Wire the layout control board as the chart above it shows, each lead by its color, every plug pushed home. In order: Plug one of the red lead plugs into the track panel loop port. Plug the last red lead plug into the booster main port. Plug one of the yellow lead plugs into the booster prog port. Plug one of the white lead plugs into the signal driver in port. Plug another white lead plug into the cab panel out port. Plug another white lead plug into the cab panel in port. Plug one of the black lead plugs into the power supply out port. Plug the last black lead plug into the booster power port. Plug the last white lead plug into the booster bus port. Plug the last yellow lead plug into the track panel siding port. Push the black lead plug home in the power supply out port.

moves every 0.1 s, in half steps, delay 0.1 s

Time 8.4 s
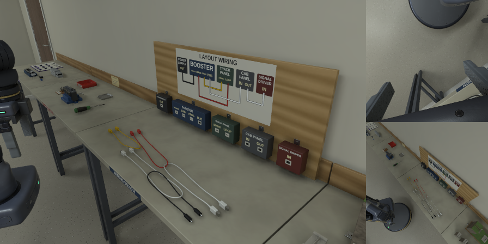C525 R393587406500600500473500596110e318522445

hold
B503499502
B510495508
B520490517
B530486525
B539482532
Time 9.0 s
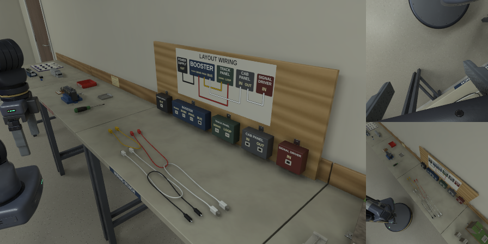C525 R400587407500600500470500595110e322522444

B546479537
B552476542
B557475546
B559474548
B559474549
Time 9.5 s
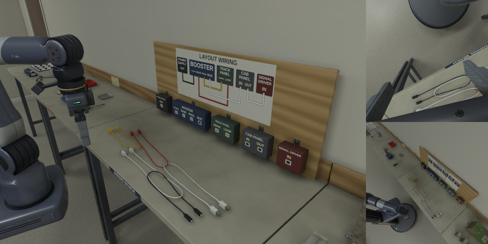C525 R434587418500600500455500589110e350522442

B558474548
B556475545
B552477542
B545480537
B537483531
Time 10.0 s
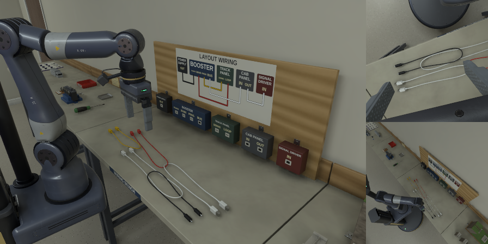C525 R469587436500600500440500580110e382522445

B528486524
B519490516
B509495507
hold
hold
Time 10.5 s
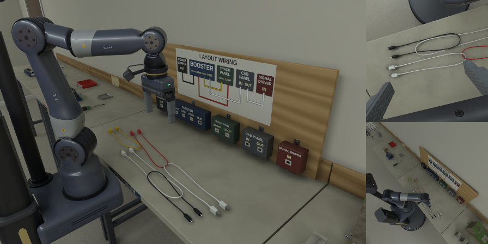C525 R481587445500600500435500576110e396522448

hold
hold
R496496511501506504460
R488496527502516509460
R480508552503526513460
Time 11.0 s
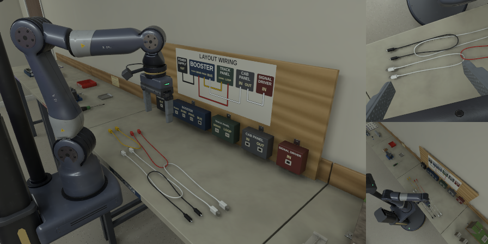C525 R480586446498600500438499579102e396522448

R472522574504536517460
R466534586505540522460
R466540591505540522460
R465542594505538522460
R465544597506538521500
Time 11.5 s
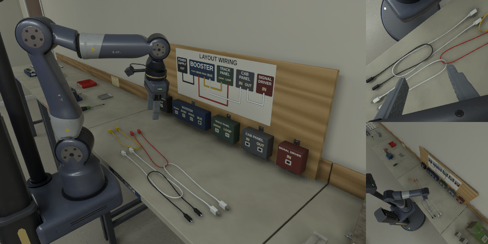C525 R471594468482598506470488595057e400521447

R465548597506538521500
R463550598506538521500
R466550599505538519500
R466552599505538519500
R466552599505536519500
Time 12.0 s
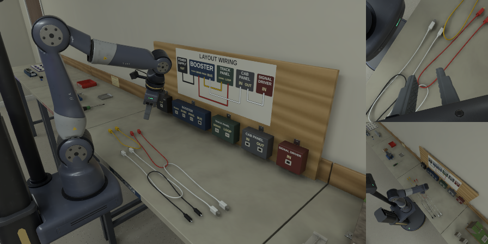C525 R461608495468593519507483598031e408521449

R468552597505536519500
R468552597507538518500
R471552598507536518500
R469554596507536518500
R471554598507536518500
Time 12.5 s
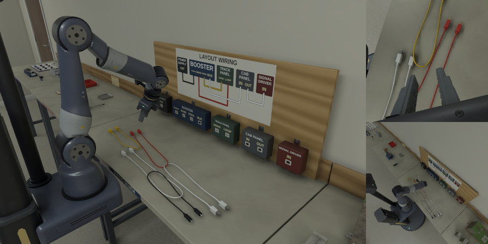C525 R451623521461585534543484589031e419523458

R469554596507536518500
R471556595505536519500
R472556594505536519500
R474558595507536518500
R474556590505536516500
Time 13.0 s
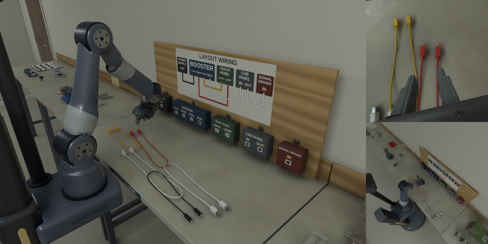C525 R442638548460577550572492569031e429528474

R478554581505534516500
R484548564504526512500
R489542547503518508500
R494528531502510503500
R497518515
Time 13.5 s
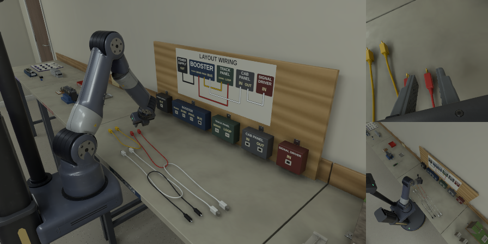C525 R437652566465571561587500550031e434537491

R500508503
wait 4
R500498497
hold
hold
hold
R498502497
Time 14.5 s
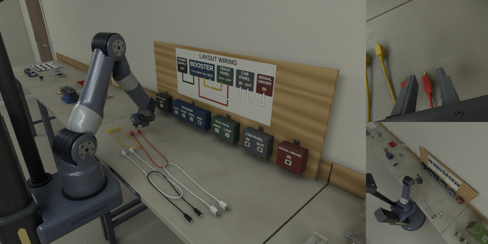C525 R436654567465571561587500549031e435539494

R496506495501502502500
R496508495
R496508495
R496508495
R496508495
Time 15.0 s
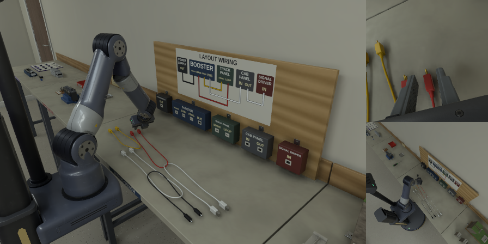C525 R435656566465571562587500549031e435540494

R496508495
R498508497
R500508497
R500508497
R500508497
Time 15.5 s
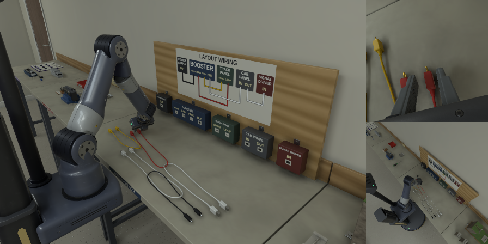C525 R435658566465571562587500549031e436541496

R499510498
R500510500
R502510499
R500508497
R500508497
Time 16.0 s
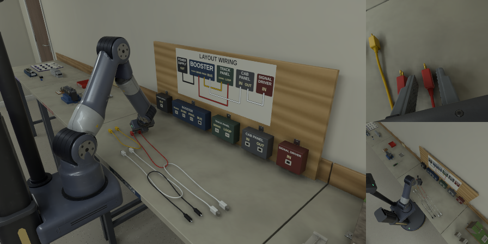C525 R435661566465571562587500549031e437543498

R499508498
R500498497
hold
hold
R499500498
hold
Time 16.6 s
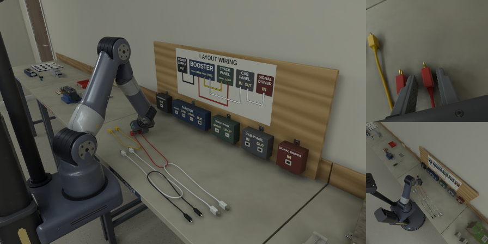C525 R435662566465571562587500549031e438543498

hold
R499498498500500500469
hold
hold
hold
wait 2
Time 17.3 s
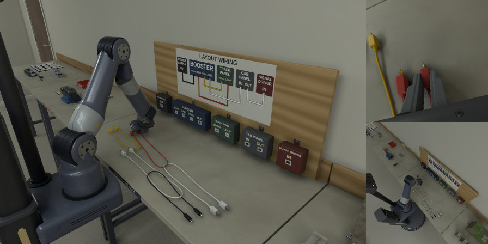C525 R435662566465571562587500549012e437543498

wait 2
R502484496502504506500
R507466492504512512500
R522452480503524523500
R540444470501534533500
R556448461502538537500
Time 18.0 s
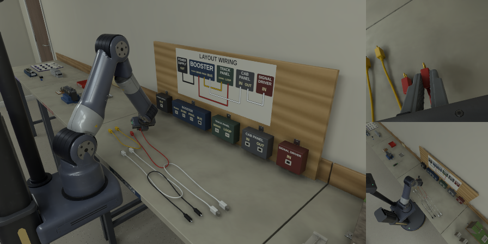C525 R438654563465565568592511537012e438540494

R563458457502540537500
R568470456502540537500
R570474457502538537500
R573478454503538536500
R576480454505538535500
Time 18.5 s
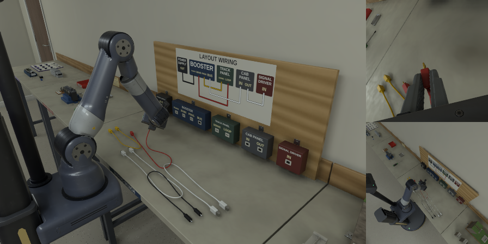C525 R457644552472553580589545502012e444537481

R578484453505536535500
R581488454506536533500
R584490451509536534500
R590490449510534535500
R597492448513534536500
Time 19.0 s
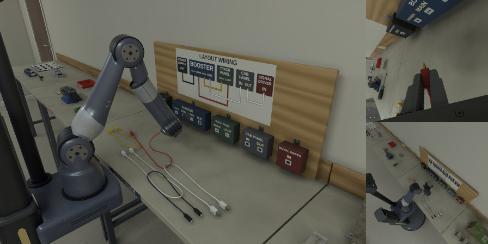C525 R479641539486541590565572477012e455539472

R600496446516534536500
R603498443517532535500
R604500445519528533500
R604502448523524533500
R604508450524520530500
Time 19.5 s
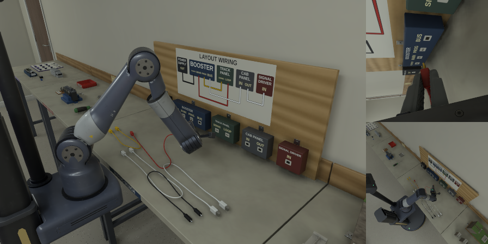C525 R508640525503524597529593477012e469548461

R600514456525516528500
R595516462524512527500
R578520476522506521500
R558522489517502515500
R534518498510500510500
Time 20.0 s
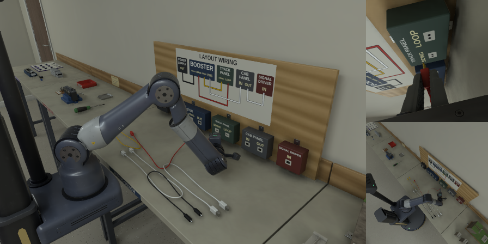C525 R533645515510504599504600496012e485567453

R518512503507498505500
R505506503
hold
R497498500500500500500
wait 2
R501498504
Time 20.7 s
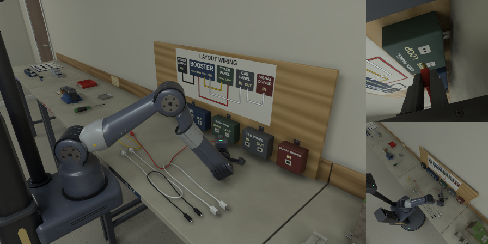C525 R537648516509500600500600500012e489575453

R503500508
R505500509
R503500508500502503500
R503500508
R503500508
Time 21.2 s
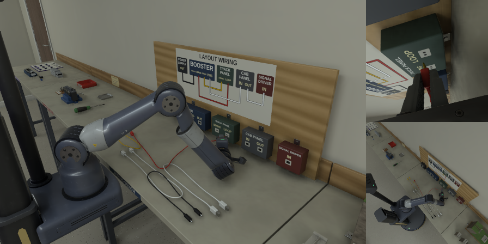C525 R539648518509500600499600500012e489575454

R506502508
R506502508
R505500506
R503498508500500503500
R503498508
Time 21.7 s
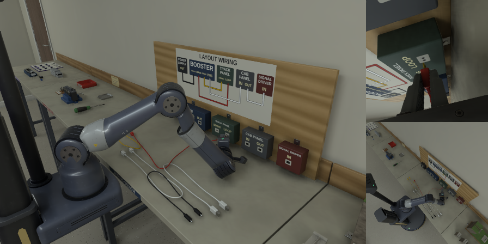C525 R540649520509500600499600500012e489577456

R506500508
R508500507
R507498505
R505498506
R509498508
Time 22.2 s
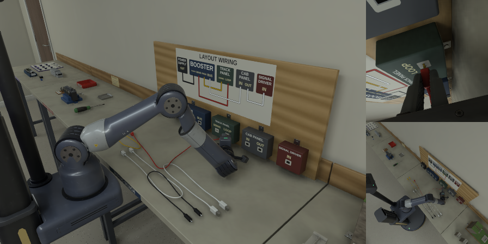C525 R542649522509501600497600500012e490578457

R509498508
R510498510
R513498513
R516498513
R516498513
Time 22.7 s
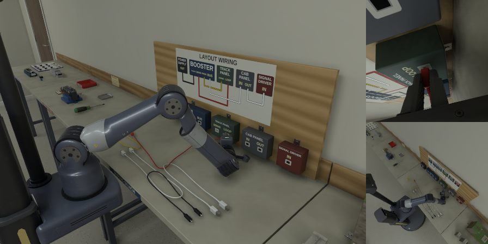C525 R543649523508501600497600500012e490579458

R517498515
R519498518
R501500502500502500500
hold
hold
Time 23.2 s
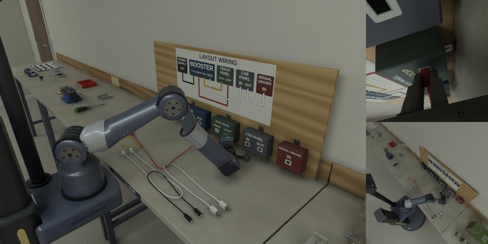C525 R544649524508500600498600500012e490580458

hold
hold
hold
R500498500497504500500
R497498500
R496498498500502500500
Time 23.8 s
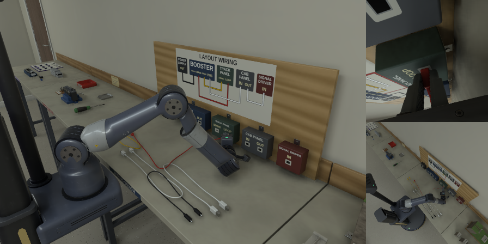C525 R544649524509501600498600499012e490579458

hold
hold
R496498498500498500518
hold
R499498498
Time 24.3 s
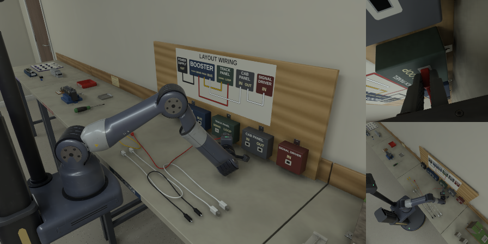C525 R544649524509501600497600499015e490578458

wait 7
R497498500
hold
R497498500
hold
hold
R497498490
R495494478
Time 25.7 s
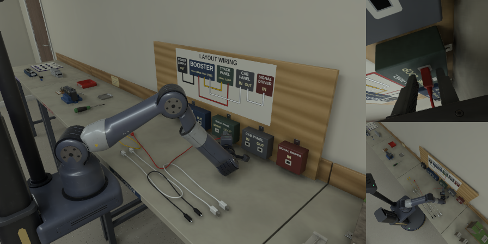C525 R543649524509501600497600499030e490579458

R491488466499502498500
R486482463498504497500
R468470467491506489500
R447460478483506482500
R425460496478504479500
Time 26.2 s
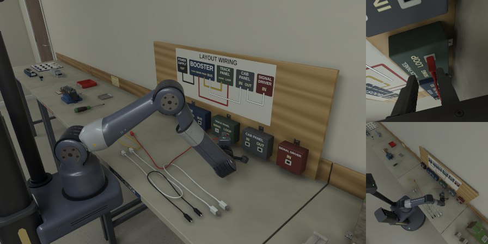C525 R540645515512504599501600496030e487571453

R409468508477500477500
R399476521476494476500
R393482529476488476500
R389488535477482475500
R389492537476480473500
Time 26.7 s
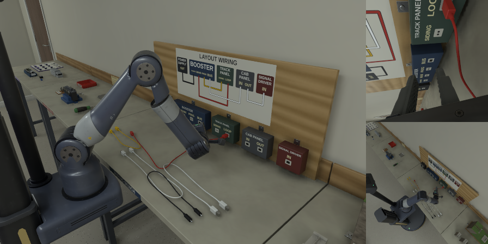C525 R515637518513522597523594475030e470548456

R389496540478476472500
R388498543482472471500
R391502543483468470500
R396504542483466470500
R398506543486466470500
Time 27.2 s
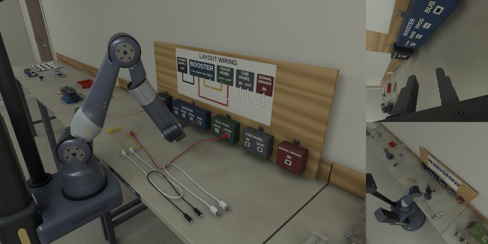C525 R485636529499539592555577468030e453536463

R406508542489466470500
R413510539492464471500
R417510538492464471500
R423510536493466472500
R425512534496464473500
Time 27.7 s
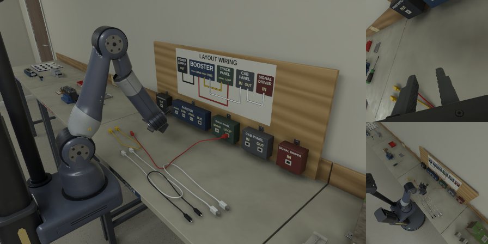C525 R459639540483551584583554484030e441531471

R428514535498464471500
R429518536498464471500
R432520536499462473500
R436522536500462472500
R439526536501462469500
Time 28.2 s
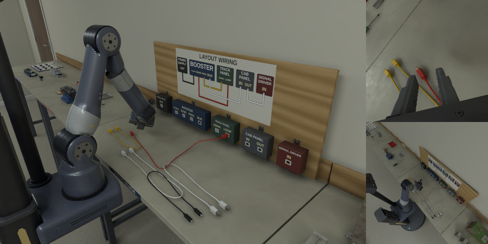C525 R439644550470560574594529515030e434531479

R443534538501462469500
R456540535500466472500
R472542530500472474500
R489534519500482484500
R501522507499492493500
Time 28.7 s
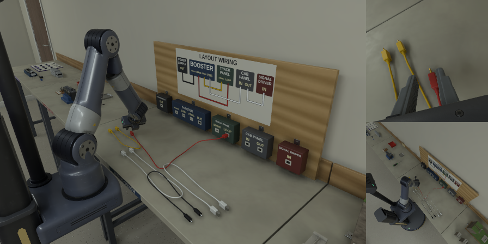C525 R426654560465569563589503546030e430536491

hold
R502500499
hold
hold
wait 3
R502498496
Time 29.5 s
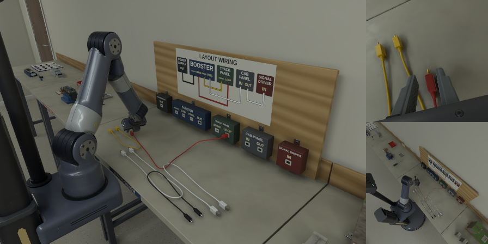C525 R426657561465570562587500549030e431538494

hold
hold
hold
R500502500
R502506499500502497500
R502510499
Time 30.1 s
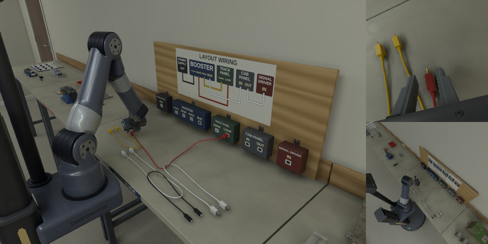C525 R426657561465570562587500549030e431538494

R500510497
R500510497
R499510498
R499510498
R502508499
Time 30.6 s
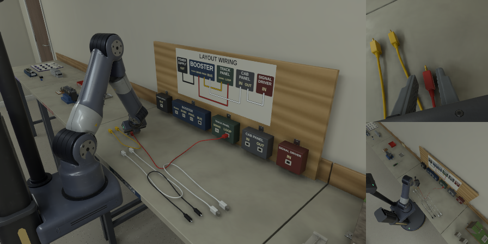C525 R426660561466571562587499549030e432540496

R502508499
R500510497
R499510498
R500498497
hold
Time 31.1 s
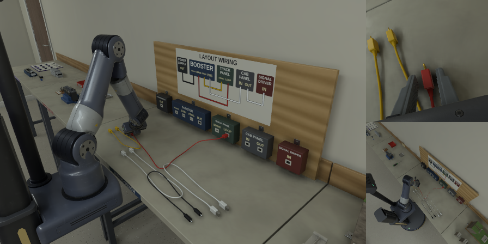C525 R426662561466570562587500549030e433541498

hold
R499500498
hold
hold
R499498498500500500470
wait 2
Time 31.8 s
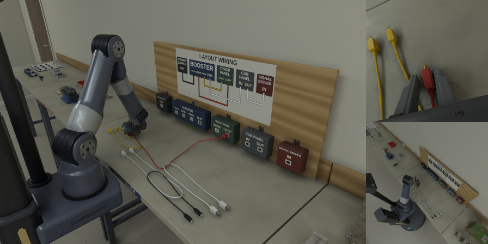C525 R426662561466571562587500548020e433541498

hold
hold
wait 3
R500484497498502501500
R505466496497506505500
R513452497492518519500
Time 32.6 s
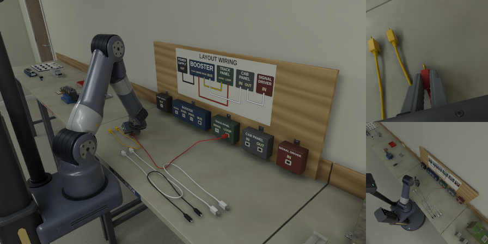C525 R426660561466571562588500548012e432540497

R526444500488530533500
R535448503487534538500
R539458504487536541500
R545468508491536543500
R546474509494536543500
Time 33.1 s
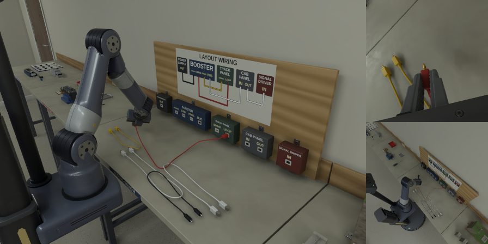C525 R433647562463567564593530522012e432535488

R550478511498538542500
R551482513501538543500
R554484513504538543500
R557486513505538542500
R558488515510538541500
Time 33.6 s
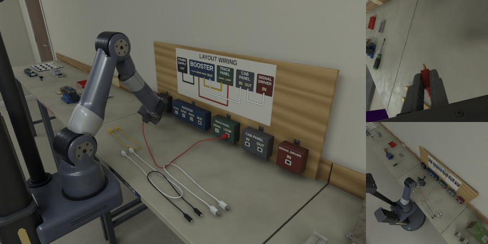C525 R447642566463553576575566491012e441538488

R558492515514538540500
R561496515517536540500
R565498517518536539500
R568500518522538537500
R568502518525538534500
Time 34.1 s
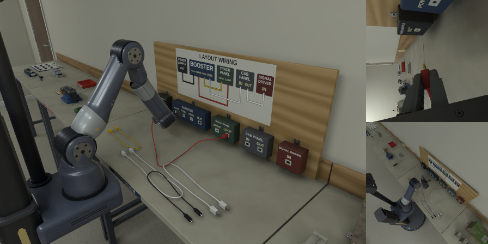C525 R464641571476530592537591480012e452546491

R570508521526538533500
R570514521528536532500
R565522520524530524500
R555526520517522515500
R535522515509512508500
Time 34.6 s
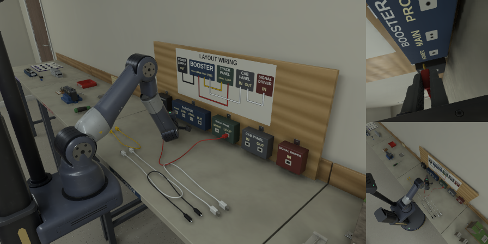C525 R483644577503504600504600496012e462561499

R517516509
hold
R500500500
R499498498
hold
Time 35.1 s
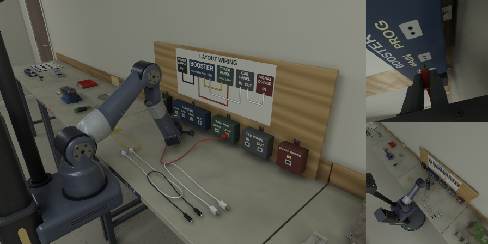C525 R488648580508501600500600499012e464567502

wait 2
R503500500
R507502502498500501500
R510502503
R510500503
R508500504
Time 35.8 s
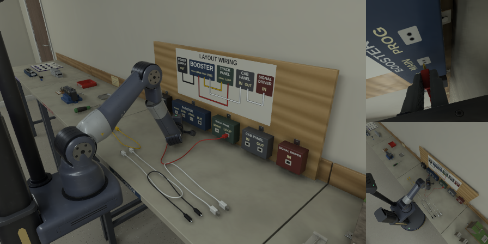C525 R490649581508502600499600499012e464568502

R507498505
R507498505
R509498505
R511498507
R513498510
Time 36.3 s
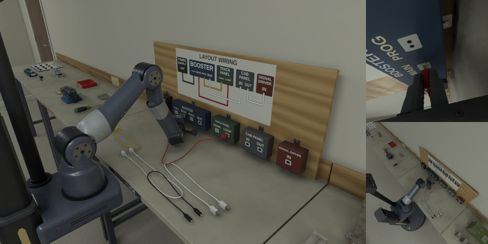C525 R491649582508501600499600499012e465569502

R513498510
R517498512
R520498515
R522498518
R521498517
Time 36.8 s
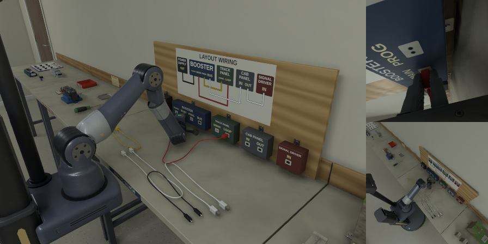C525 R493649583507501600499600499012e466570502

R523498520
R503500500500502500500
hold
hold
hold
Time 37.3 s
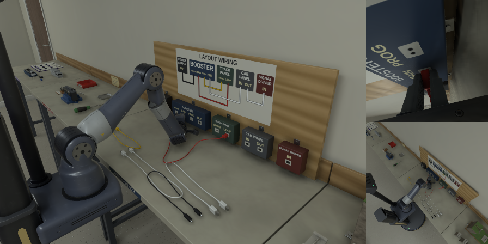C525 R493649583506501600499600499012e466570502

hold
hold
R502498499498504501500
R499498496
hold
hold
R500498497
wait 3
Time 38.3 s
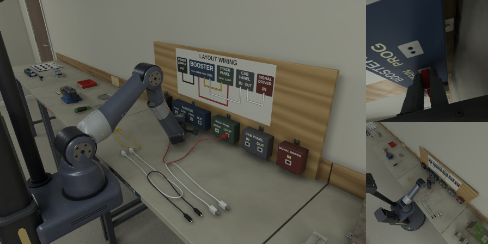C525 R493649583508502600499600498012e465569502

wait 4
R499498498500500500518
R498498497
hold
hold
hold
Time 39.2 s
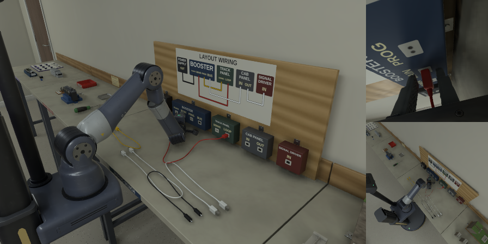C525 R493649583508502600499600498030e465569502

hold
R497496487
R497494477
R495488465500500497500
R489482460497498492500
R466474461487492480500
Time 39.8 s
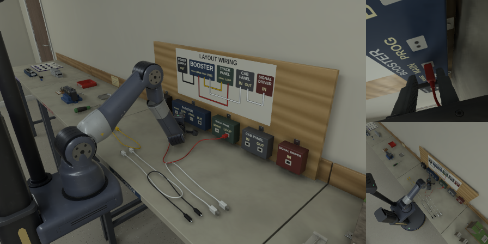C525 R492647578508502600500600498030e466567500

R441466471479484468500
R418470481476476460500
R407482490478472459500
R401488495480468459500
R402492499483466460500
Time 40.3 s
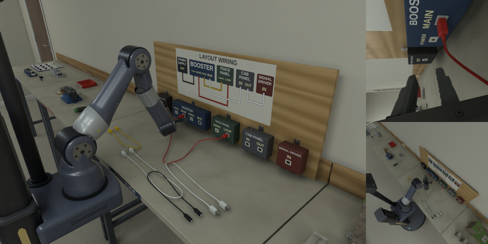C525 R473641572492520598534592483030e456551493

R402498502485464458500
R400502503486462460500
R403504503490462462500
R406504504493462462500
R408508504494460461500
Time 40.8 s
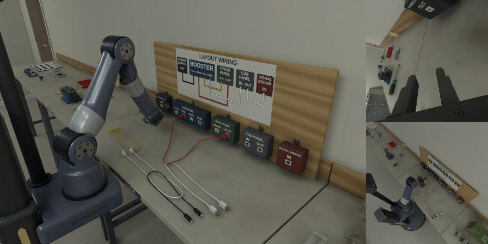C525 R446641573471539588571570492030e443542492

R411510504497460461500
R417512505498460463500
R417512505500460464500
R423516506501460463500
R425520506503458462500
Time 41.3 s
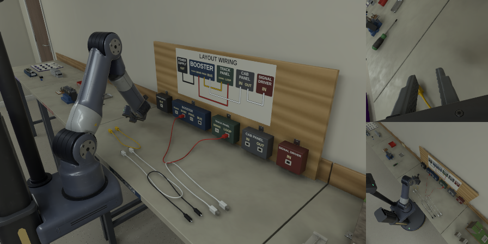C525 R422645574457554573589540523030e431538495

R430522505504458463500
R435526506505460465500
R447532507504462466500
R458536505503466469500
R476530502503476478500
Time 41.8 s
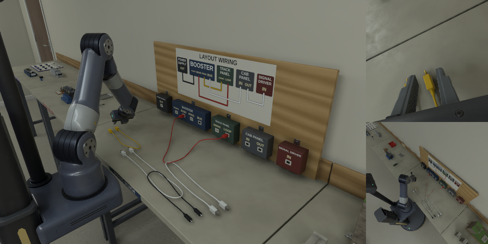C525 R405652576453567558582508557030e422539500

R492520499502486486500
R500508500501494494500
R500502497
R500500497
hold
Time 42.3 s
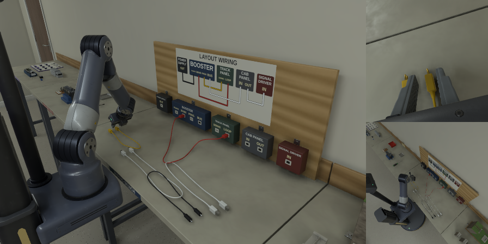C525 R402657577454570554576500565030e420542504

hold
R500502497500502500500
R502508496500504500500
R502510496
R500510497502502499500
R500508497
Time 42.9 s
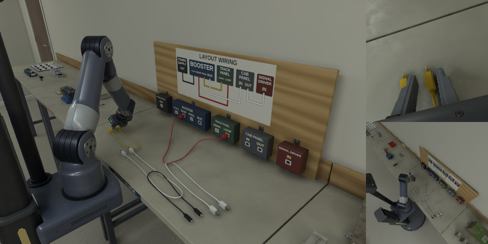C525 R403659576455570555577500564030e420542504

R500508497
R502508499
R502510499
R500510497
R500510497
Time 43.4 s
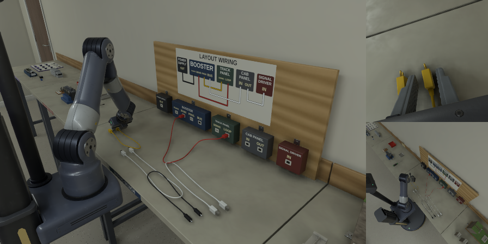C525 R403662576455570555577500563030e421544506

R499510498
R500498497
hold
hold
hold
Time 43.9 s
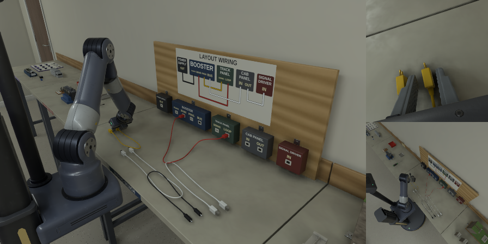C525 R403662576455570555577500563030e421544507

hold
hold
R500498500500500500470
hold
hold
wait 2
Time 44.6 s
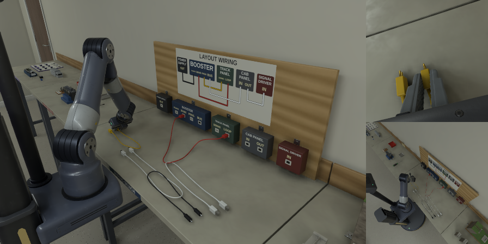C525 R403662576455571555577500563012e421544507

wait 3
R502482496499504506500
R506464495500512513500
R523450490500524523500
R538444487499534534500
R553448486498538540500
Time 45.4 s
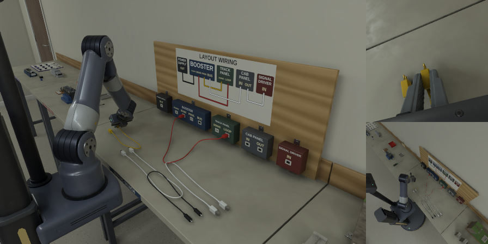C525 R405655576454566559583508555012e422541502

R563458486497540541500
R570466485497540538500
R574472484497540538500
R580476485498540540500
R584480484501540540500
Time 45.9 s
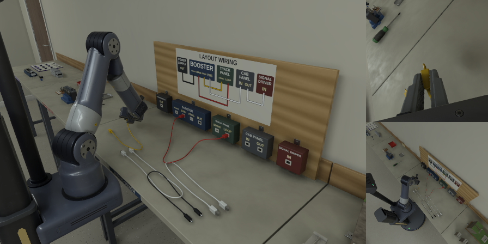C525 R422644572458552575588542521012e430538495

R587484484503540539500
R590488484503540539500
R594490484504538540500
R597492484507538541500
R601496486510538541500
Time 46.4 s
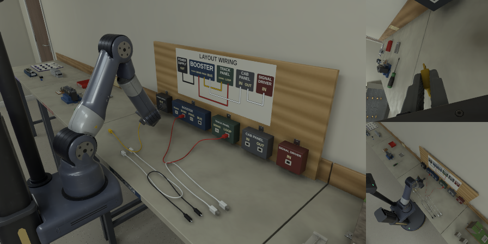C525 R447640569472537589568573491012e443541491

R603500485512536541500
R607504486516534539500
R610506487518534539500
R609512490521532539500
R603518495523528538500
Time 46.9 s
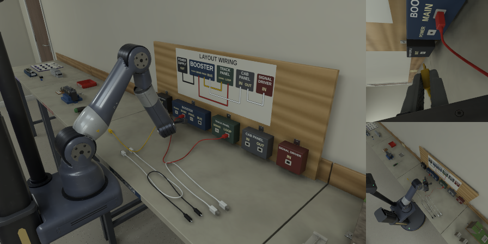C525 R476641566493518598529594485012e459550489

R585522501522520531500
R563524506519514523500
R539520507511508514500
R519512505506504508500
R506504501
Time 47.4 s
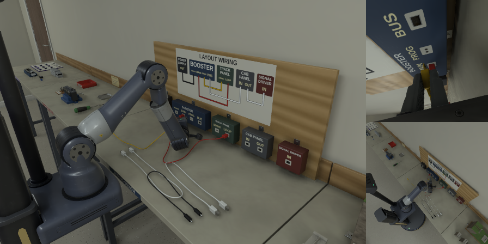C525 R497647567508501600501600499012e471566492

hold
hold
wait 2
R497498500
hold
hold
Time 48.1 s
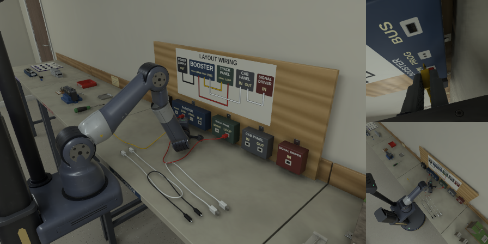C525 R498648567508500600500600500012e471567492

hold
R503500500
R505502503
R508502504500502503500
R507502502
R505502503
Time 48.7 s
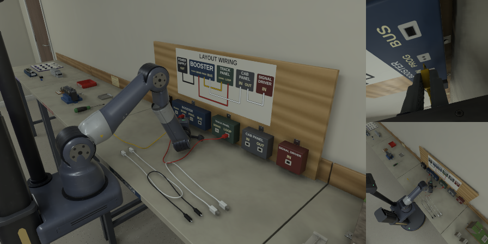C525 R499648568509500600499600500012e472568493

R507502505498500501500
R508500507
R509498505
R507498505
R508500507
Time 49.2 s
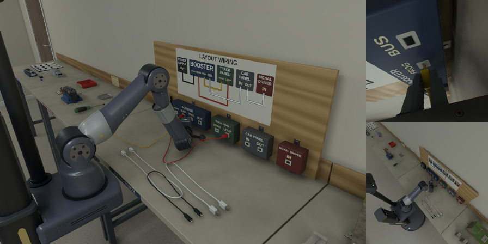C525 R501649570509501600498600499012e472569493

R508500507
R509500508
R513500510
R514500512
R516500513
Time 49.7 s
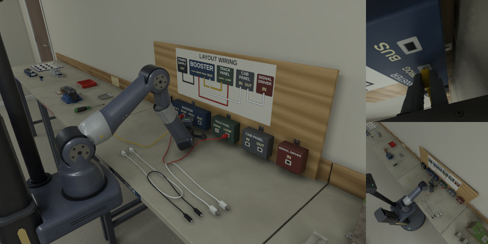C525 R502649571508501600498600499012e472570493

R514500512
R518500516
R522500518
R501502502500502500500
hold
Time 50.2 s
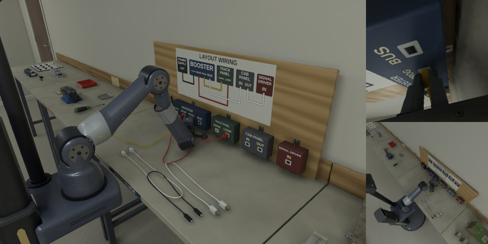C525 R503649571507501600498600499012e473571493

hold
R504500502
hold
hold
R500500500498504501500
R499500498
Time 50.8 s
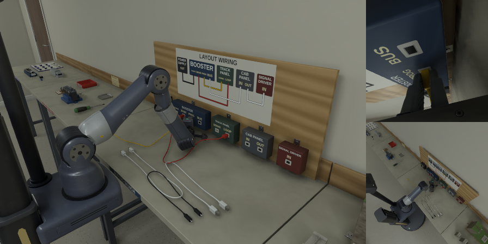C525 R503649571508501600498600499012e473570493

R498500497
hold
hold
R498500497500500500518
hold
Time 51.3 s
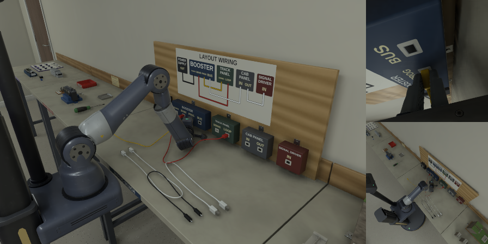C525 R503649571509501600498600499012e472570494

hold
hold
hold
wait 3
R498496488
R497494477
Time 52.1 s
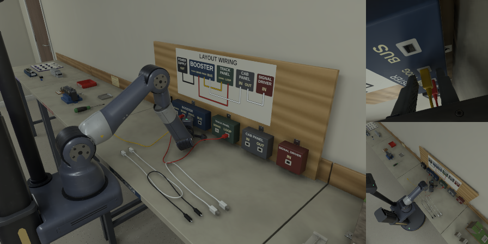C525 R503649571509501600498600499030e472570494

R494488464497500500500
R492482455496502501500
R490474439485506504500
R489466425475510507500
R492464407471514508500
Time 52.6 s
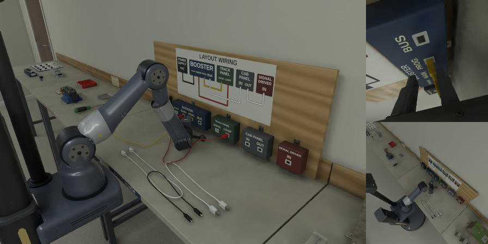C525 R501646561512507599497600493030e471561487

R498472394468518508500
R503480385468522508500
R505486381467524506500
R509490380467526506500
R511494379467528503500
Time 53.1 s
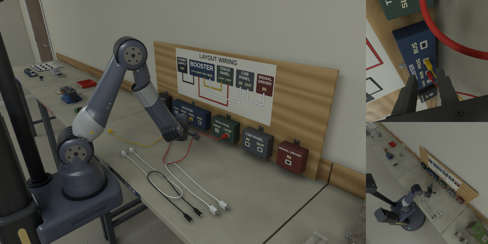C525 R502639532527536589486593466030e456539467

R514498376468530502500
R517500377468532502500
R518502375466534502500
R518504375466534502500
R519506373466534502500
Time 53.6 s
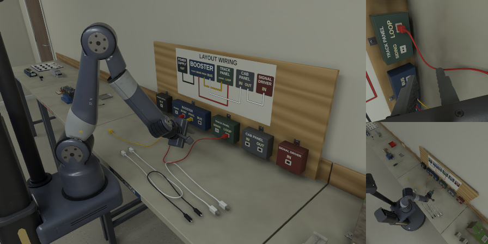C525 R506638498548561563472579446030e438527453

R520506371466534502500
R520510371463536502500
R521512373461536503500
R520514377463536504500
R521514379463534504500
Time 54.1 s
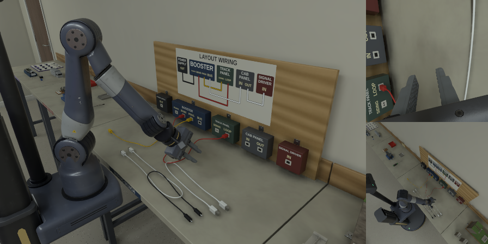C525 R511640463561576522451558435030e429524448

R522518380459532510500
R522524380456534512500
R521530389453532515500
R521534399453530515500
R520538423456524515500
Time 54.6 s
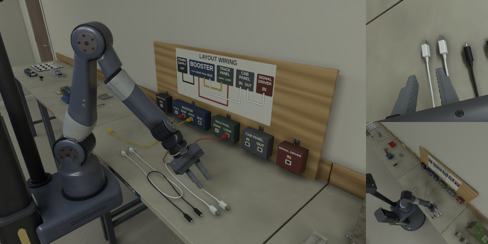C525 R516646431554580473428527436030e439527447

R522542447460516514500
R518536471471508508500
R511524491481504505500
R504510499
R500504500498500501500
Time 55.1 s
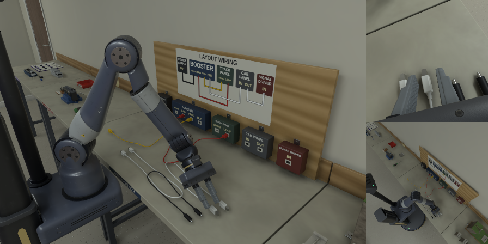C525 R521655418541571443418501442030e458538449

hold
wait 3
R501500502
hold
hold
hold
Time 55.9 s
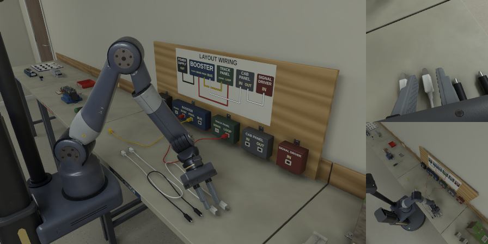C525 R521656418541571442418500442030e459538450

R498502501
R498504504
R501504507
R501506507
R499508506
R500508503
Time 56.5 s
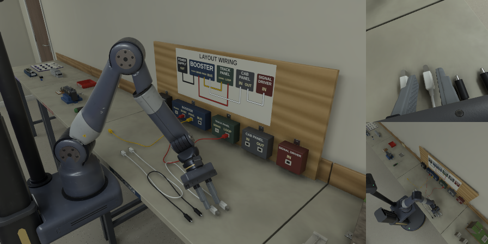C525 R521657420541571442418500442030e460539451

R500508500
R499510498
R499510498
R500510500
R500508500
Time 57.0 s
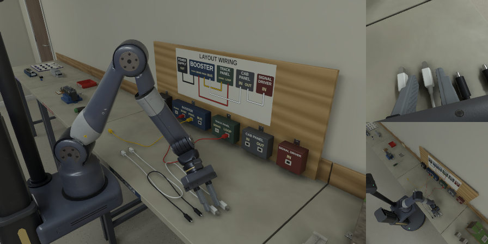C525 R521660420541571442418500442030e463541451

R498510501
R497510500
R499510498
R499500498
hold
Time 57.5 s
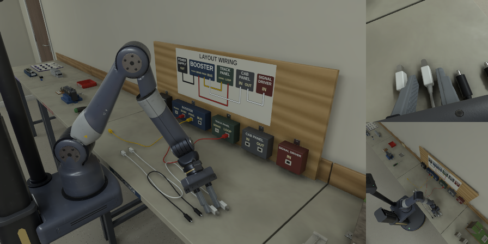C525 R521661420541570442418500442030e464542451

hold
hold
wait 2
R497500500500500500470
hold
hold
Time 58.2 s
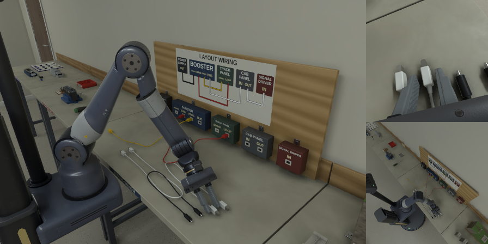C525 R521661420541571442418500442023e464542451

R500500500
hold
hold
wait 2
R498482497496496501500
R497462492490490500500
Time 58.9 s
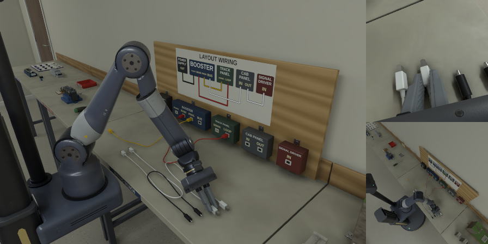C525 R521661420541570442419500442012e464542451

R503442495478476502500
R513430497468462505500
R525434506464456506500
R536444513462458507500
R546454519461458508500
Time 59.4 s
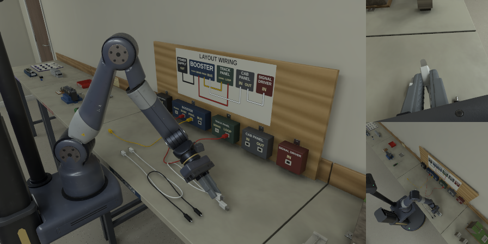C525 R525645420556557441440479423012e455536451

R550464521459458507500
R556472525459458507500
R561476528458460505500
R563480531458462505500
R567486536457464507500
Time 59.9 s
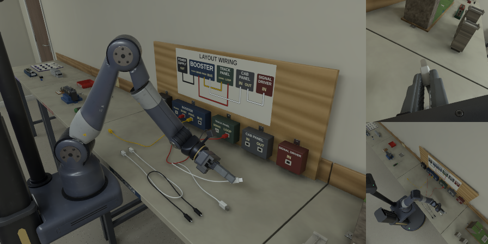C525 R540637427575539447474445421012e457537453

R570492539455464505500
R574496541456462502500
R575500543454464501500
R576506544453466499500
R579514547452466497500
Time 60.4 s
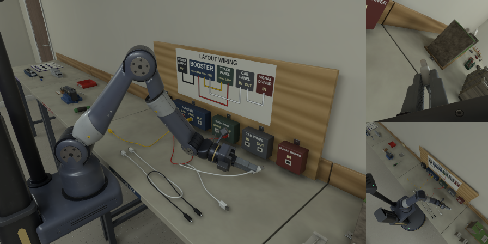C525 R561635439590522462499415448012e468546455

R578520550452466495500
R578526553453468492500
R574534551455470492500
R562536545465476492500
R545532533477484493500
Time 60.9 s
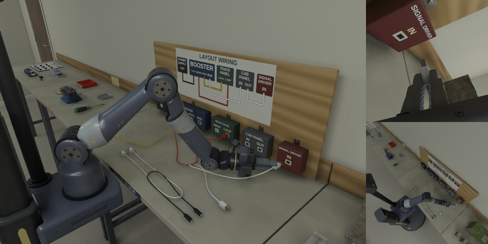C525 R582643454599504485502401490012e483564456

R527524522486490496500
R514516512493494498500
R505506503
hold
R497498500500500500500
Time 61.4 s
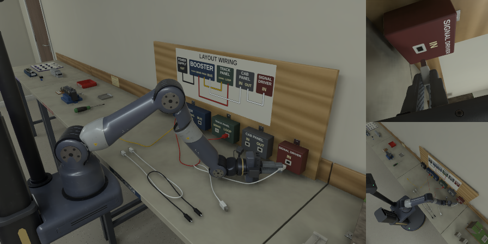C525 R588648458600500492500400500012e488574457

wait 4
R499496498
hold
hold
hold
R498498501
R502498506
R505500509499498498500
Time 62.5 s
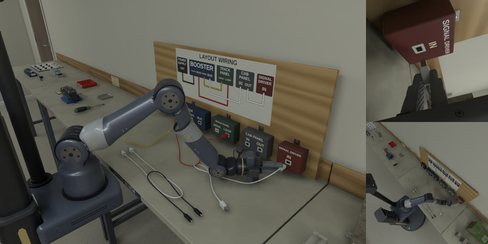C525 R588648458600500492500400500012e488574457

R505500509
R506498508502498499500
R506498508
R505498509
R505498509
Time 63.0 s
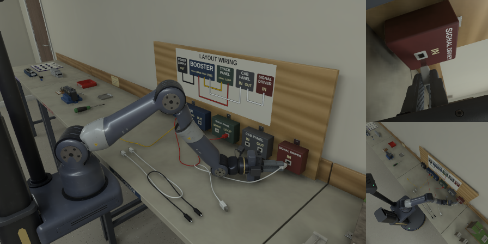C525 R590648461600499493499400499012e489575458

R506498508
R508498507
R507498505
R506496508
R509496508
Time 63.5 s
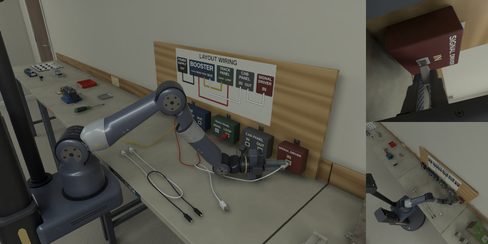C525 R592648463600500493500400499012e489576459

R510496510
R510496510
R513496513
R516496513
R518496516
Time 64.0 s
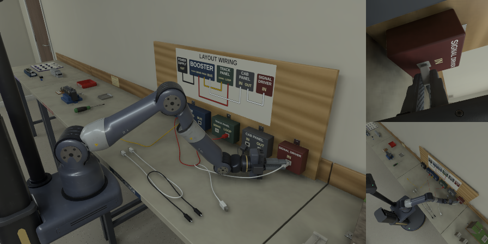C525 R593648464600499492499400499012e489577460

R517494515
R519494518
R523494520
R501500502500498500500
R501498502
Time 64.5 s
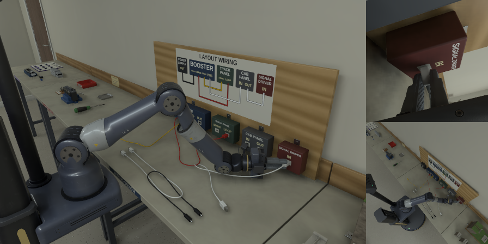C525 R594648464600500491500400499012e489578461

hold
hold
hold
hold
R498496504499494498500
R496496501
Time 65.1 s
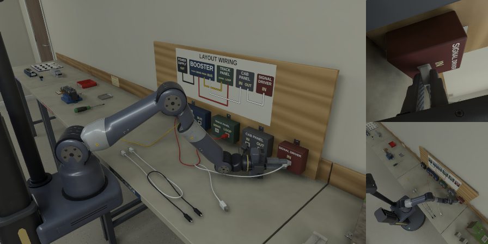C525 R594648464600500491500400499012e489577461

hold
hold
R497498500500500500500
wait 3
R497496500500500500518
hold
R494496499502498499500
hold
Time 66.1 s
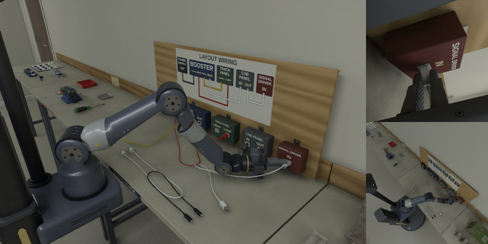C525 R594648464600500492500400499012e489577460

hold
hold
hold
hold
hold
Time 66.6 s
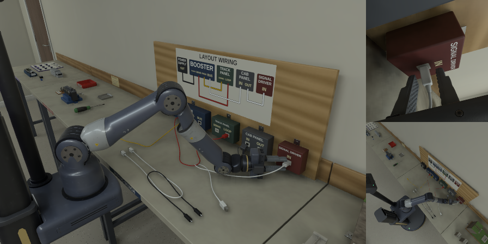C525 R593648464600499493499400499030e489577460

hold
R489496499
R477494500
R464488500
R456484497504504502500
R446468484519514505500
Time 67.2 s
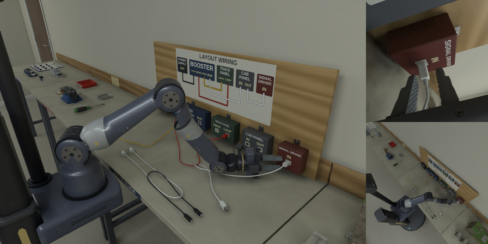C525 R588647464600500493499400498030e488574460

R438458470533522507500
R433456461541528506500
R434466456542532505500
R434474453544534503500
R434482453545536502500
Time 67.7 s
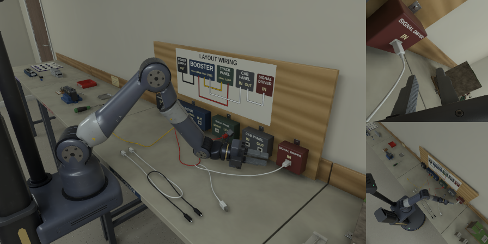C525 R571637455595511471501406466030e477557462

R436488452544536501500
R437492453542536498500
R440496453542538495500
R444502455542538495500
R445506457542538495500
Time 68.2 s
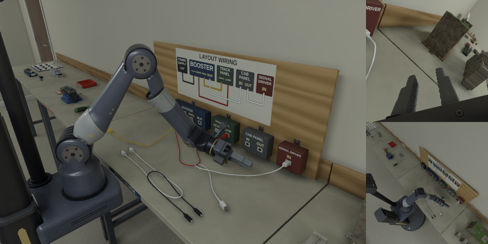C525 R554635442582526449482427434030e467546462

R446508458539538494500
R449510462538540493500
R453512463538540490500
R454518465537540491500
R457522468537542491500
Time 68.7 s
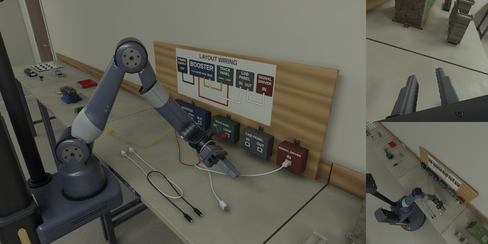C525 R540638431563543435451457424030e461540459

R462524472535542490500
R467526475532542489500
R471532480532542489500
R476538486532542489500
R483544491531540491500
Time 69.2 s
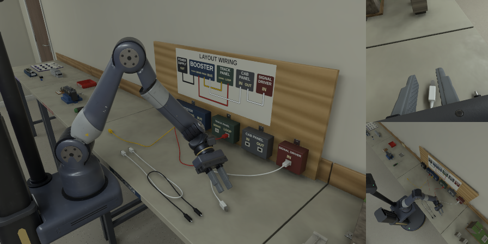C525 R531646424540561432420487441030e460540456

R492548496527534492500
R498538501516522495500
R501524504509512498500
hold
hold
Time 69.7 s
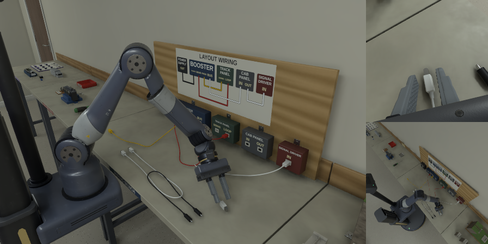C525 R530656424528571435408500460030e466544455

hold
R498502501500500500500
R501504504500502500500
R501506507
R499506506500502500500
R498506504
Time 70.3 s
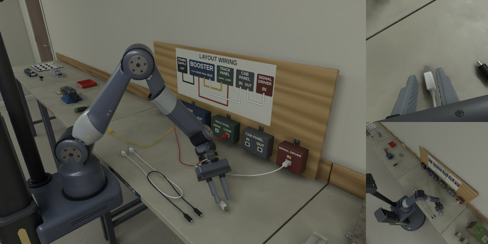C525 R530657425528571435408500461030e467545456

R498508501
R500510500
R499510498
R497508500
R498508501
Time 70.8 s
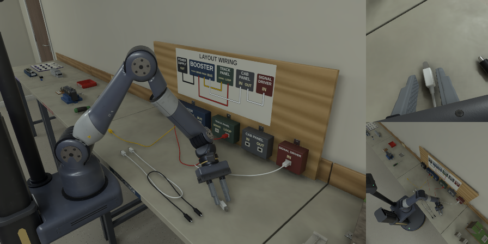C525 R530659425527571435408500461030e468546456

R500510500
R500510500
R499510498
R499498498
hold
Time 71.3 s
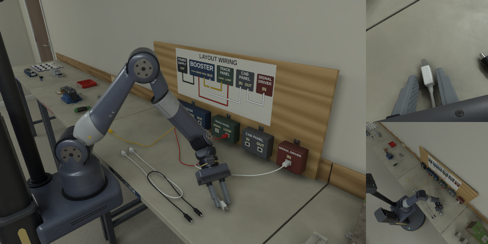C525 R530661425527570435408500461030e470548456

R500500500
R498500501
hold
hold
R500500500500500500470
hold
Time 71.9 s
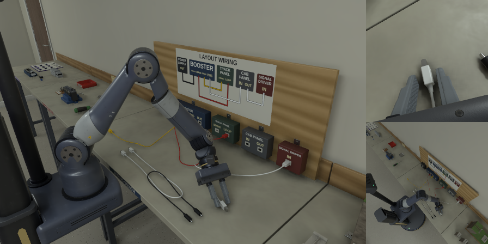C525 R530661425527571435408500461030e470548456

hold
hold
hold
hold
R495482497497496500500
R492464493491488502500
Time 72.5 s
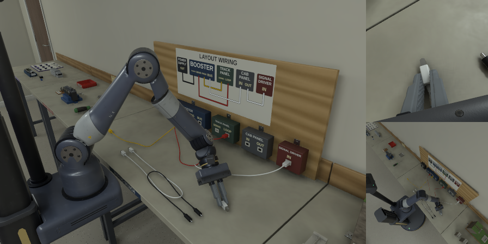C525 R530661425527571435408500461012e470548456

R494444499482474507500
R499434506472464510500
R503436513466458512500
R509448521464458513500
R514456527464458513500
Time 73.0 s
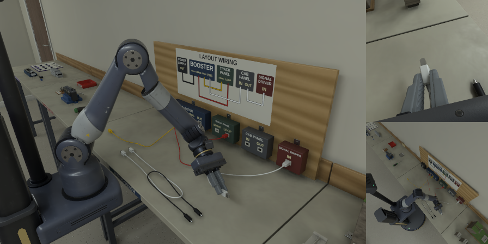C525 R530647426541560431422484440012e461540458

R518464532464458513500
R522468537463460512500
R524474543463460512500
R525478544463460512500
R527482547463460512500
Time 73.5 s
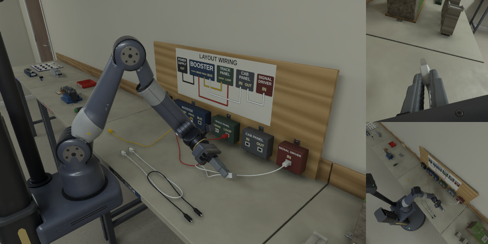C525 R535638436562542433453452426012e458539463

R530486550462460510500
R532490553461462508500
R534494555459462507500
R536498558459462507500
R539502561460462504500
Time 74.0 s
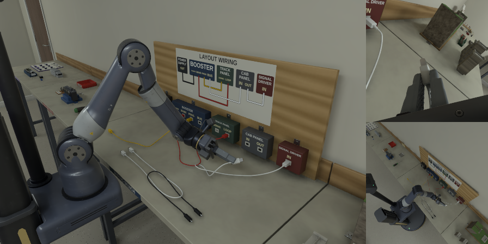C525 R544634451581526448485423438012e461543468

R541506564458464502500
R544512568457464501500
R546518571458464498500
R549526571458466495500
R551534567459468494500
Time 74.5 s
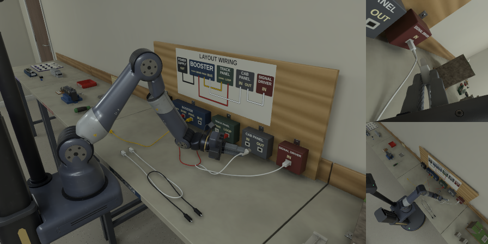C525 R555637470595510471502404472012e470553473

R544536555468474495500
R534532539479482496500
R523522525488488497500
R513514513493494498500
R505506503
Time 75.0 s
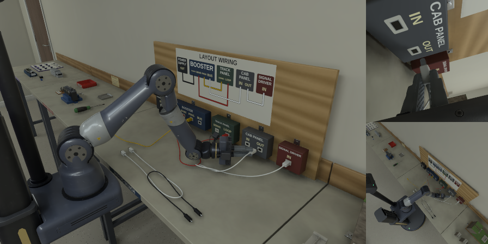C525 R566646484600501491501400499012e479566477

hold
hold
hold
R503500500
R505502503502498499500
R505504503
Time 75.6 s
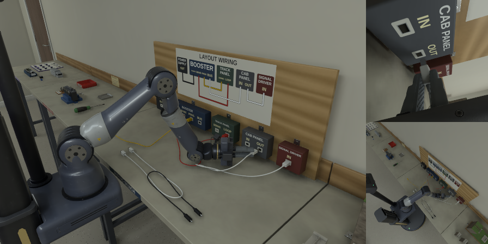C525 R568647485600500492500400500012e480568477

R507502502502498499500
R507502502
R507500505
R507498505
R507498505
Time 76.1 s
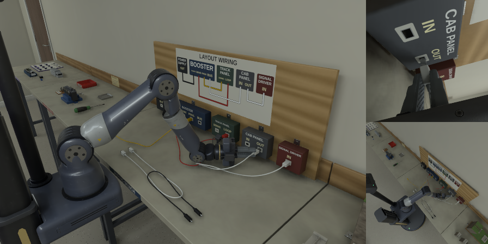C525 R570648486600499493499400499012e481570477

R507500505
R508498507
R509498508
R512496511
R512496511
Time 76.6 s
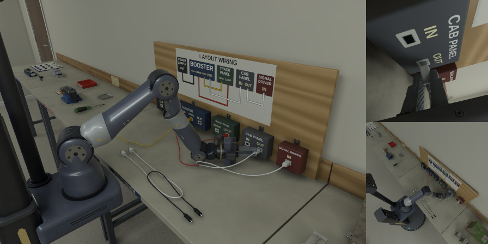C525 R571648487600500492499400499012e481571478

R514496512
R516496513
R520496515502496499500
R522496518
R521496517
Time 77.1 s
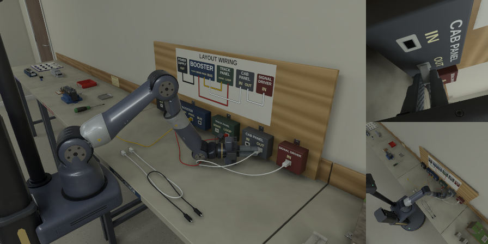C525 R572648488600500492500400499012e481571478

R501500502500498500500
R501498502
hold
hold
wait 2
R498496501500496500500
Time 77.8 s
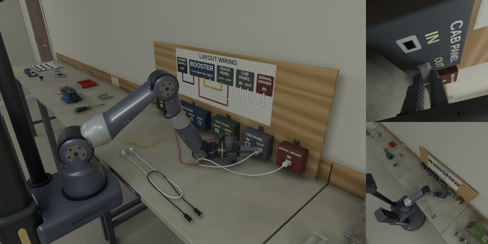C525 R572648488600500491500400499012e481571479

R496496498
hold
hold
R497498500500500500500
hold
hold
hold
R499498498
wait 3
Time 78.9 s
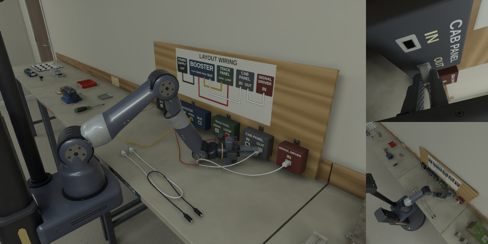C525 R572648488600500493500400499012e481571478

R499498498500500500518
R496498498
R496498498500500497500
R496498498
hold
hold
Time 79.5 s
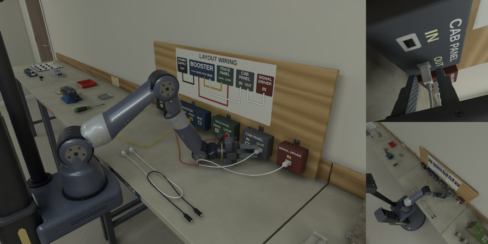C525 R572648488600499493499400499030e481571478

hold
R489496499
R477494500
R464490500500500503500
R454484501498500507500
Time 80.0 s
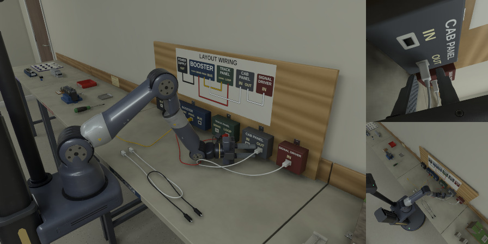C525 R569648488600500493499400499030e481570478

R445474498497498518500
R435470496494496531500
R423470500493494536500
R413476506494492538500
R403482511494490538500
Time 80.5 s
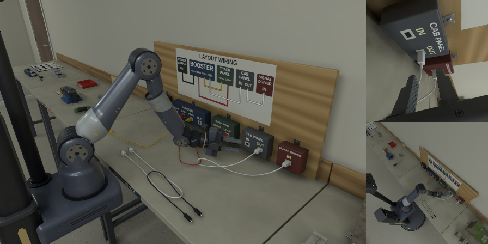C525 R551641488597523496523403504030e467551476

R396486514496486539500
R390490519498482540500
R385492523500480538500
R380496526502476537500
R380498529503472536500
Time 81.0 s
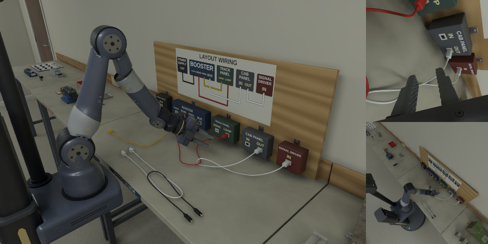C525 R521638493582556509554417514030e442531468

R380502529505472535500
R381504531506470533500
R378506533509468534500
R378508533510466535500
R378512536509464537500
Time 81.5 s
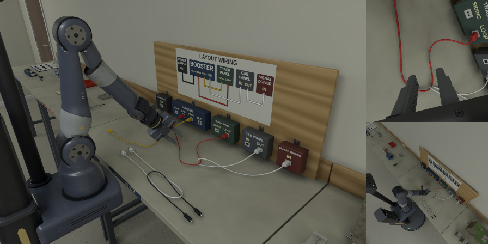C525 R488639501555577532572437528030e419523457

R378514536507464538500
R381518536507462541500
R385520535508462542500
R392522535511466545500
R403524532510468548500
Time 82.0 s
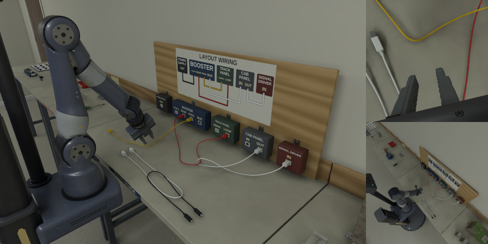C525 R455644510511587549578462550030e412521452

R417528531509472549500
R433530528509478549500
R452534526509484547500
R469536522507490541500
R487528516505496529500
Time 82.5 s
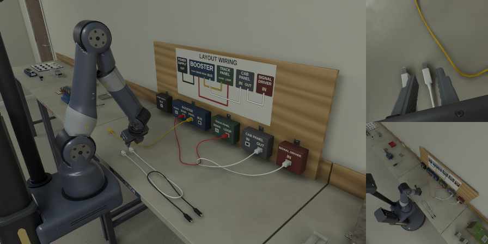C525 R435652517463576553576492565030e431527466

R499518508504498517500
R501510502502500509500
hold
hold
hold
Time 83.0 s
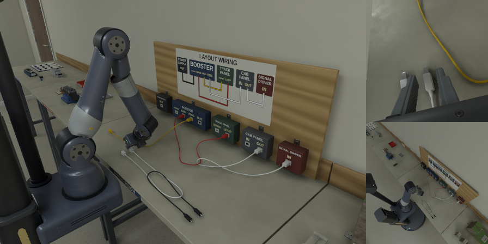C525 R434656519453570554576500565030e443533473

hold
hold
R502500499
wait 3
R499502498
R499504496
R499508493
R499510496
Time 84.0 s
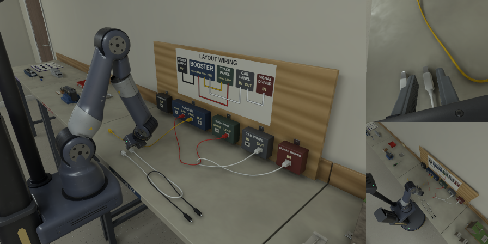C525 R434656518453570554576500565030e444533473

R500510497
R499510498
R500510500
R500510500
R500510497
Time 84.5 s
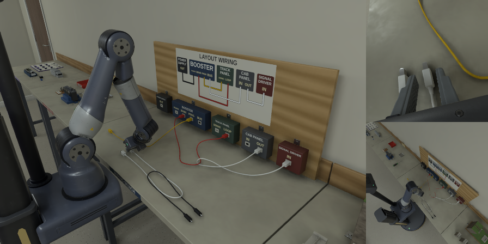C525 R434659518453570554576500565030e446535475

R500510497
R500510500
R500512500
R499500498
hold
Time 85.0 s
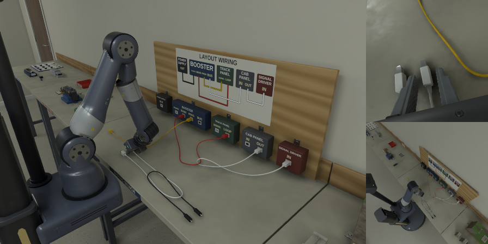C525 R434662518453570554576500565030e449537477

hold
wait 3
R500500500499500498470
hold
hold
hold
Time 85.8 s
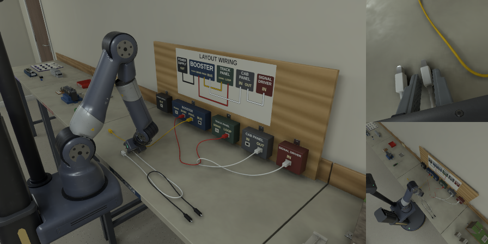C525 R434662518454571553576500565016e448537477

hold
hold
R502492496500500490500
R506482495498498481500
R512474493495498468500
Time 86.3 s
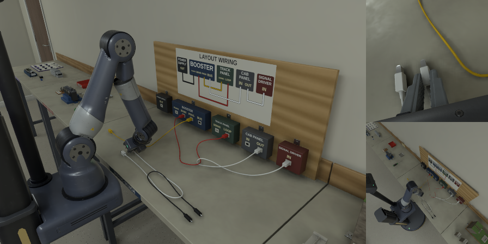C525 R435661518457573553575497566012e447536476

R524470491491502456500
R537470488490506449500
R547470485492508448500
R559472484492514448500
R566474483491518451500
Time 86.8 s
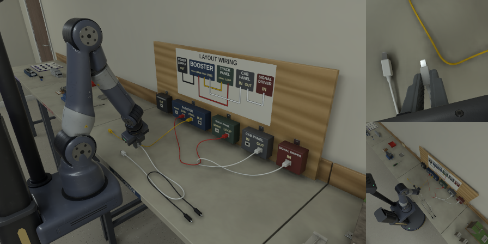C525 R444653515495588548571469564012e424524464

R563478483493518459500
R556482486496516470500
R552484489497514474500
R544488488497514477500
R533494487495512484500
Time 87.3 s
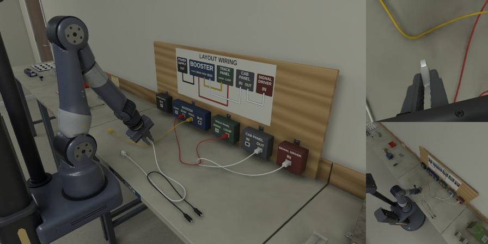C525 R460647512531585542566449555012e416522458

R524496491497508490500
R522494495501506492500
R520496497501504492500
R521496494500506490500e505502506
R521496494498506491500
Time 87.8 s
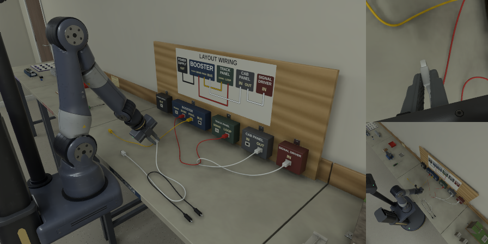C525 R467646510542582538564443551012e415523458

R520494497498506491500
R521496494498506491500
R519496492498506491500
R522496493498508491500
R554492485498516481500
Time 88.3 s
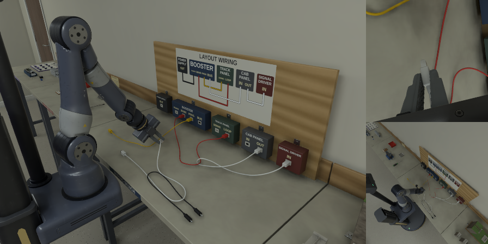C525 R473645508551579534562439548012e417523460

R595486475495528468500
R614484470496534463500
R620486468496536460500
R622488470499534460500
R620492471503530462500
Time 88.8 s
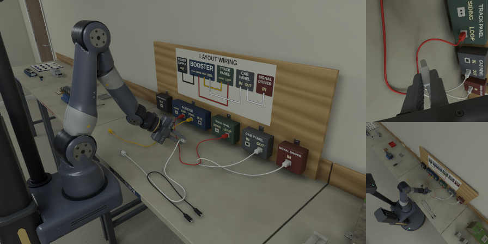C525 R500641502579559514552422535012e429527470

R617494473506528462500
R615496475508526463500
R615500477511522463500
R615504480513520462500
R612508483516516462500
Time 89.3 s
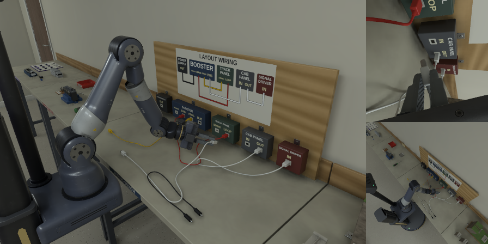C525 R532641496596529497529406517012e452541481

R604512489517512463500
R584518497516506469500
R562520501514502476500
R539516504510500484500
R522514505505500491500
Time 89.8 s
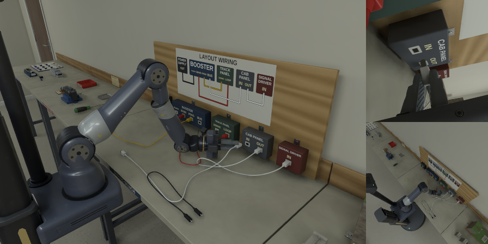C525 R555645496600502491502400502012e472562486

hold
R500502500
hold
hold
R502500499
R504500502503498500500
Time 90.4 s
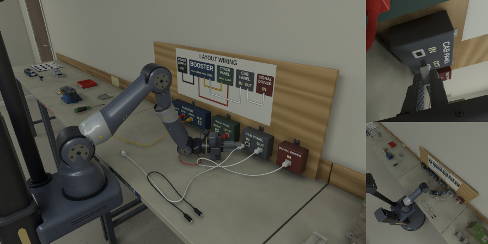C525 R557647496600499491500400500012e475567487

R507502505
R507502505503498500500
R507502505
R509502505
R508500507
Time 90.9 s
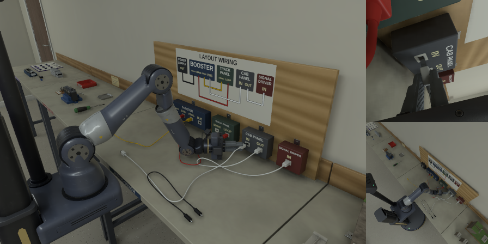C525 R559648498600500493500400498012e475568487

R507500505
R507498505
R508496507
R509496508
R510496510
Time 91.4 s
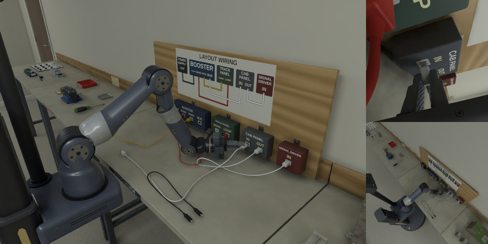C525 R561648500600500492500400499012e476569487

R512496508
R514496512
R517496515
R520496515
R518496513
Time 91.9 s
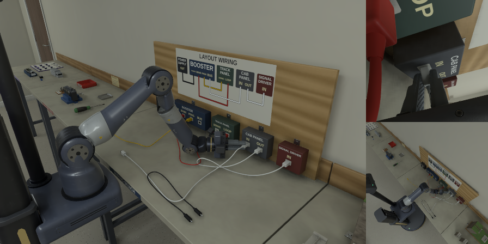C525 R562648501600500491500400499012e476570488

R521496517
R525496518
R503500500500498500500
R501498502
hold
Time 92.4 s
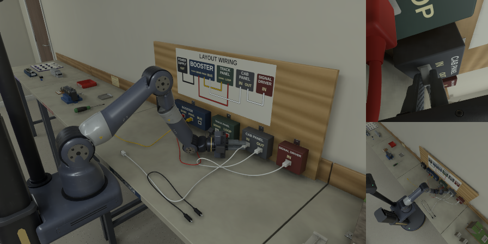C525 R562648501600500491500400499012e476570488

hold
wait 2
R500496500502496499500
R496496498
hold
R496496498
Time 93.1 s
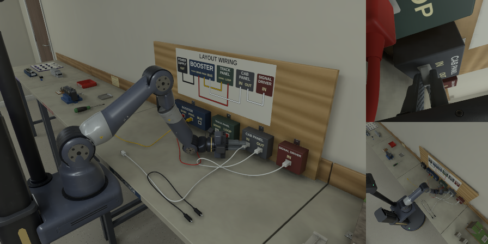C525 R562648501600501492501400498012e476569488

hold
hold
R499498498500500500500
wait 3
R498498497500500500518
R496496498
R496496498502498499500
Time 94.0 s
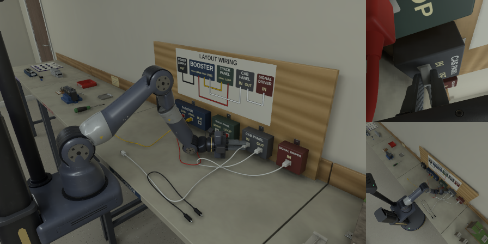C525 R562648501600501492501400499018e476569488

hold
hold
hold
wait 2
R489496499
R477494500
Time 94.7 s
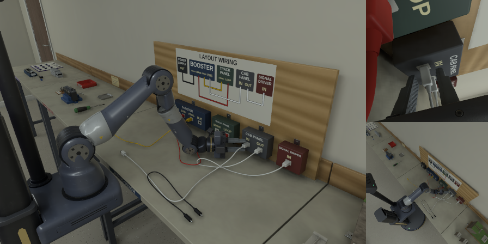C525 R562648501600500493500400498030e476569487

R466490499503502500500
R457484494507502502500
R447474476522508508500
R443468451538516516500
R441472429545522518500
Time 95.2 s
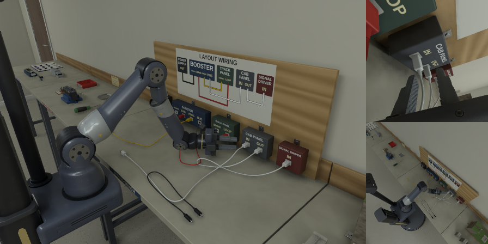C525 R551643497599506489505401486030e470562488

R443480415547526517500
R444488407547530514500
R445494403546532512500
R448500403543534509500
R450502405542538508500
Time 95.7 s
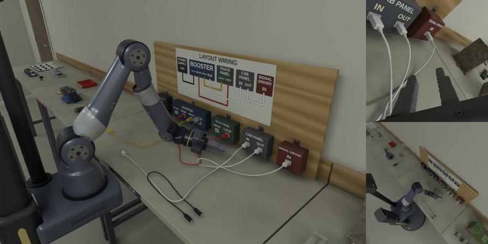C525 R536639473592529472508418444030e459544477

R451504406542540505500
R453506409540540502500
R456508412538540500500
R458510416537542498500
R461514419536542497500
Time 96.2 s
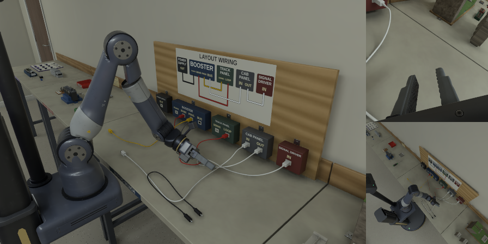C525 R523641448576546455484445418030e452535465

R462516423535544495500
R464518426535544495500
R465518431535544493500
R469520435534544491500
R471526441531544491500
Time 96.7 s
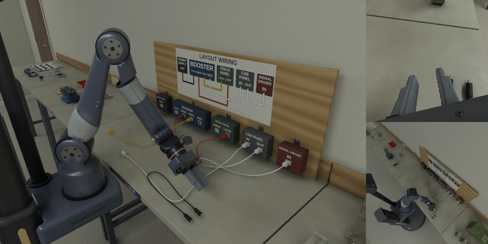C525 R513646428558560445447476419030e449532455

R476532450529544492500
R480536459529540492500
R488530476521528494500
R495522491512516498500
R499512498504508499500
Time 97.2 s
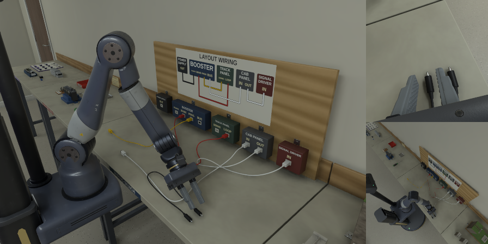C525 R508655417543570443421499438030e453534449

hold
hold
hold
R498500501
R501504504
R501506504
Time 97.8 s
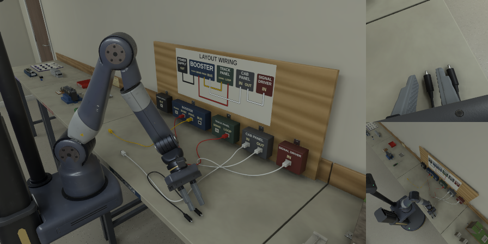C525 R508656417542571443420499440030e454535449

R501508504500502500500
R500508503
R498508501
R500510500
R500510500
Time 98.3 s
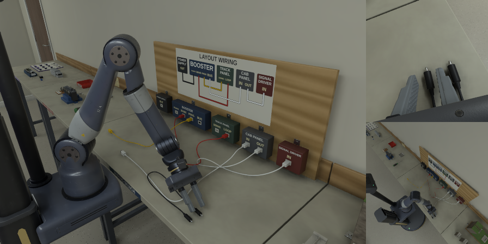C525 R509658418542571443419500441030e457536450

R500510500
R497508500
R500508500
R500510500
R500510500
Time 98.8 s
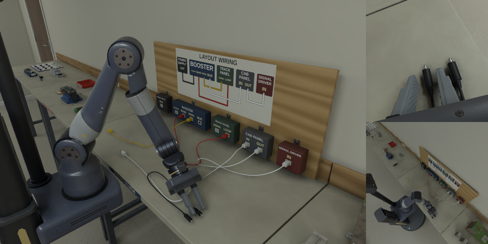C525 R509661418542571443419499441030e459538450

R500500500
hold
hold
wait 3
R497500500500500500470
hold
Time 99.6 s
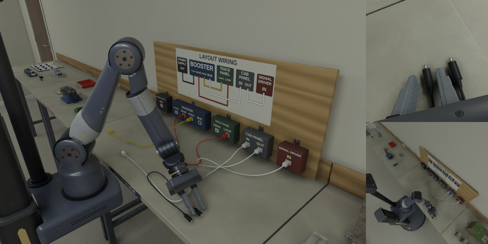C525 R509661418542571443419500441030e460539450

hold
hold
hold
hold
hold
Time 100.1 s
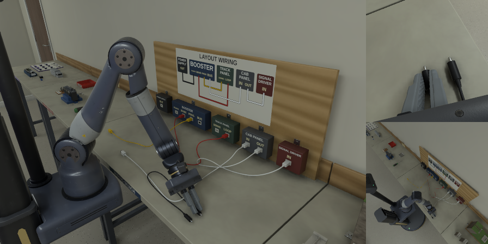C525 R509661418542571443419500441011e460539450

hold
R508488507503498498500
R514476517503494495500
R514464543507488492500
R511454571508482491500
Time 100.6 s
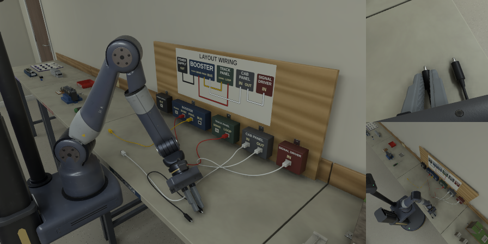C525 R510659420544571445421502439011e457537450

R500458590508476494500
R492468596508472497500
R485474596507470499500
R482478593507472499500
R482482593507472499500
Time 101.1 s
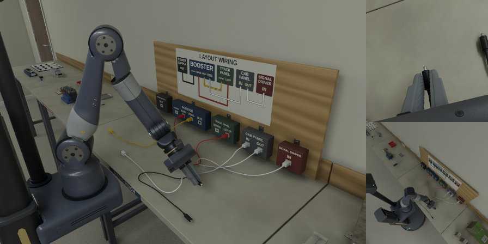C525 R509649443558572461437510423011e443529457

R478486591506472501500
R478486591506472501500
R477488590507472502500
R476490591507472502500
R474490592506472501500
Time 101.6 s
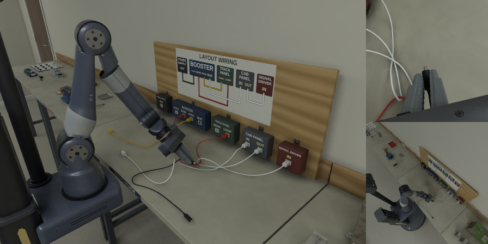C525 R503645469565574482459514410011e432526461

R474492592506470501500
R474492592507470499500
R472492596507472499500
R469492599506472501500
R467492600507472502500
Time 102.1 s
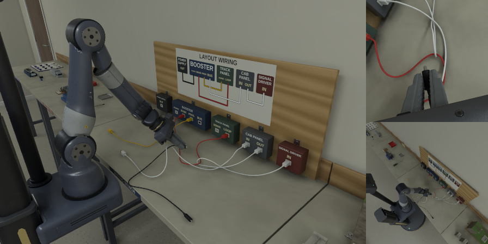C525 R496643495567574504484519403011e426525465

R467492603507472502500
R467494603507472502500
R466494601508474501500
R464496603508474501500
R466496601507476502500
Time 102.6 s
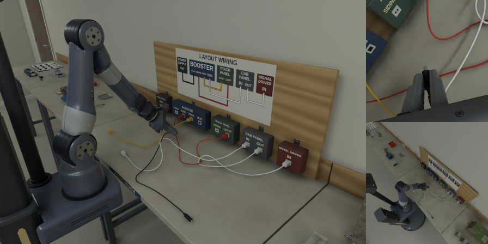C525 R486641523563574525509525404011e423526472

R466496601507476502500
R466496601508478501500
R465496600508480501500
R465496600508480501500
R465498600508480501500
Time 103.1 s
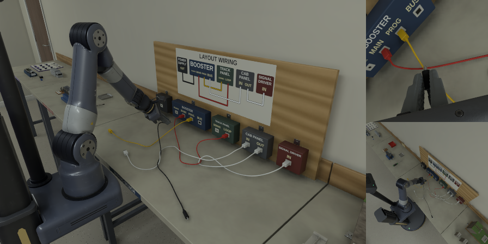C525 R476641552555573542529531409011e423529482

R465500600508482501500
R465500600510482503500
R466500599510482503500
R466500599510484503500
R466500599510484500500
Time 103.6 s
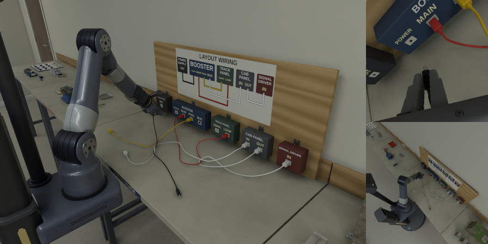C525 R466641580545570556543538418011e422536494

R466502599511484501500
R469506596511486501500
R474508590511488501500
R476508583510488503500
R485510568507490502500
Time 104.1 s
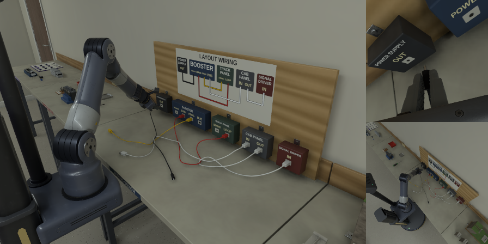C525 R456643607536564568553546429011e422546508

R492512550507494502500
R498510532
R501506517503498500500
hold
hold
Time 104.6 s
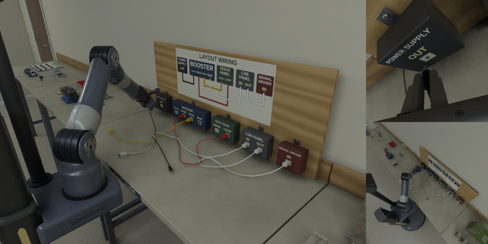C525 R454647620531562572556550434011e422553516

R500498497
hold
hold
hold
R503500498
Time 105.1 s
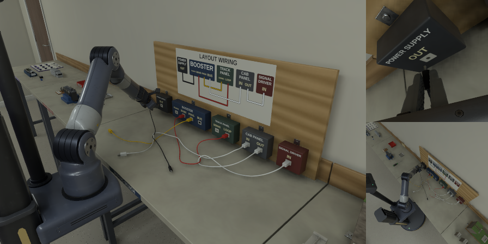C525 R454647620531561573556550434011e423554516

R509504498502502499500
R510504497
R509504498502502499500
R510502500502502499500
R508502501500502497500
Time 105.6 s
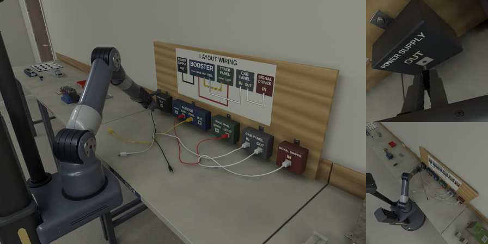C525 R456649620532561573556550434011e423555516

R510498503
R508496504
R508498504
R511500504
R511500504
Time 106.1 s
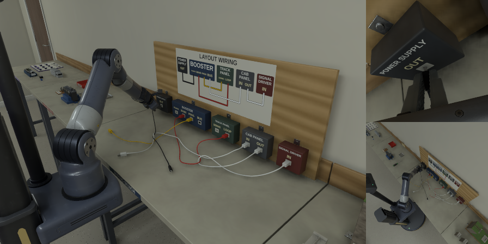C525 R458649622533560573556549433011e424556517

R513500507
R515498509502502499500
R519498511
R521498514
R524498517
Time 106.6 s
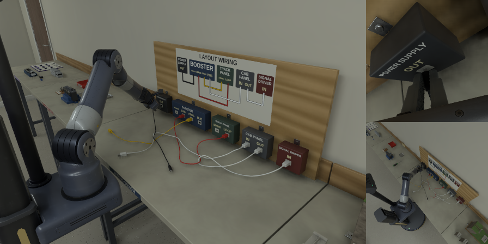C525 R459649622533561572556549433011e425557518

R527498517
R529498520
R504500499502502499500
hold
hold
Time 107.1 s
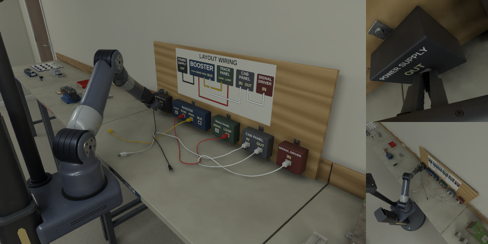C525 R460649623533560573556550434011e425557518

hold
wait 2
R499498493502502499500
R495498491
R494498489500502500500
hold
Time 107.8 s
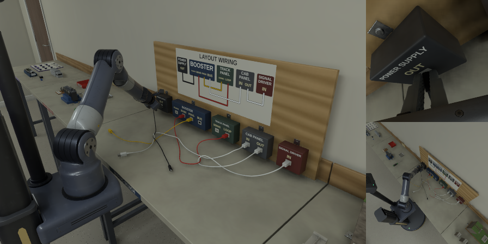C525 R460649623533559573556550434011e425557518

hold
R499498496500500500500
hold
hold
hold
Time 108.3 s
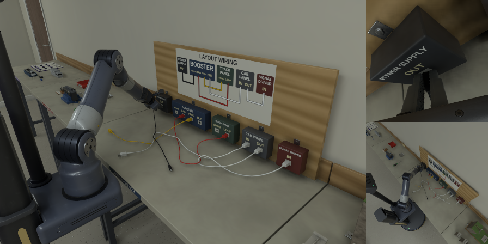C525 R460649623533560573556550434011e425557518

R500498497
hold
hold
hold
R500498497500500500519
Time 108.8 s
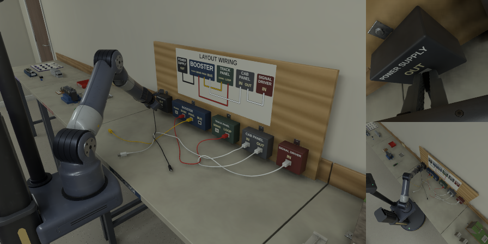C525 R460649623533560573556550434011e425557518

R498498494
R495498491500502500500
R494498492
hold
hold
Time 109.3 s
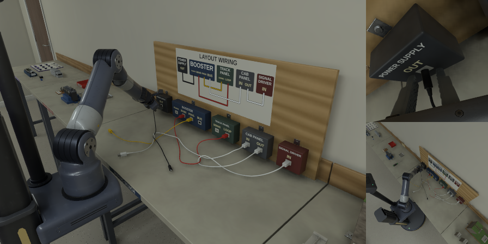C525 R459649622534560573555550433030e425557518

hold
hold
hold
R499496496
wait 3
R498492491
R493484482
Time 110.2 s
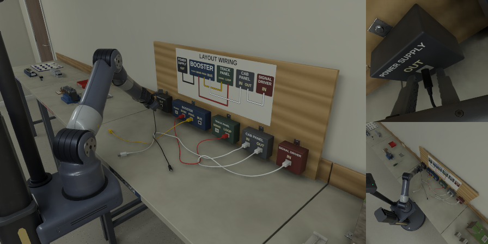C525 R459649622534560573555550433030e424556518

R489474473
R488466466500502500500
R496466447496514501500
R507468425490530503500
R514478402487542506500
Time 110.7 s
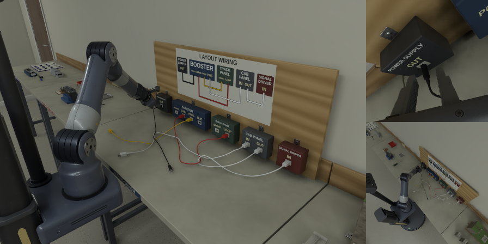C525 R458641611539561569550549428030e422548511

R520490384485550507500
R525496375484552505500
R526502372484552505500
R526506372485552507500
R527508374485552507500
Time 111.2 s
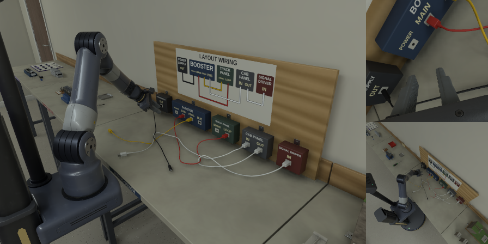C525 R464639580560571536509539408030e417538500

R526508372482552507500
R526510372482550507500
R526512372484550505500
R526514372484550505500
R524516373485550504500
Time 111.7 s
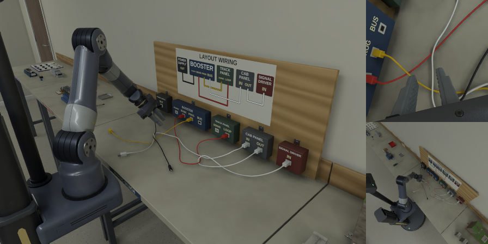C525 R471642546563577495464524410030e418534493

R523516374485550504500
R523516374485550507500
R521518376485550507500
R521520379484548505500
R519522380484548505500
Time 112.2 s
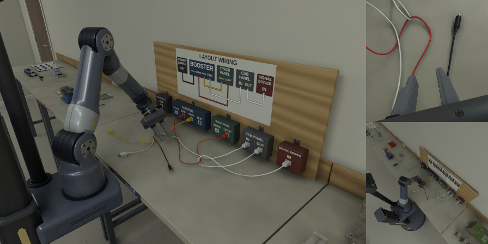C525 R477646512548577458426511434030e426534490

R517524387487548506500
R514524396487546506500
R513524413488538504500
R509522434491528502500
R505520458494516502500
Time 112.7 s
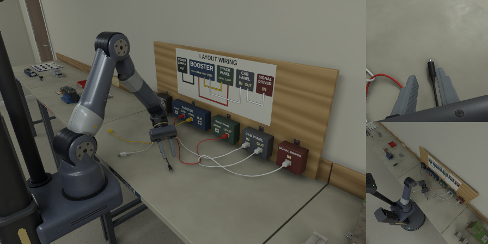C525 R482653485523572434405501467030e439538489

R504516479
R502508493
hold
hold
hold
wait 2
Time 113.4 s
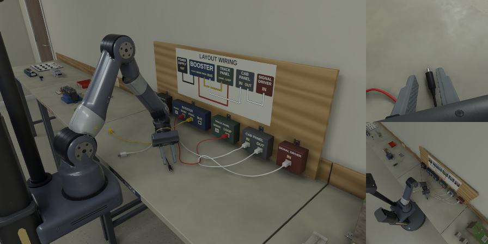C525 R482656481520571432404499472030e444540489

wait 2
R500502497
R499508496500502497500
R499510496
R499510498
R499510498
R499510498
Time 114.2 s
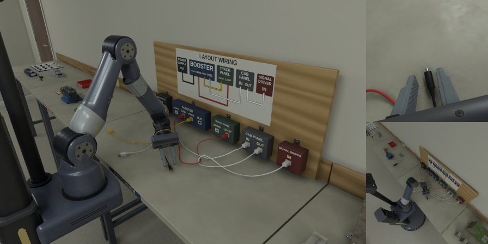C525 R482658481520571432404501473030e444541490

R500510497
R500510497
R499510498
R500510500
R500510500
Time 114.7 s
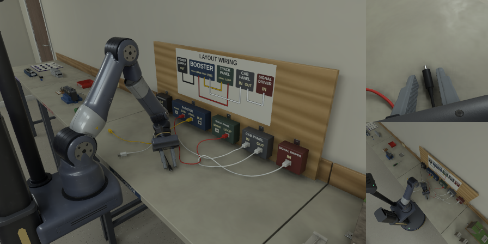C525 R482661481520571432404501473030e446543492

R499500498
hold
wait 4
R502500499500500500470
hold
hold
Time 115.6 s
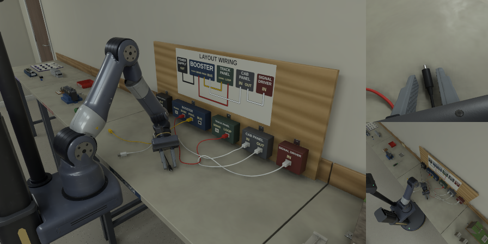C525 R482661481520570432404500473026e446544492

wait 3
R499500498
hold
hold
R516488498506502498500
R537474501512502493500
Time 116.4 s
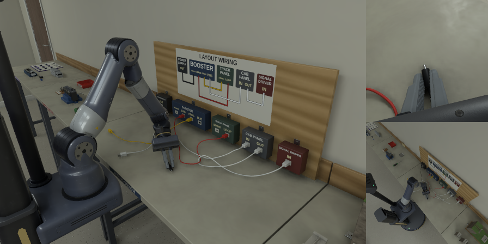C525 R482661481520571432404501473012e446544492

R564454510518498488500
R583436521523488484500
R584426541523474484500
R571424561519458485500
R548434577513448487500
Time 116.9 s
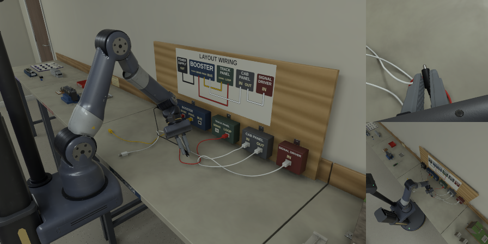C525 R501646488536579450409517462012e442535481

R525446585507444489500
R504458592502442493500
R492468593498440494500
R481476595496440495500
R474482595495442497500
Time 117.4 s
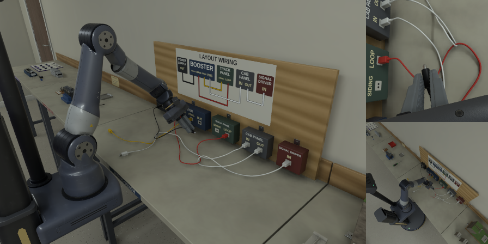C525 R505634513561577480443524421012e431530477

R467486600493442495500
R463492601493442495500
R458498605492442496500
R455502607491442495500
R453508611491442492500
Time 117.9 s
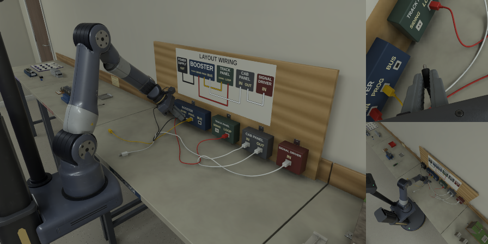C525 R494631541566574510494518402012e426529480

R452514613491444492500
R453522611491446492500
R455530610491446492500
R462538607491450492500
R471540598491458492500
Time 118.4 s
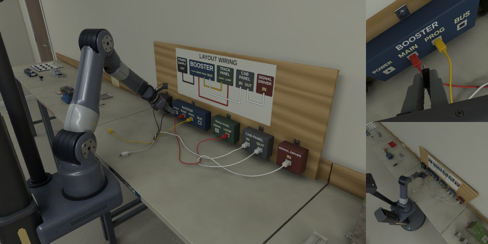C525 R481638572560571537546507411012e425535493

R483540578495470494500
R492534555498482497500
R499524531499490498500
R501514517499494498500
R502506506
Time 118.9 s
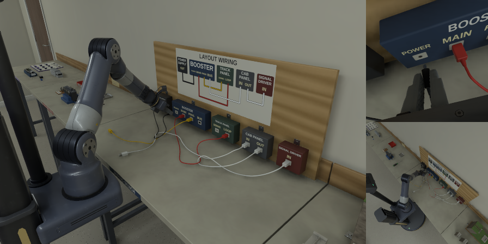C525 R477647589554571545564501423012e427545505

hold
hold
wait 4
R502496496
hold
R500498497
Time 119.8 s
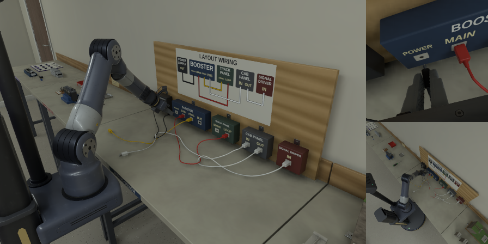C525 R478647590554571546565500424012e427545506

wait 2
R503500500
R505500503502500499500
R507502505
R507502505
R507500505
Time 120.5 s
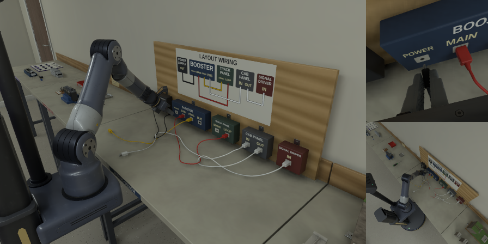C525 R479648591554570546564500424012e428546507

R507498505
R509498505
R509498505
R508498504
R508498504
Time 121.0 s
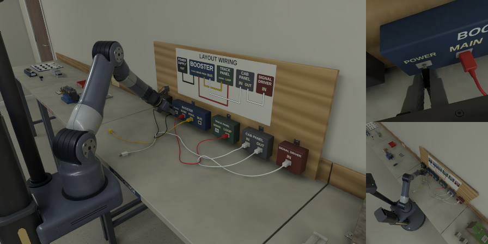C525 R481648593554571546565500424012e429548508

R509498505
R512498506502502499500
R515498509
R516498510
R517498512
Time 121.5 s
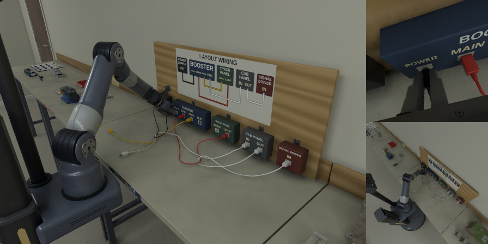C525 R482648594554571545564500423012e429549509

R519498511
R521498514
R524498517503500498500
R503502500500500500500
R504500499503500498500
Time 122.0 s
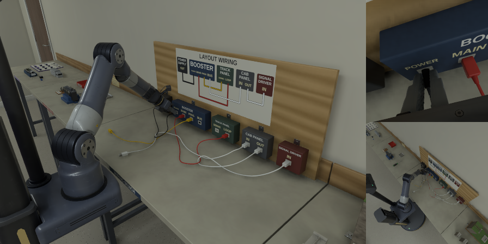C525 R482648595553572545564500423012e430550509

hold
hold
hold
hold
R503498498502500499500
R502498496
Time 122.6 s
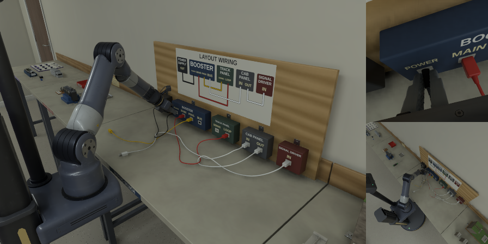C525 R482649595554571546564501423012e430549509

hold
hold
R501498494500502500518
R502498496
hold
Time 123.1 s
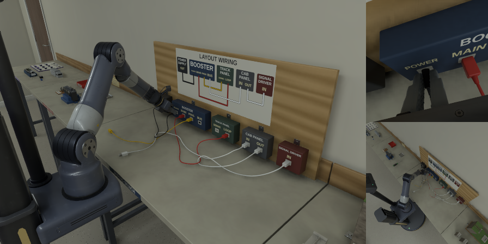C525 R482649594554571546564501423015e430549509

hold
hold
hold
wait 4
R498498497
hold
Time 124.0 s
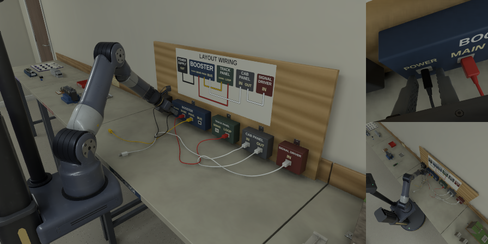C525 R482649594554571546564501423030e430549509

hold
hold
R495490494
R488480489502500499525
R482468484500496497500
R477462477498492494500
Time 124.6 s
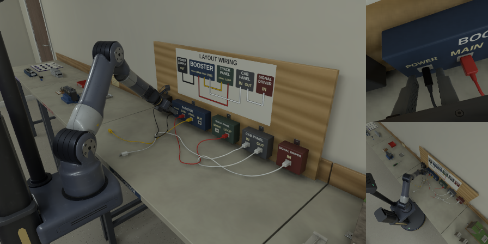C525 R481647594554570546564501423033e429547508

R475462472492478486500
R474466467486462476500
R472474461482454474500
R468484457481452477500
R466490451478450479500
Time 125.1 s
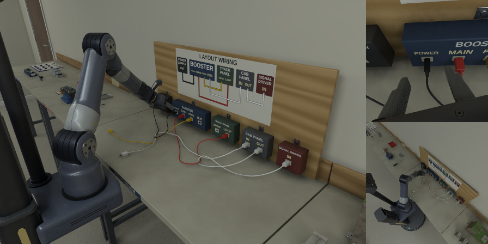C525 R474638586552566554580483443055e424538498

R462496446478450482500
R461500442479450483500
R459504438478450485500
R457506437479450486500
R455508434483446488500
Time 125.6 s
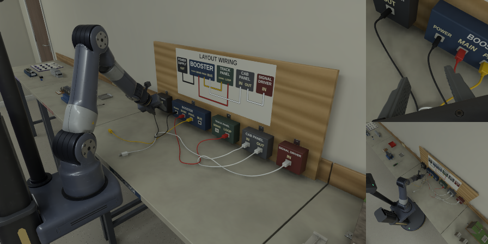C525 R464637571536570561591460492055e422530485

R455510431487446490500
R454514429490446490500
R451514429491444492500
R451516429491444495500
R450520427490442500500
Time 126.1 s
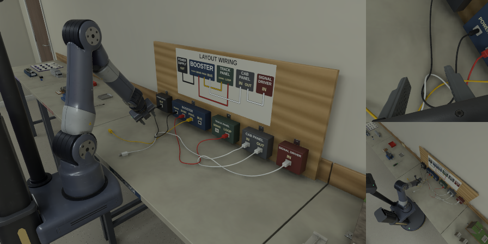C525 R451639553511576565578453542055e421526472

R451522426488442504500
R453522428486444508500
R455522431484446512500
R459522436484446515500
R463520440482448517500
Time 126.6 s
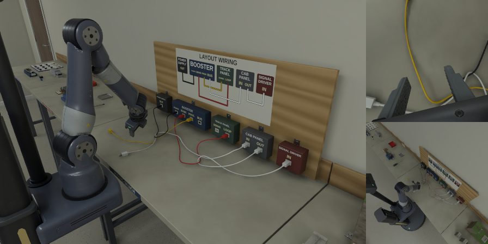C525 R438645533474581552546463581055e424525468

R468520444481448518500
R472518448479448519500
R477516455479448519500
R478516459478448517500
R483516462478450517500
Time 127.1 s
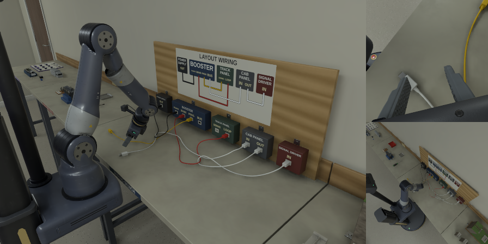C525 R429650518443580517505483598055e433530476

R485514466478452517500
R491512476481462515500
R496510485487472510500
R498506491494486505500
hold
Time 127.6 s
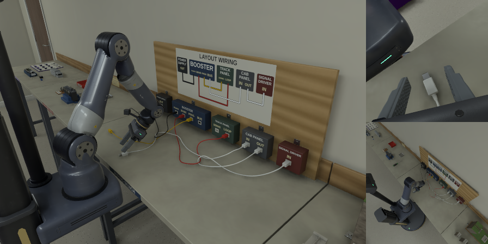C525 R426654511433571478467499594055e439539490

hold
R500498500500500500500
hold
R499500498500500500475
R502502499500496500500
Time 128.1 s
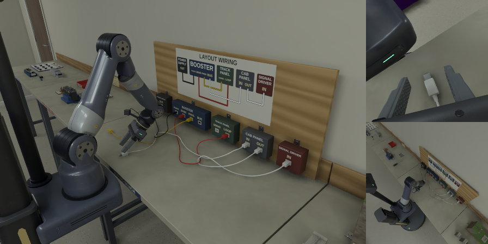C525 R426654511433570476465500594054e440539491

R506506501500490500500
R507508499499486498500
R507508499500486497500
R506508501502488499500
R506508501500490500500
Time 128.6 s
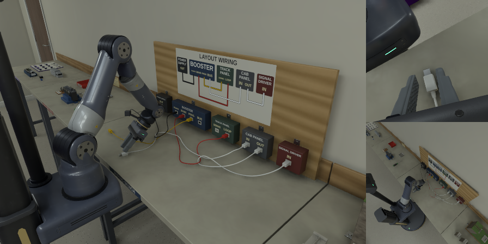C525 R427656511437571469456500590030e440541494

R504508499500494500500
R502510499
R500510497
R499510498
R499510498
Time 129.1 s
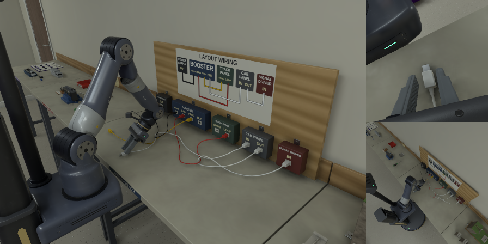C525 R428659511438571466453500588030e441543496

R500510497
R500510497
R499510498
R500508500
R502510499
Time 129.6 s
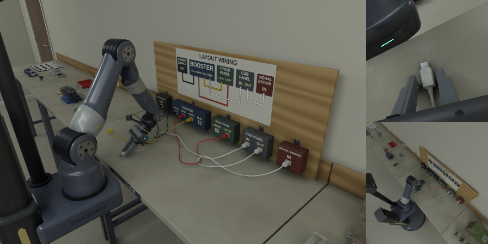C525 R428662511438571466453500588030e442545498

R500500497
hold
R499500498
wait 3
R499500498500500500470
hold
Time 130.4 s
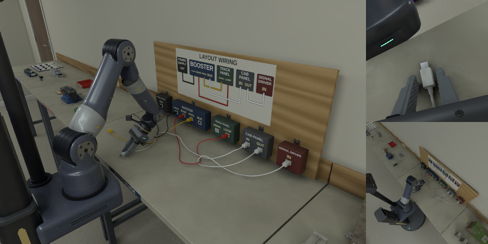C525 R428662511438571466453501588030e442545498

hold
hold
hold
hold
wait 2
R509490483503500498500
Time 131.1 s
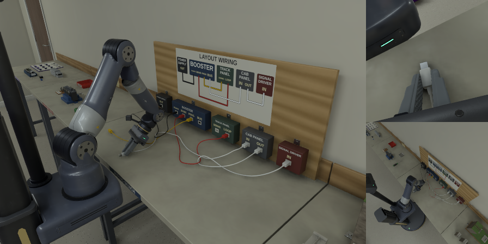C525 R428662511438571466453501588016e442545498

R521480465507500492500
R538466444512494483500
R552456430516484475500
R560454431518472468500
R563458442517464463500
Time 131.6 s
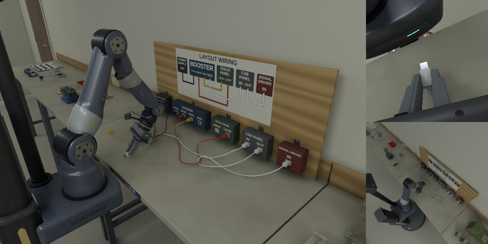C525 R437654499451582470446499584016e438535485

R565462453516460462500
R564466464514456463500
R563470473510452464500
R562472481507452467500
R561472490503450469500
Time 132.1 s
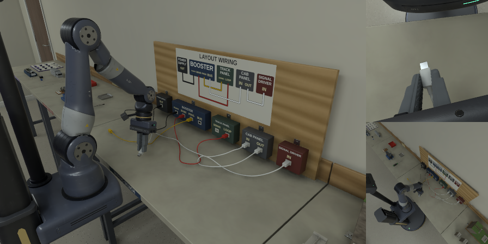C525 R455644489494596472418512556016e423524466

R559474497500450472500
R555478502497448474500
R556480506496448475500
R557480511494448477500
R554482516491448479500
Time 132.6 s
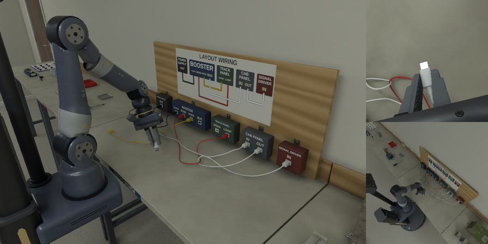C525 R471638490531592478407534511016e415522459

R552484520488448479500
R553486524487446480500
R549488530486448483500
R549490533485448484500
R547490537482448484500
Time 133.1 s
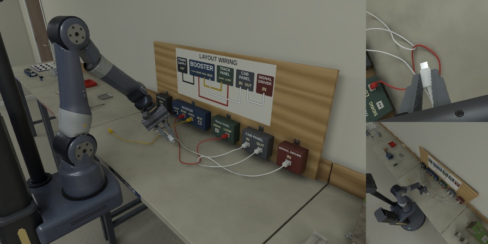C525 R485634497555583489421548462016e416522459

R545492541482448484500
R543496545482448487500
R542498546480448488500
R539500548480448488500
R537502553480448488500
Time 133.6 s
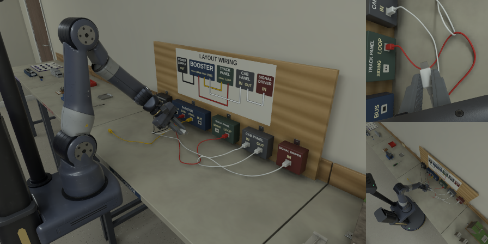C525 R497633509567574507458545421016e421524465

R534506555479448486500
R532508559479448486500
R529510562478448489500
R526512564478448489500
R521516565477448487500
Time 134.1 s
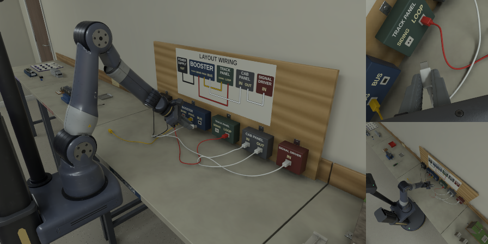C525 R505636526567569526507528404016e429527472

R516520569478448489500
R512526572478450489500
R508528571478452489500
R501528566484460492500
R498524552488468494500
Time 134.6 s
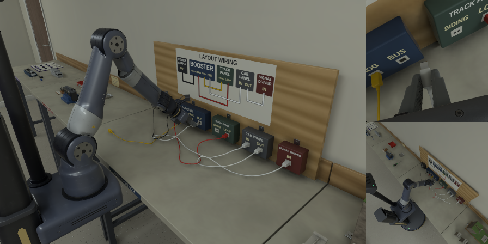C525 R508643545558570541553506415016e438534482

R496516534492480496500
R496510521496488498500
R497504510
R498500501500498500500
hold
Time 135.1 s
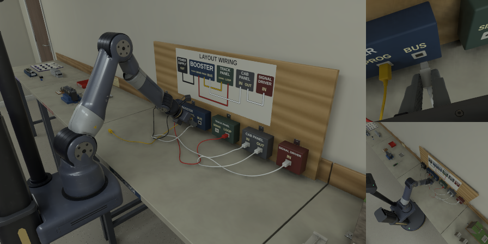C525 R508647553554571546565500424016e442538487

hold
hold
R501500502
R504502505501500502500
R505502509
R505502509501500502500
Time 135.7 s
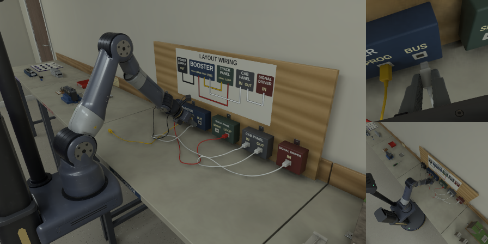C525 R508648553553571546565501424016e442539487

R503502508
R505500506
R507500505
R507500505501500502500
R508500504
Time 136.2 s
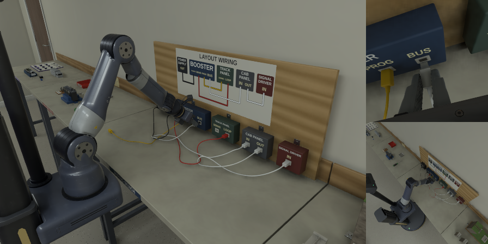C525 R510648556553571546565501424016e444540489

R508498504
R508496507
R509498505
R511498507
R513498507
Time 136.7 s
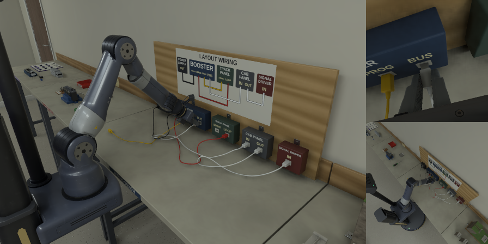C525 R511648557552571547565502424016e445541490

R515498509
R516498510
R517500512
R520500515
R524500517
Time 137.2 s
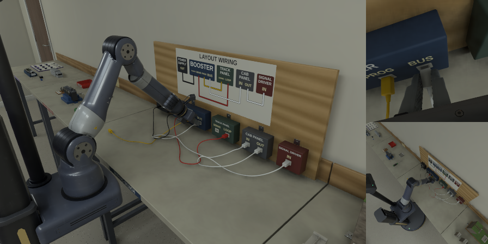C525 R512648558552571547565502424016e445542490

R526500520
R525500518
R503500500500500500500
hold
hold
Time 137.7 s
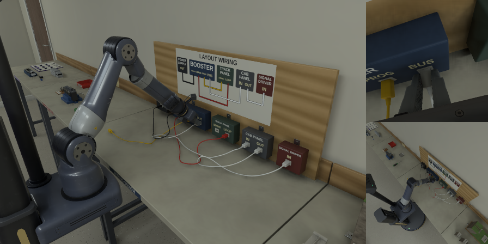C525 R513648559552572546565502424016e446542490

hold
hold
hold
R502498499502500499500
R499498496
hold
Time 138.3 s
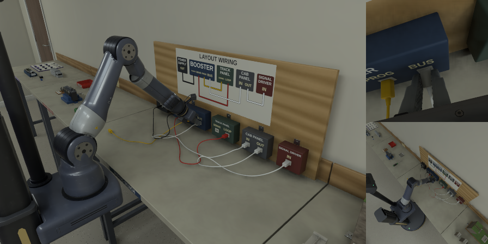C525 R513648559552572547565502424016e446542490

hold
hold
R499498496502502499514
hold
hold
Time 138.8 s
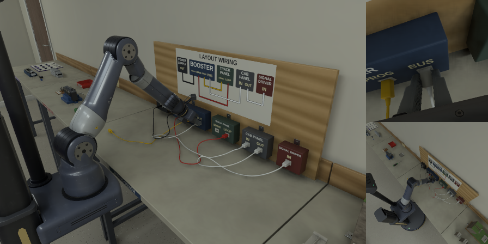C525 R513648559552571547565502424023e446542490

hold
hold
hold
R493492495
R488482489
R482470484499498498500
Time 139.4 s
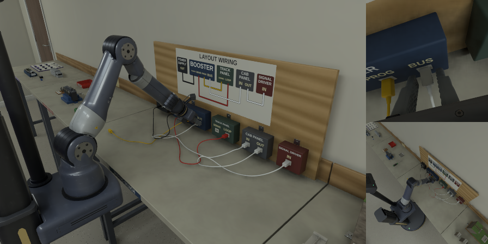C525 R512647558553571547564502424030e445541490

R472462481499494498500
R447460488498482497500
R422462498498470494500
R397474508495462494500
R383490514495456494500
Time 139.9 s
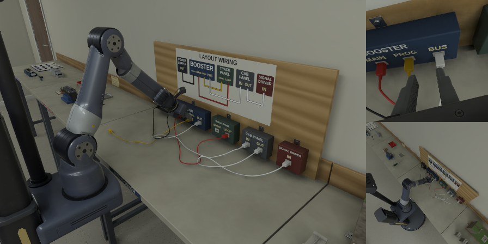C525 R498637556547570554576498435030e436533482

R377500519496454495500
R375508520496456495500
R375512520498456497500
R375514520500454497500
R374518521499454498500
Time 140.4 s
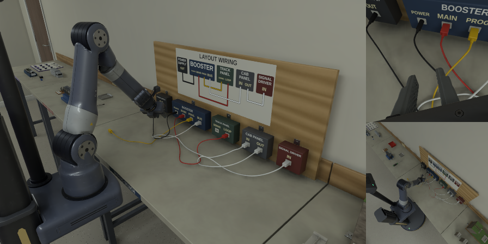C525 R464638561525570567596492472030e425528478

R374522521499452498500
R375524523498452501500
R374526521500452503500
R375526520500450503500
R378528520498450504500
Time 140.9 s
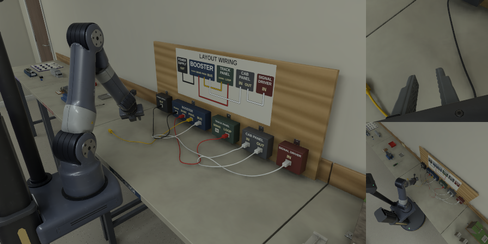C525 R430644566494571570598491517030e419529483

R380532519498450507500
R387534516499450508500
R405534512499454508500
R428530509498464507500
R455524505497476505500
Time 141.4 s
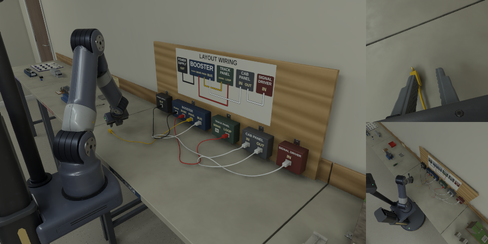C525 R400653570461571559582497557030e416535495

R477518500498486504500
R493510498500492503500
hold
hold
hold
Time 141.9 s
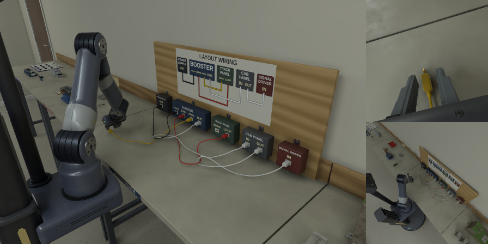C525 R396656571454571554576500565030e416539501

hold
hold
R502498499
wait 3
R500500497
R498502494500502500500
R497504492
R497506492
R498508494
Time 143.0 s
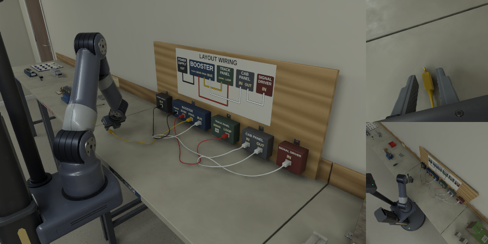C525 R395657570455571554577500564030e416539501

R500508497
R500508497
R500508497
R500508497
R502508499
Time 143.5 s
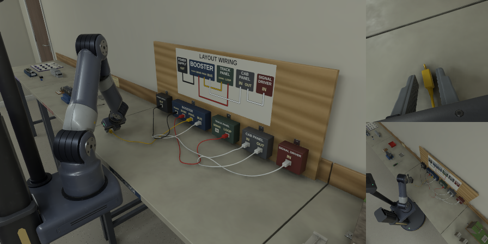C525 R395659569455571554577500564030e416540503

R502508499
R500508497
R500508497
R500510497
R500498497
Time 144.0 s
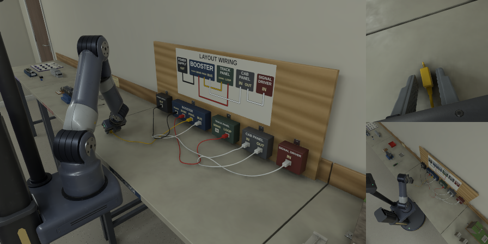C525 R395661570454570555577500564030e417542505

hold
hold
hold
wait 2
R499498498500500500470
hold
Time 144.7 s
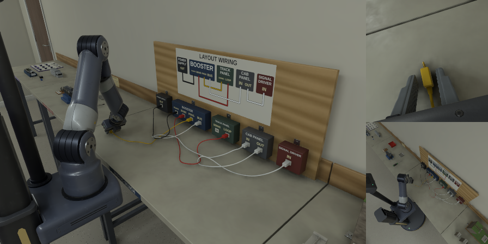C525 R395661569455571554577500564030e417542505

hold
hold
hold
hold
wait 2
R506484495501502492500
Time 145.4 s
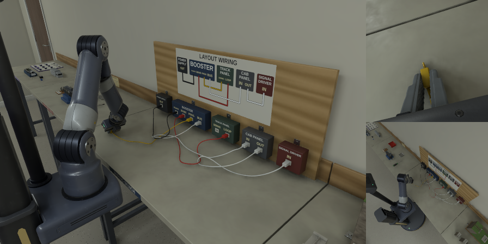C525 R395661570455571554577500564012e416542505

R515470493502504480500
R536456484502510468500
R561450477502516455500
R583454469500522449500
R593462466500526452500
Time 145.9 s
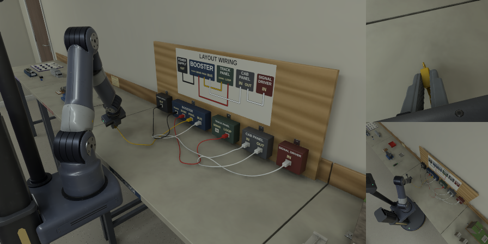C525 R405652566481579559579476557012e412533492

R583474469500522462500
R567484475499518473500
R559490478497518477500
R558488479498518478500
R576486473499522473500
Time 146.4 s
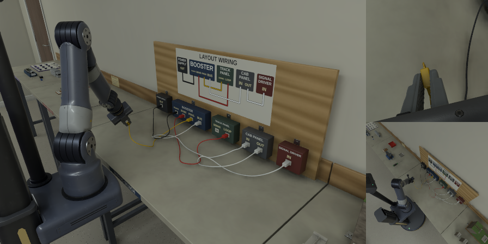C525 R425646560517580558577453543012e410527481

R604484460495528465500
R620484455493532459500
R622486454493534459500
R623488455494536461500
R622490454493536462500
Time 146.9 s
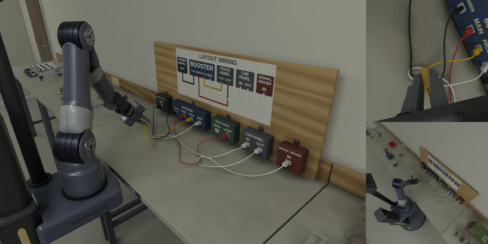C525 R455642550557569544567430525012e413528481

R620494455494534464500
R620494455494534464500
R620496458496534463500
R618500459496532463500
R617502460497530464500
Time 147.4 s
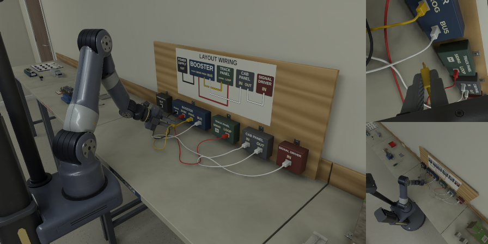C525 R488641539587546518544411511012e423535494

R615504462498528463500
R612510467501524463500
R608514472503522462500
R592518480504518466500
R569522491503512472500
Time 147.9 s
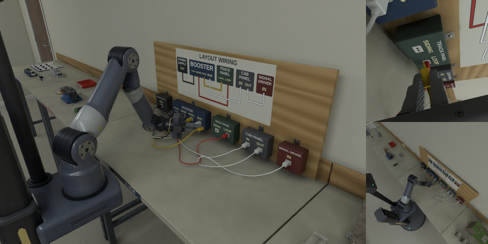C525 R518643531599513496513401503012e443553507

R544518498504506479500
R527516502503502488500
R510508503501500494500
hold
hold
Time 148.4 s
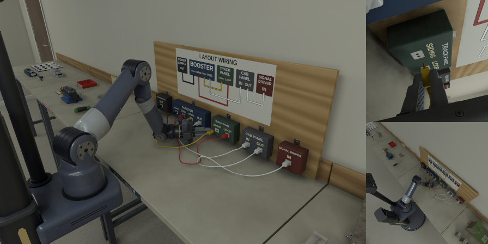C525 R527647531600500492500400500012e453567512

R500500497
hold
R502500499
R506502501
R507504502
R508504504501500502500
R508504504
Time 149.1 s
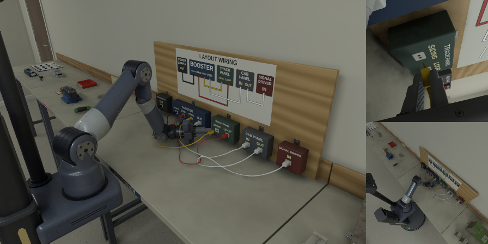C525 R528648532600500492500400500012e453568512

R508502501
R507502502502498499500
R507500505
R507498505
R508498504
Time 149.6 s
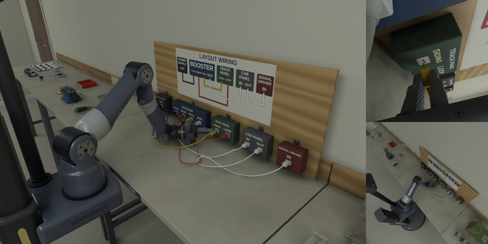C525 R531649533600500493500400499012e455570512

R508498504
R511498507
R512498508
R512498508
R515498509
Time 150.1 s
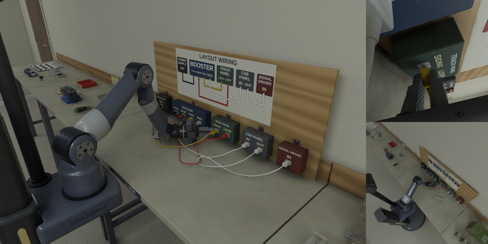C525 R532649535600500492500400499012e455571512

R517498512501498502500
R521498514
R522498515
R502500499500500500500
R503500500500498500500
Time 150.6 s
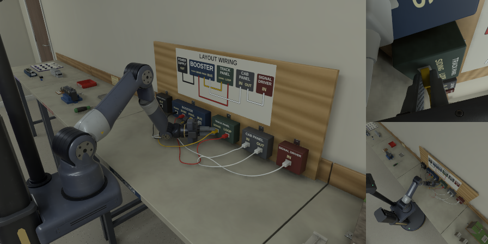C525 R533649536600501491501400499012e455571512

hold
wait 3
R503500500
R500498497
R499498496502496499500
R498498494502498499500
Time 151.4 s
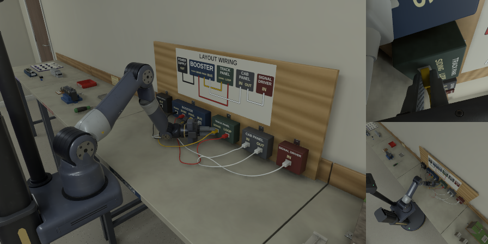C525 R533649536600501492501400499012e455571512

hold
hold
R498498497500500500518
hold
hold
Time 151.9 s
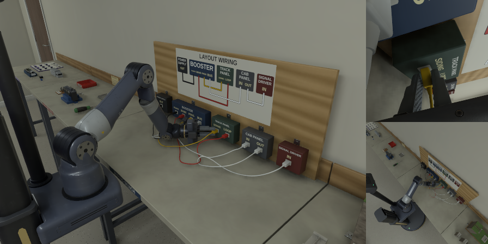C525 R533649535600501493501400499021e455570512

hold
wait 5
R498500497
hold
hold
hold
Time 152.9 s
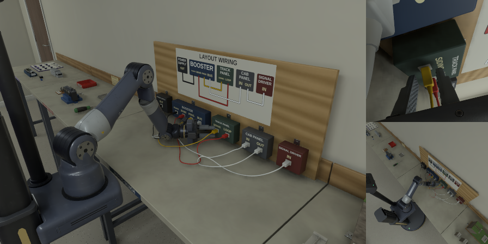C525 R533649535600501493500400499030e455570512

R490496497
R479492499
R463486502
R452478500
R447458491
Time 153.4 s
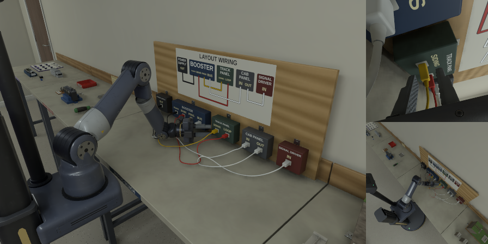C525 R527647536600501493501400499030e452568513

R450440479
R456428464
R463424450
R471434454
R481454467
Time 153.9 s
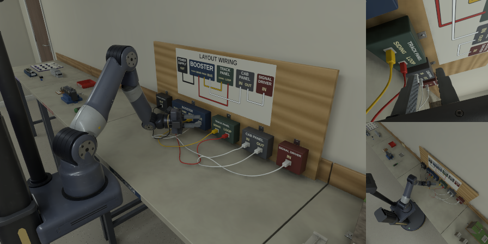C525 R515630527600501493501400499030e442552506

R491476482
R497492492
hold
hold
R495492507511502504500
R487484518520504509500
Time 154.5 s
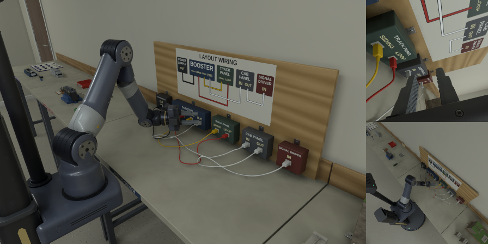C525 R513625524600501493501400499030e439546501

R469486545531502516500
R453492573537500521500
R445498588540496524500
R441504593537494524500
R440508594536494525500
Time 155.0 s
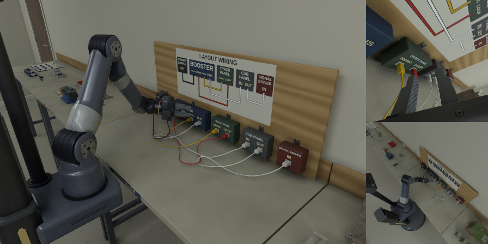C525 R503623540598519495517406471030e428541500

R439512597534492527500
R439514597533492525500
R441514596531494526500
R441516596531494526500
R441516596531494526500
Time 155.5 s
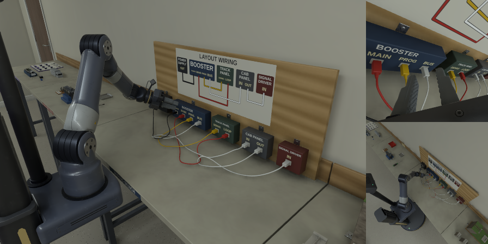C525 R486627567590542510540426445030e420541503

R441518596530494528500
R439520597529496530500
R439522597529496530500
R441522596529496530500
R444524591531498532500
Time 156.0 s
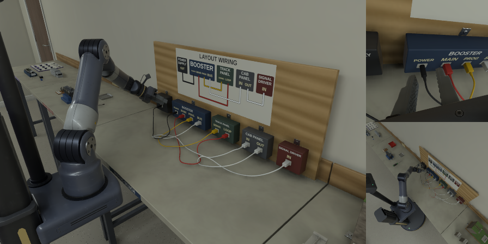C525 R468632594576559528558458431030e415546510

R448526585531498532500
R459524571525500528500
R471522554520502525500
R483520534513502520500
R494516515508502514500
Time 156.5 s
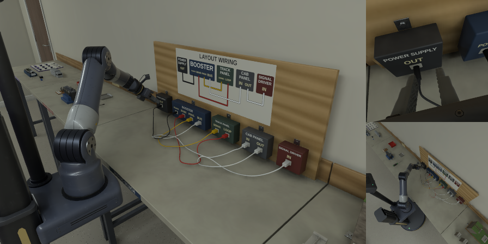C525 R455639616558569543565493424030e414554518

R501506504
R502500499
hold
hold
hold
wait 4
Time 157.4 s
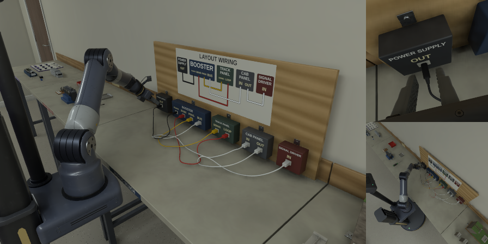C525 R455642618554571545564500423030e415556519

R505508503502500499494
R510520510502500499490
R512524511
R510520510
R509516508
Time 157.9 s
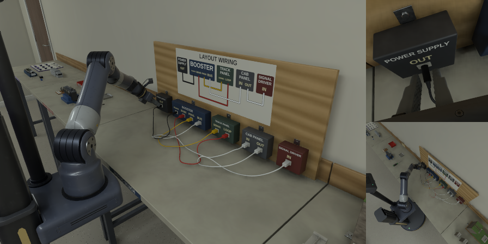C525 R456646620554571545564500423020e416559521

R508512507
R505506503
hold
hold
R499498496500498500480
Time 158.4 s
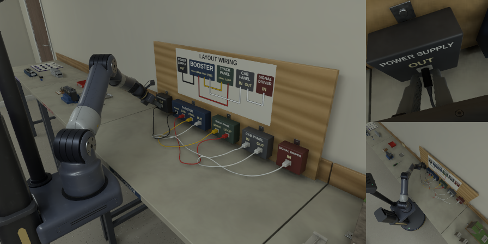C525 R458649622554571545564500423020e417562523

hold
hold
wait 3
R502498499
R504496502
R508496504
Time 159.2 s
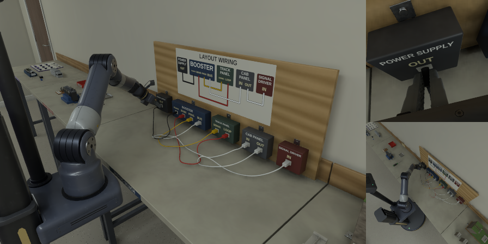C525 R458649622554571546565500424011e417562523

R511498507
R515498509
R517498512
R518498513
R522498515
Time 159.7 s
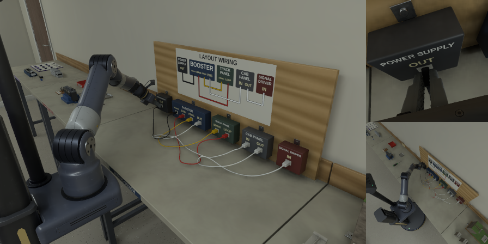C525 R458649622553572545565499424011e418563524

R503500500502500499500
R502500499503500498500
hold
hold
hold
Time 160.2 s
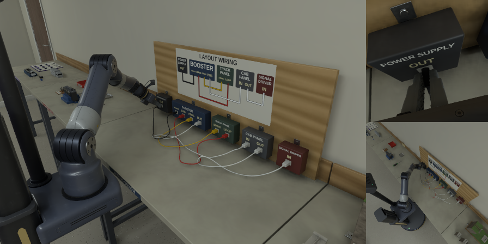C525 R458648622553572545565500424011e418562523

hold
R500498497500500500500
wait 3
R500498497500500500519
R502498499502500499500
R503498500503500498500
hold
R500498497
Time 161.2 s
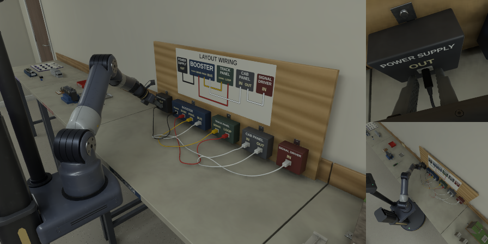C525 R458648623554571546565500424030e417563523

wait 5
R502498499
hold
R500498497
hold
hold
R496492495
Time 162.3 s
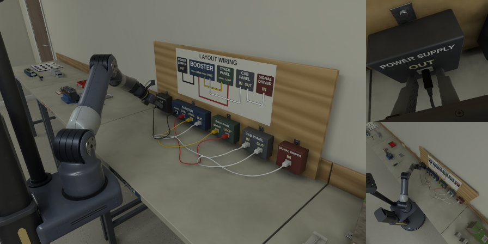C525 R459648623554570546565500424030e418563523

R493484491
R485472484
R479462481
R473446476
R470430472
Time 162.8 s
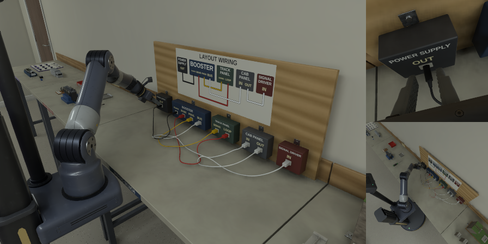C525 R455642620554570546565500424030e416558520

R463422466
R451422457
R451434457
R463450466
R478470479
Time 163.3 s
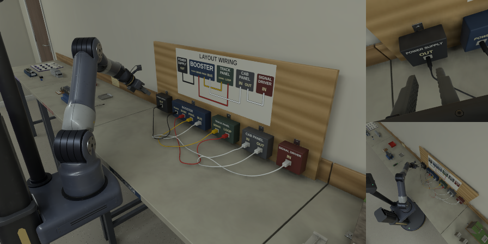C525 R443623610554570546565500424030e410544508

hold
hold
hold
hold
hold
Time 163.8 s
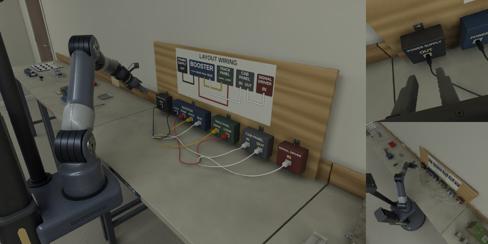C525 R442620608554570546565500424030e408541505

R500498497
hold
hold
hold
hold
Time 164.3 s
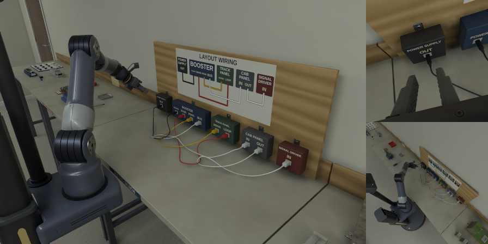C525 R442620608554570546565500424030e408541505

done
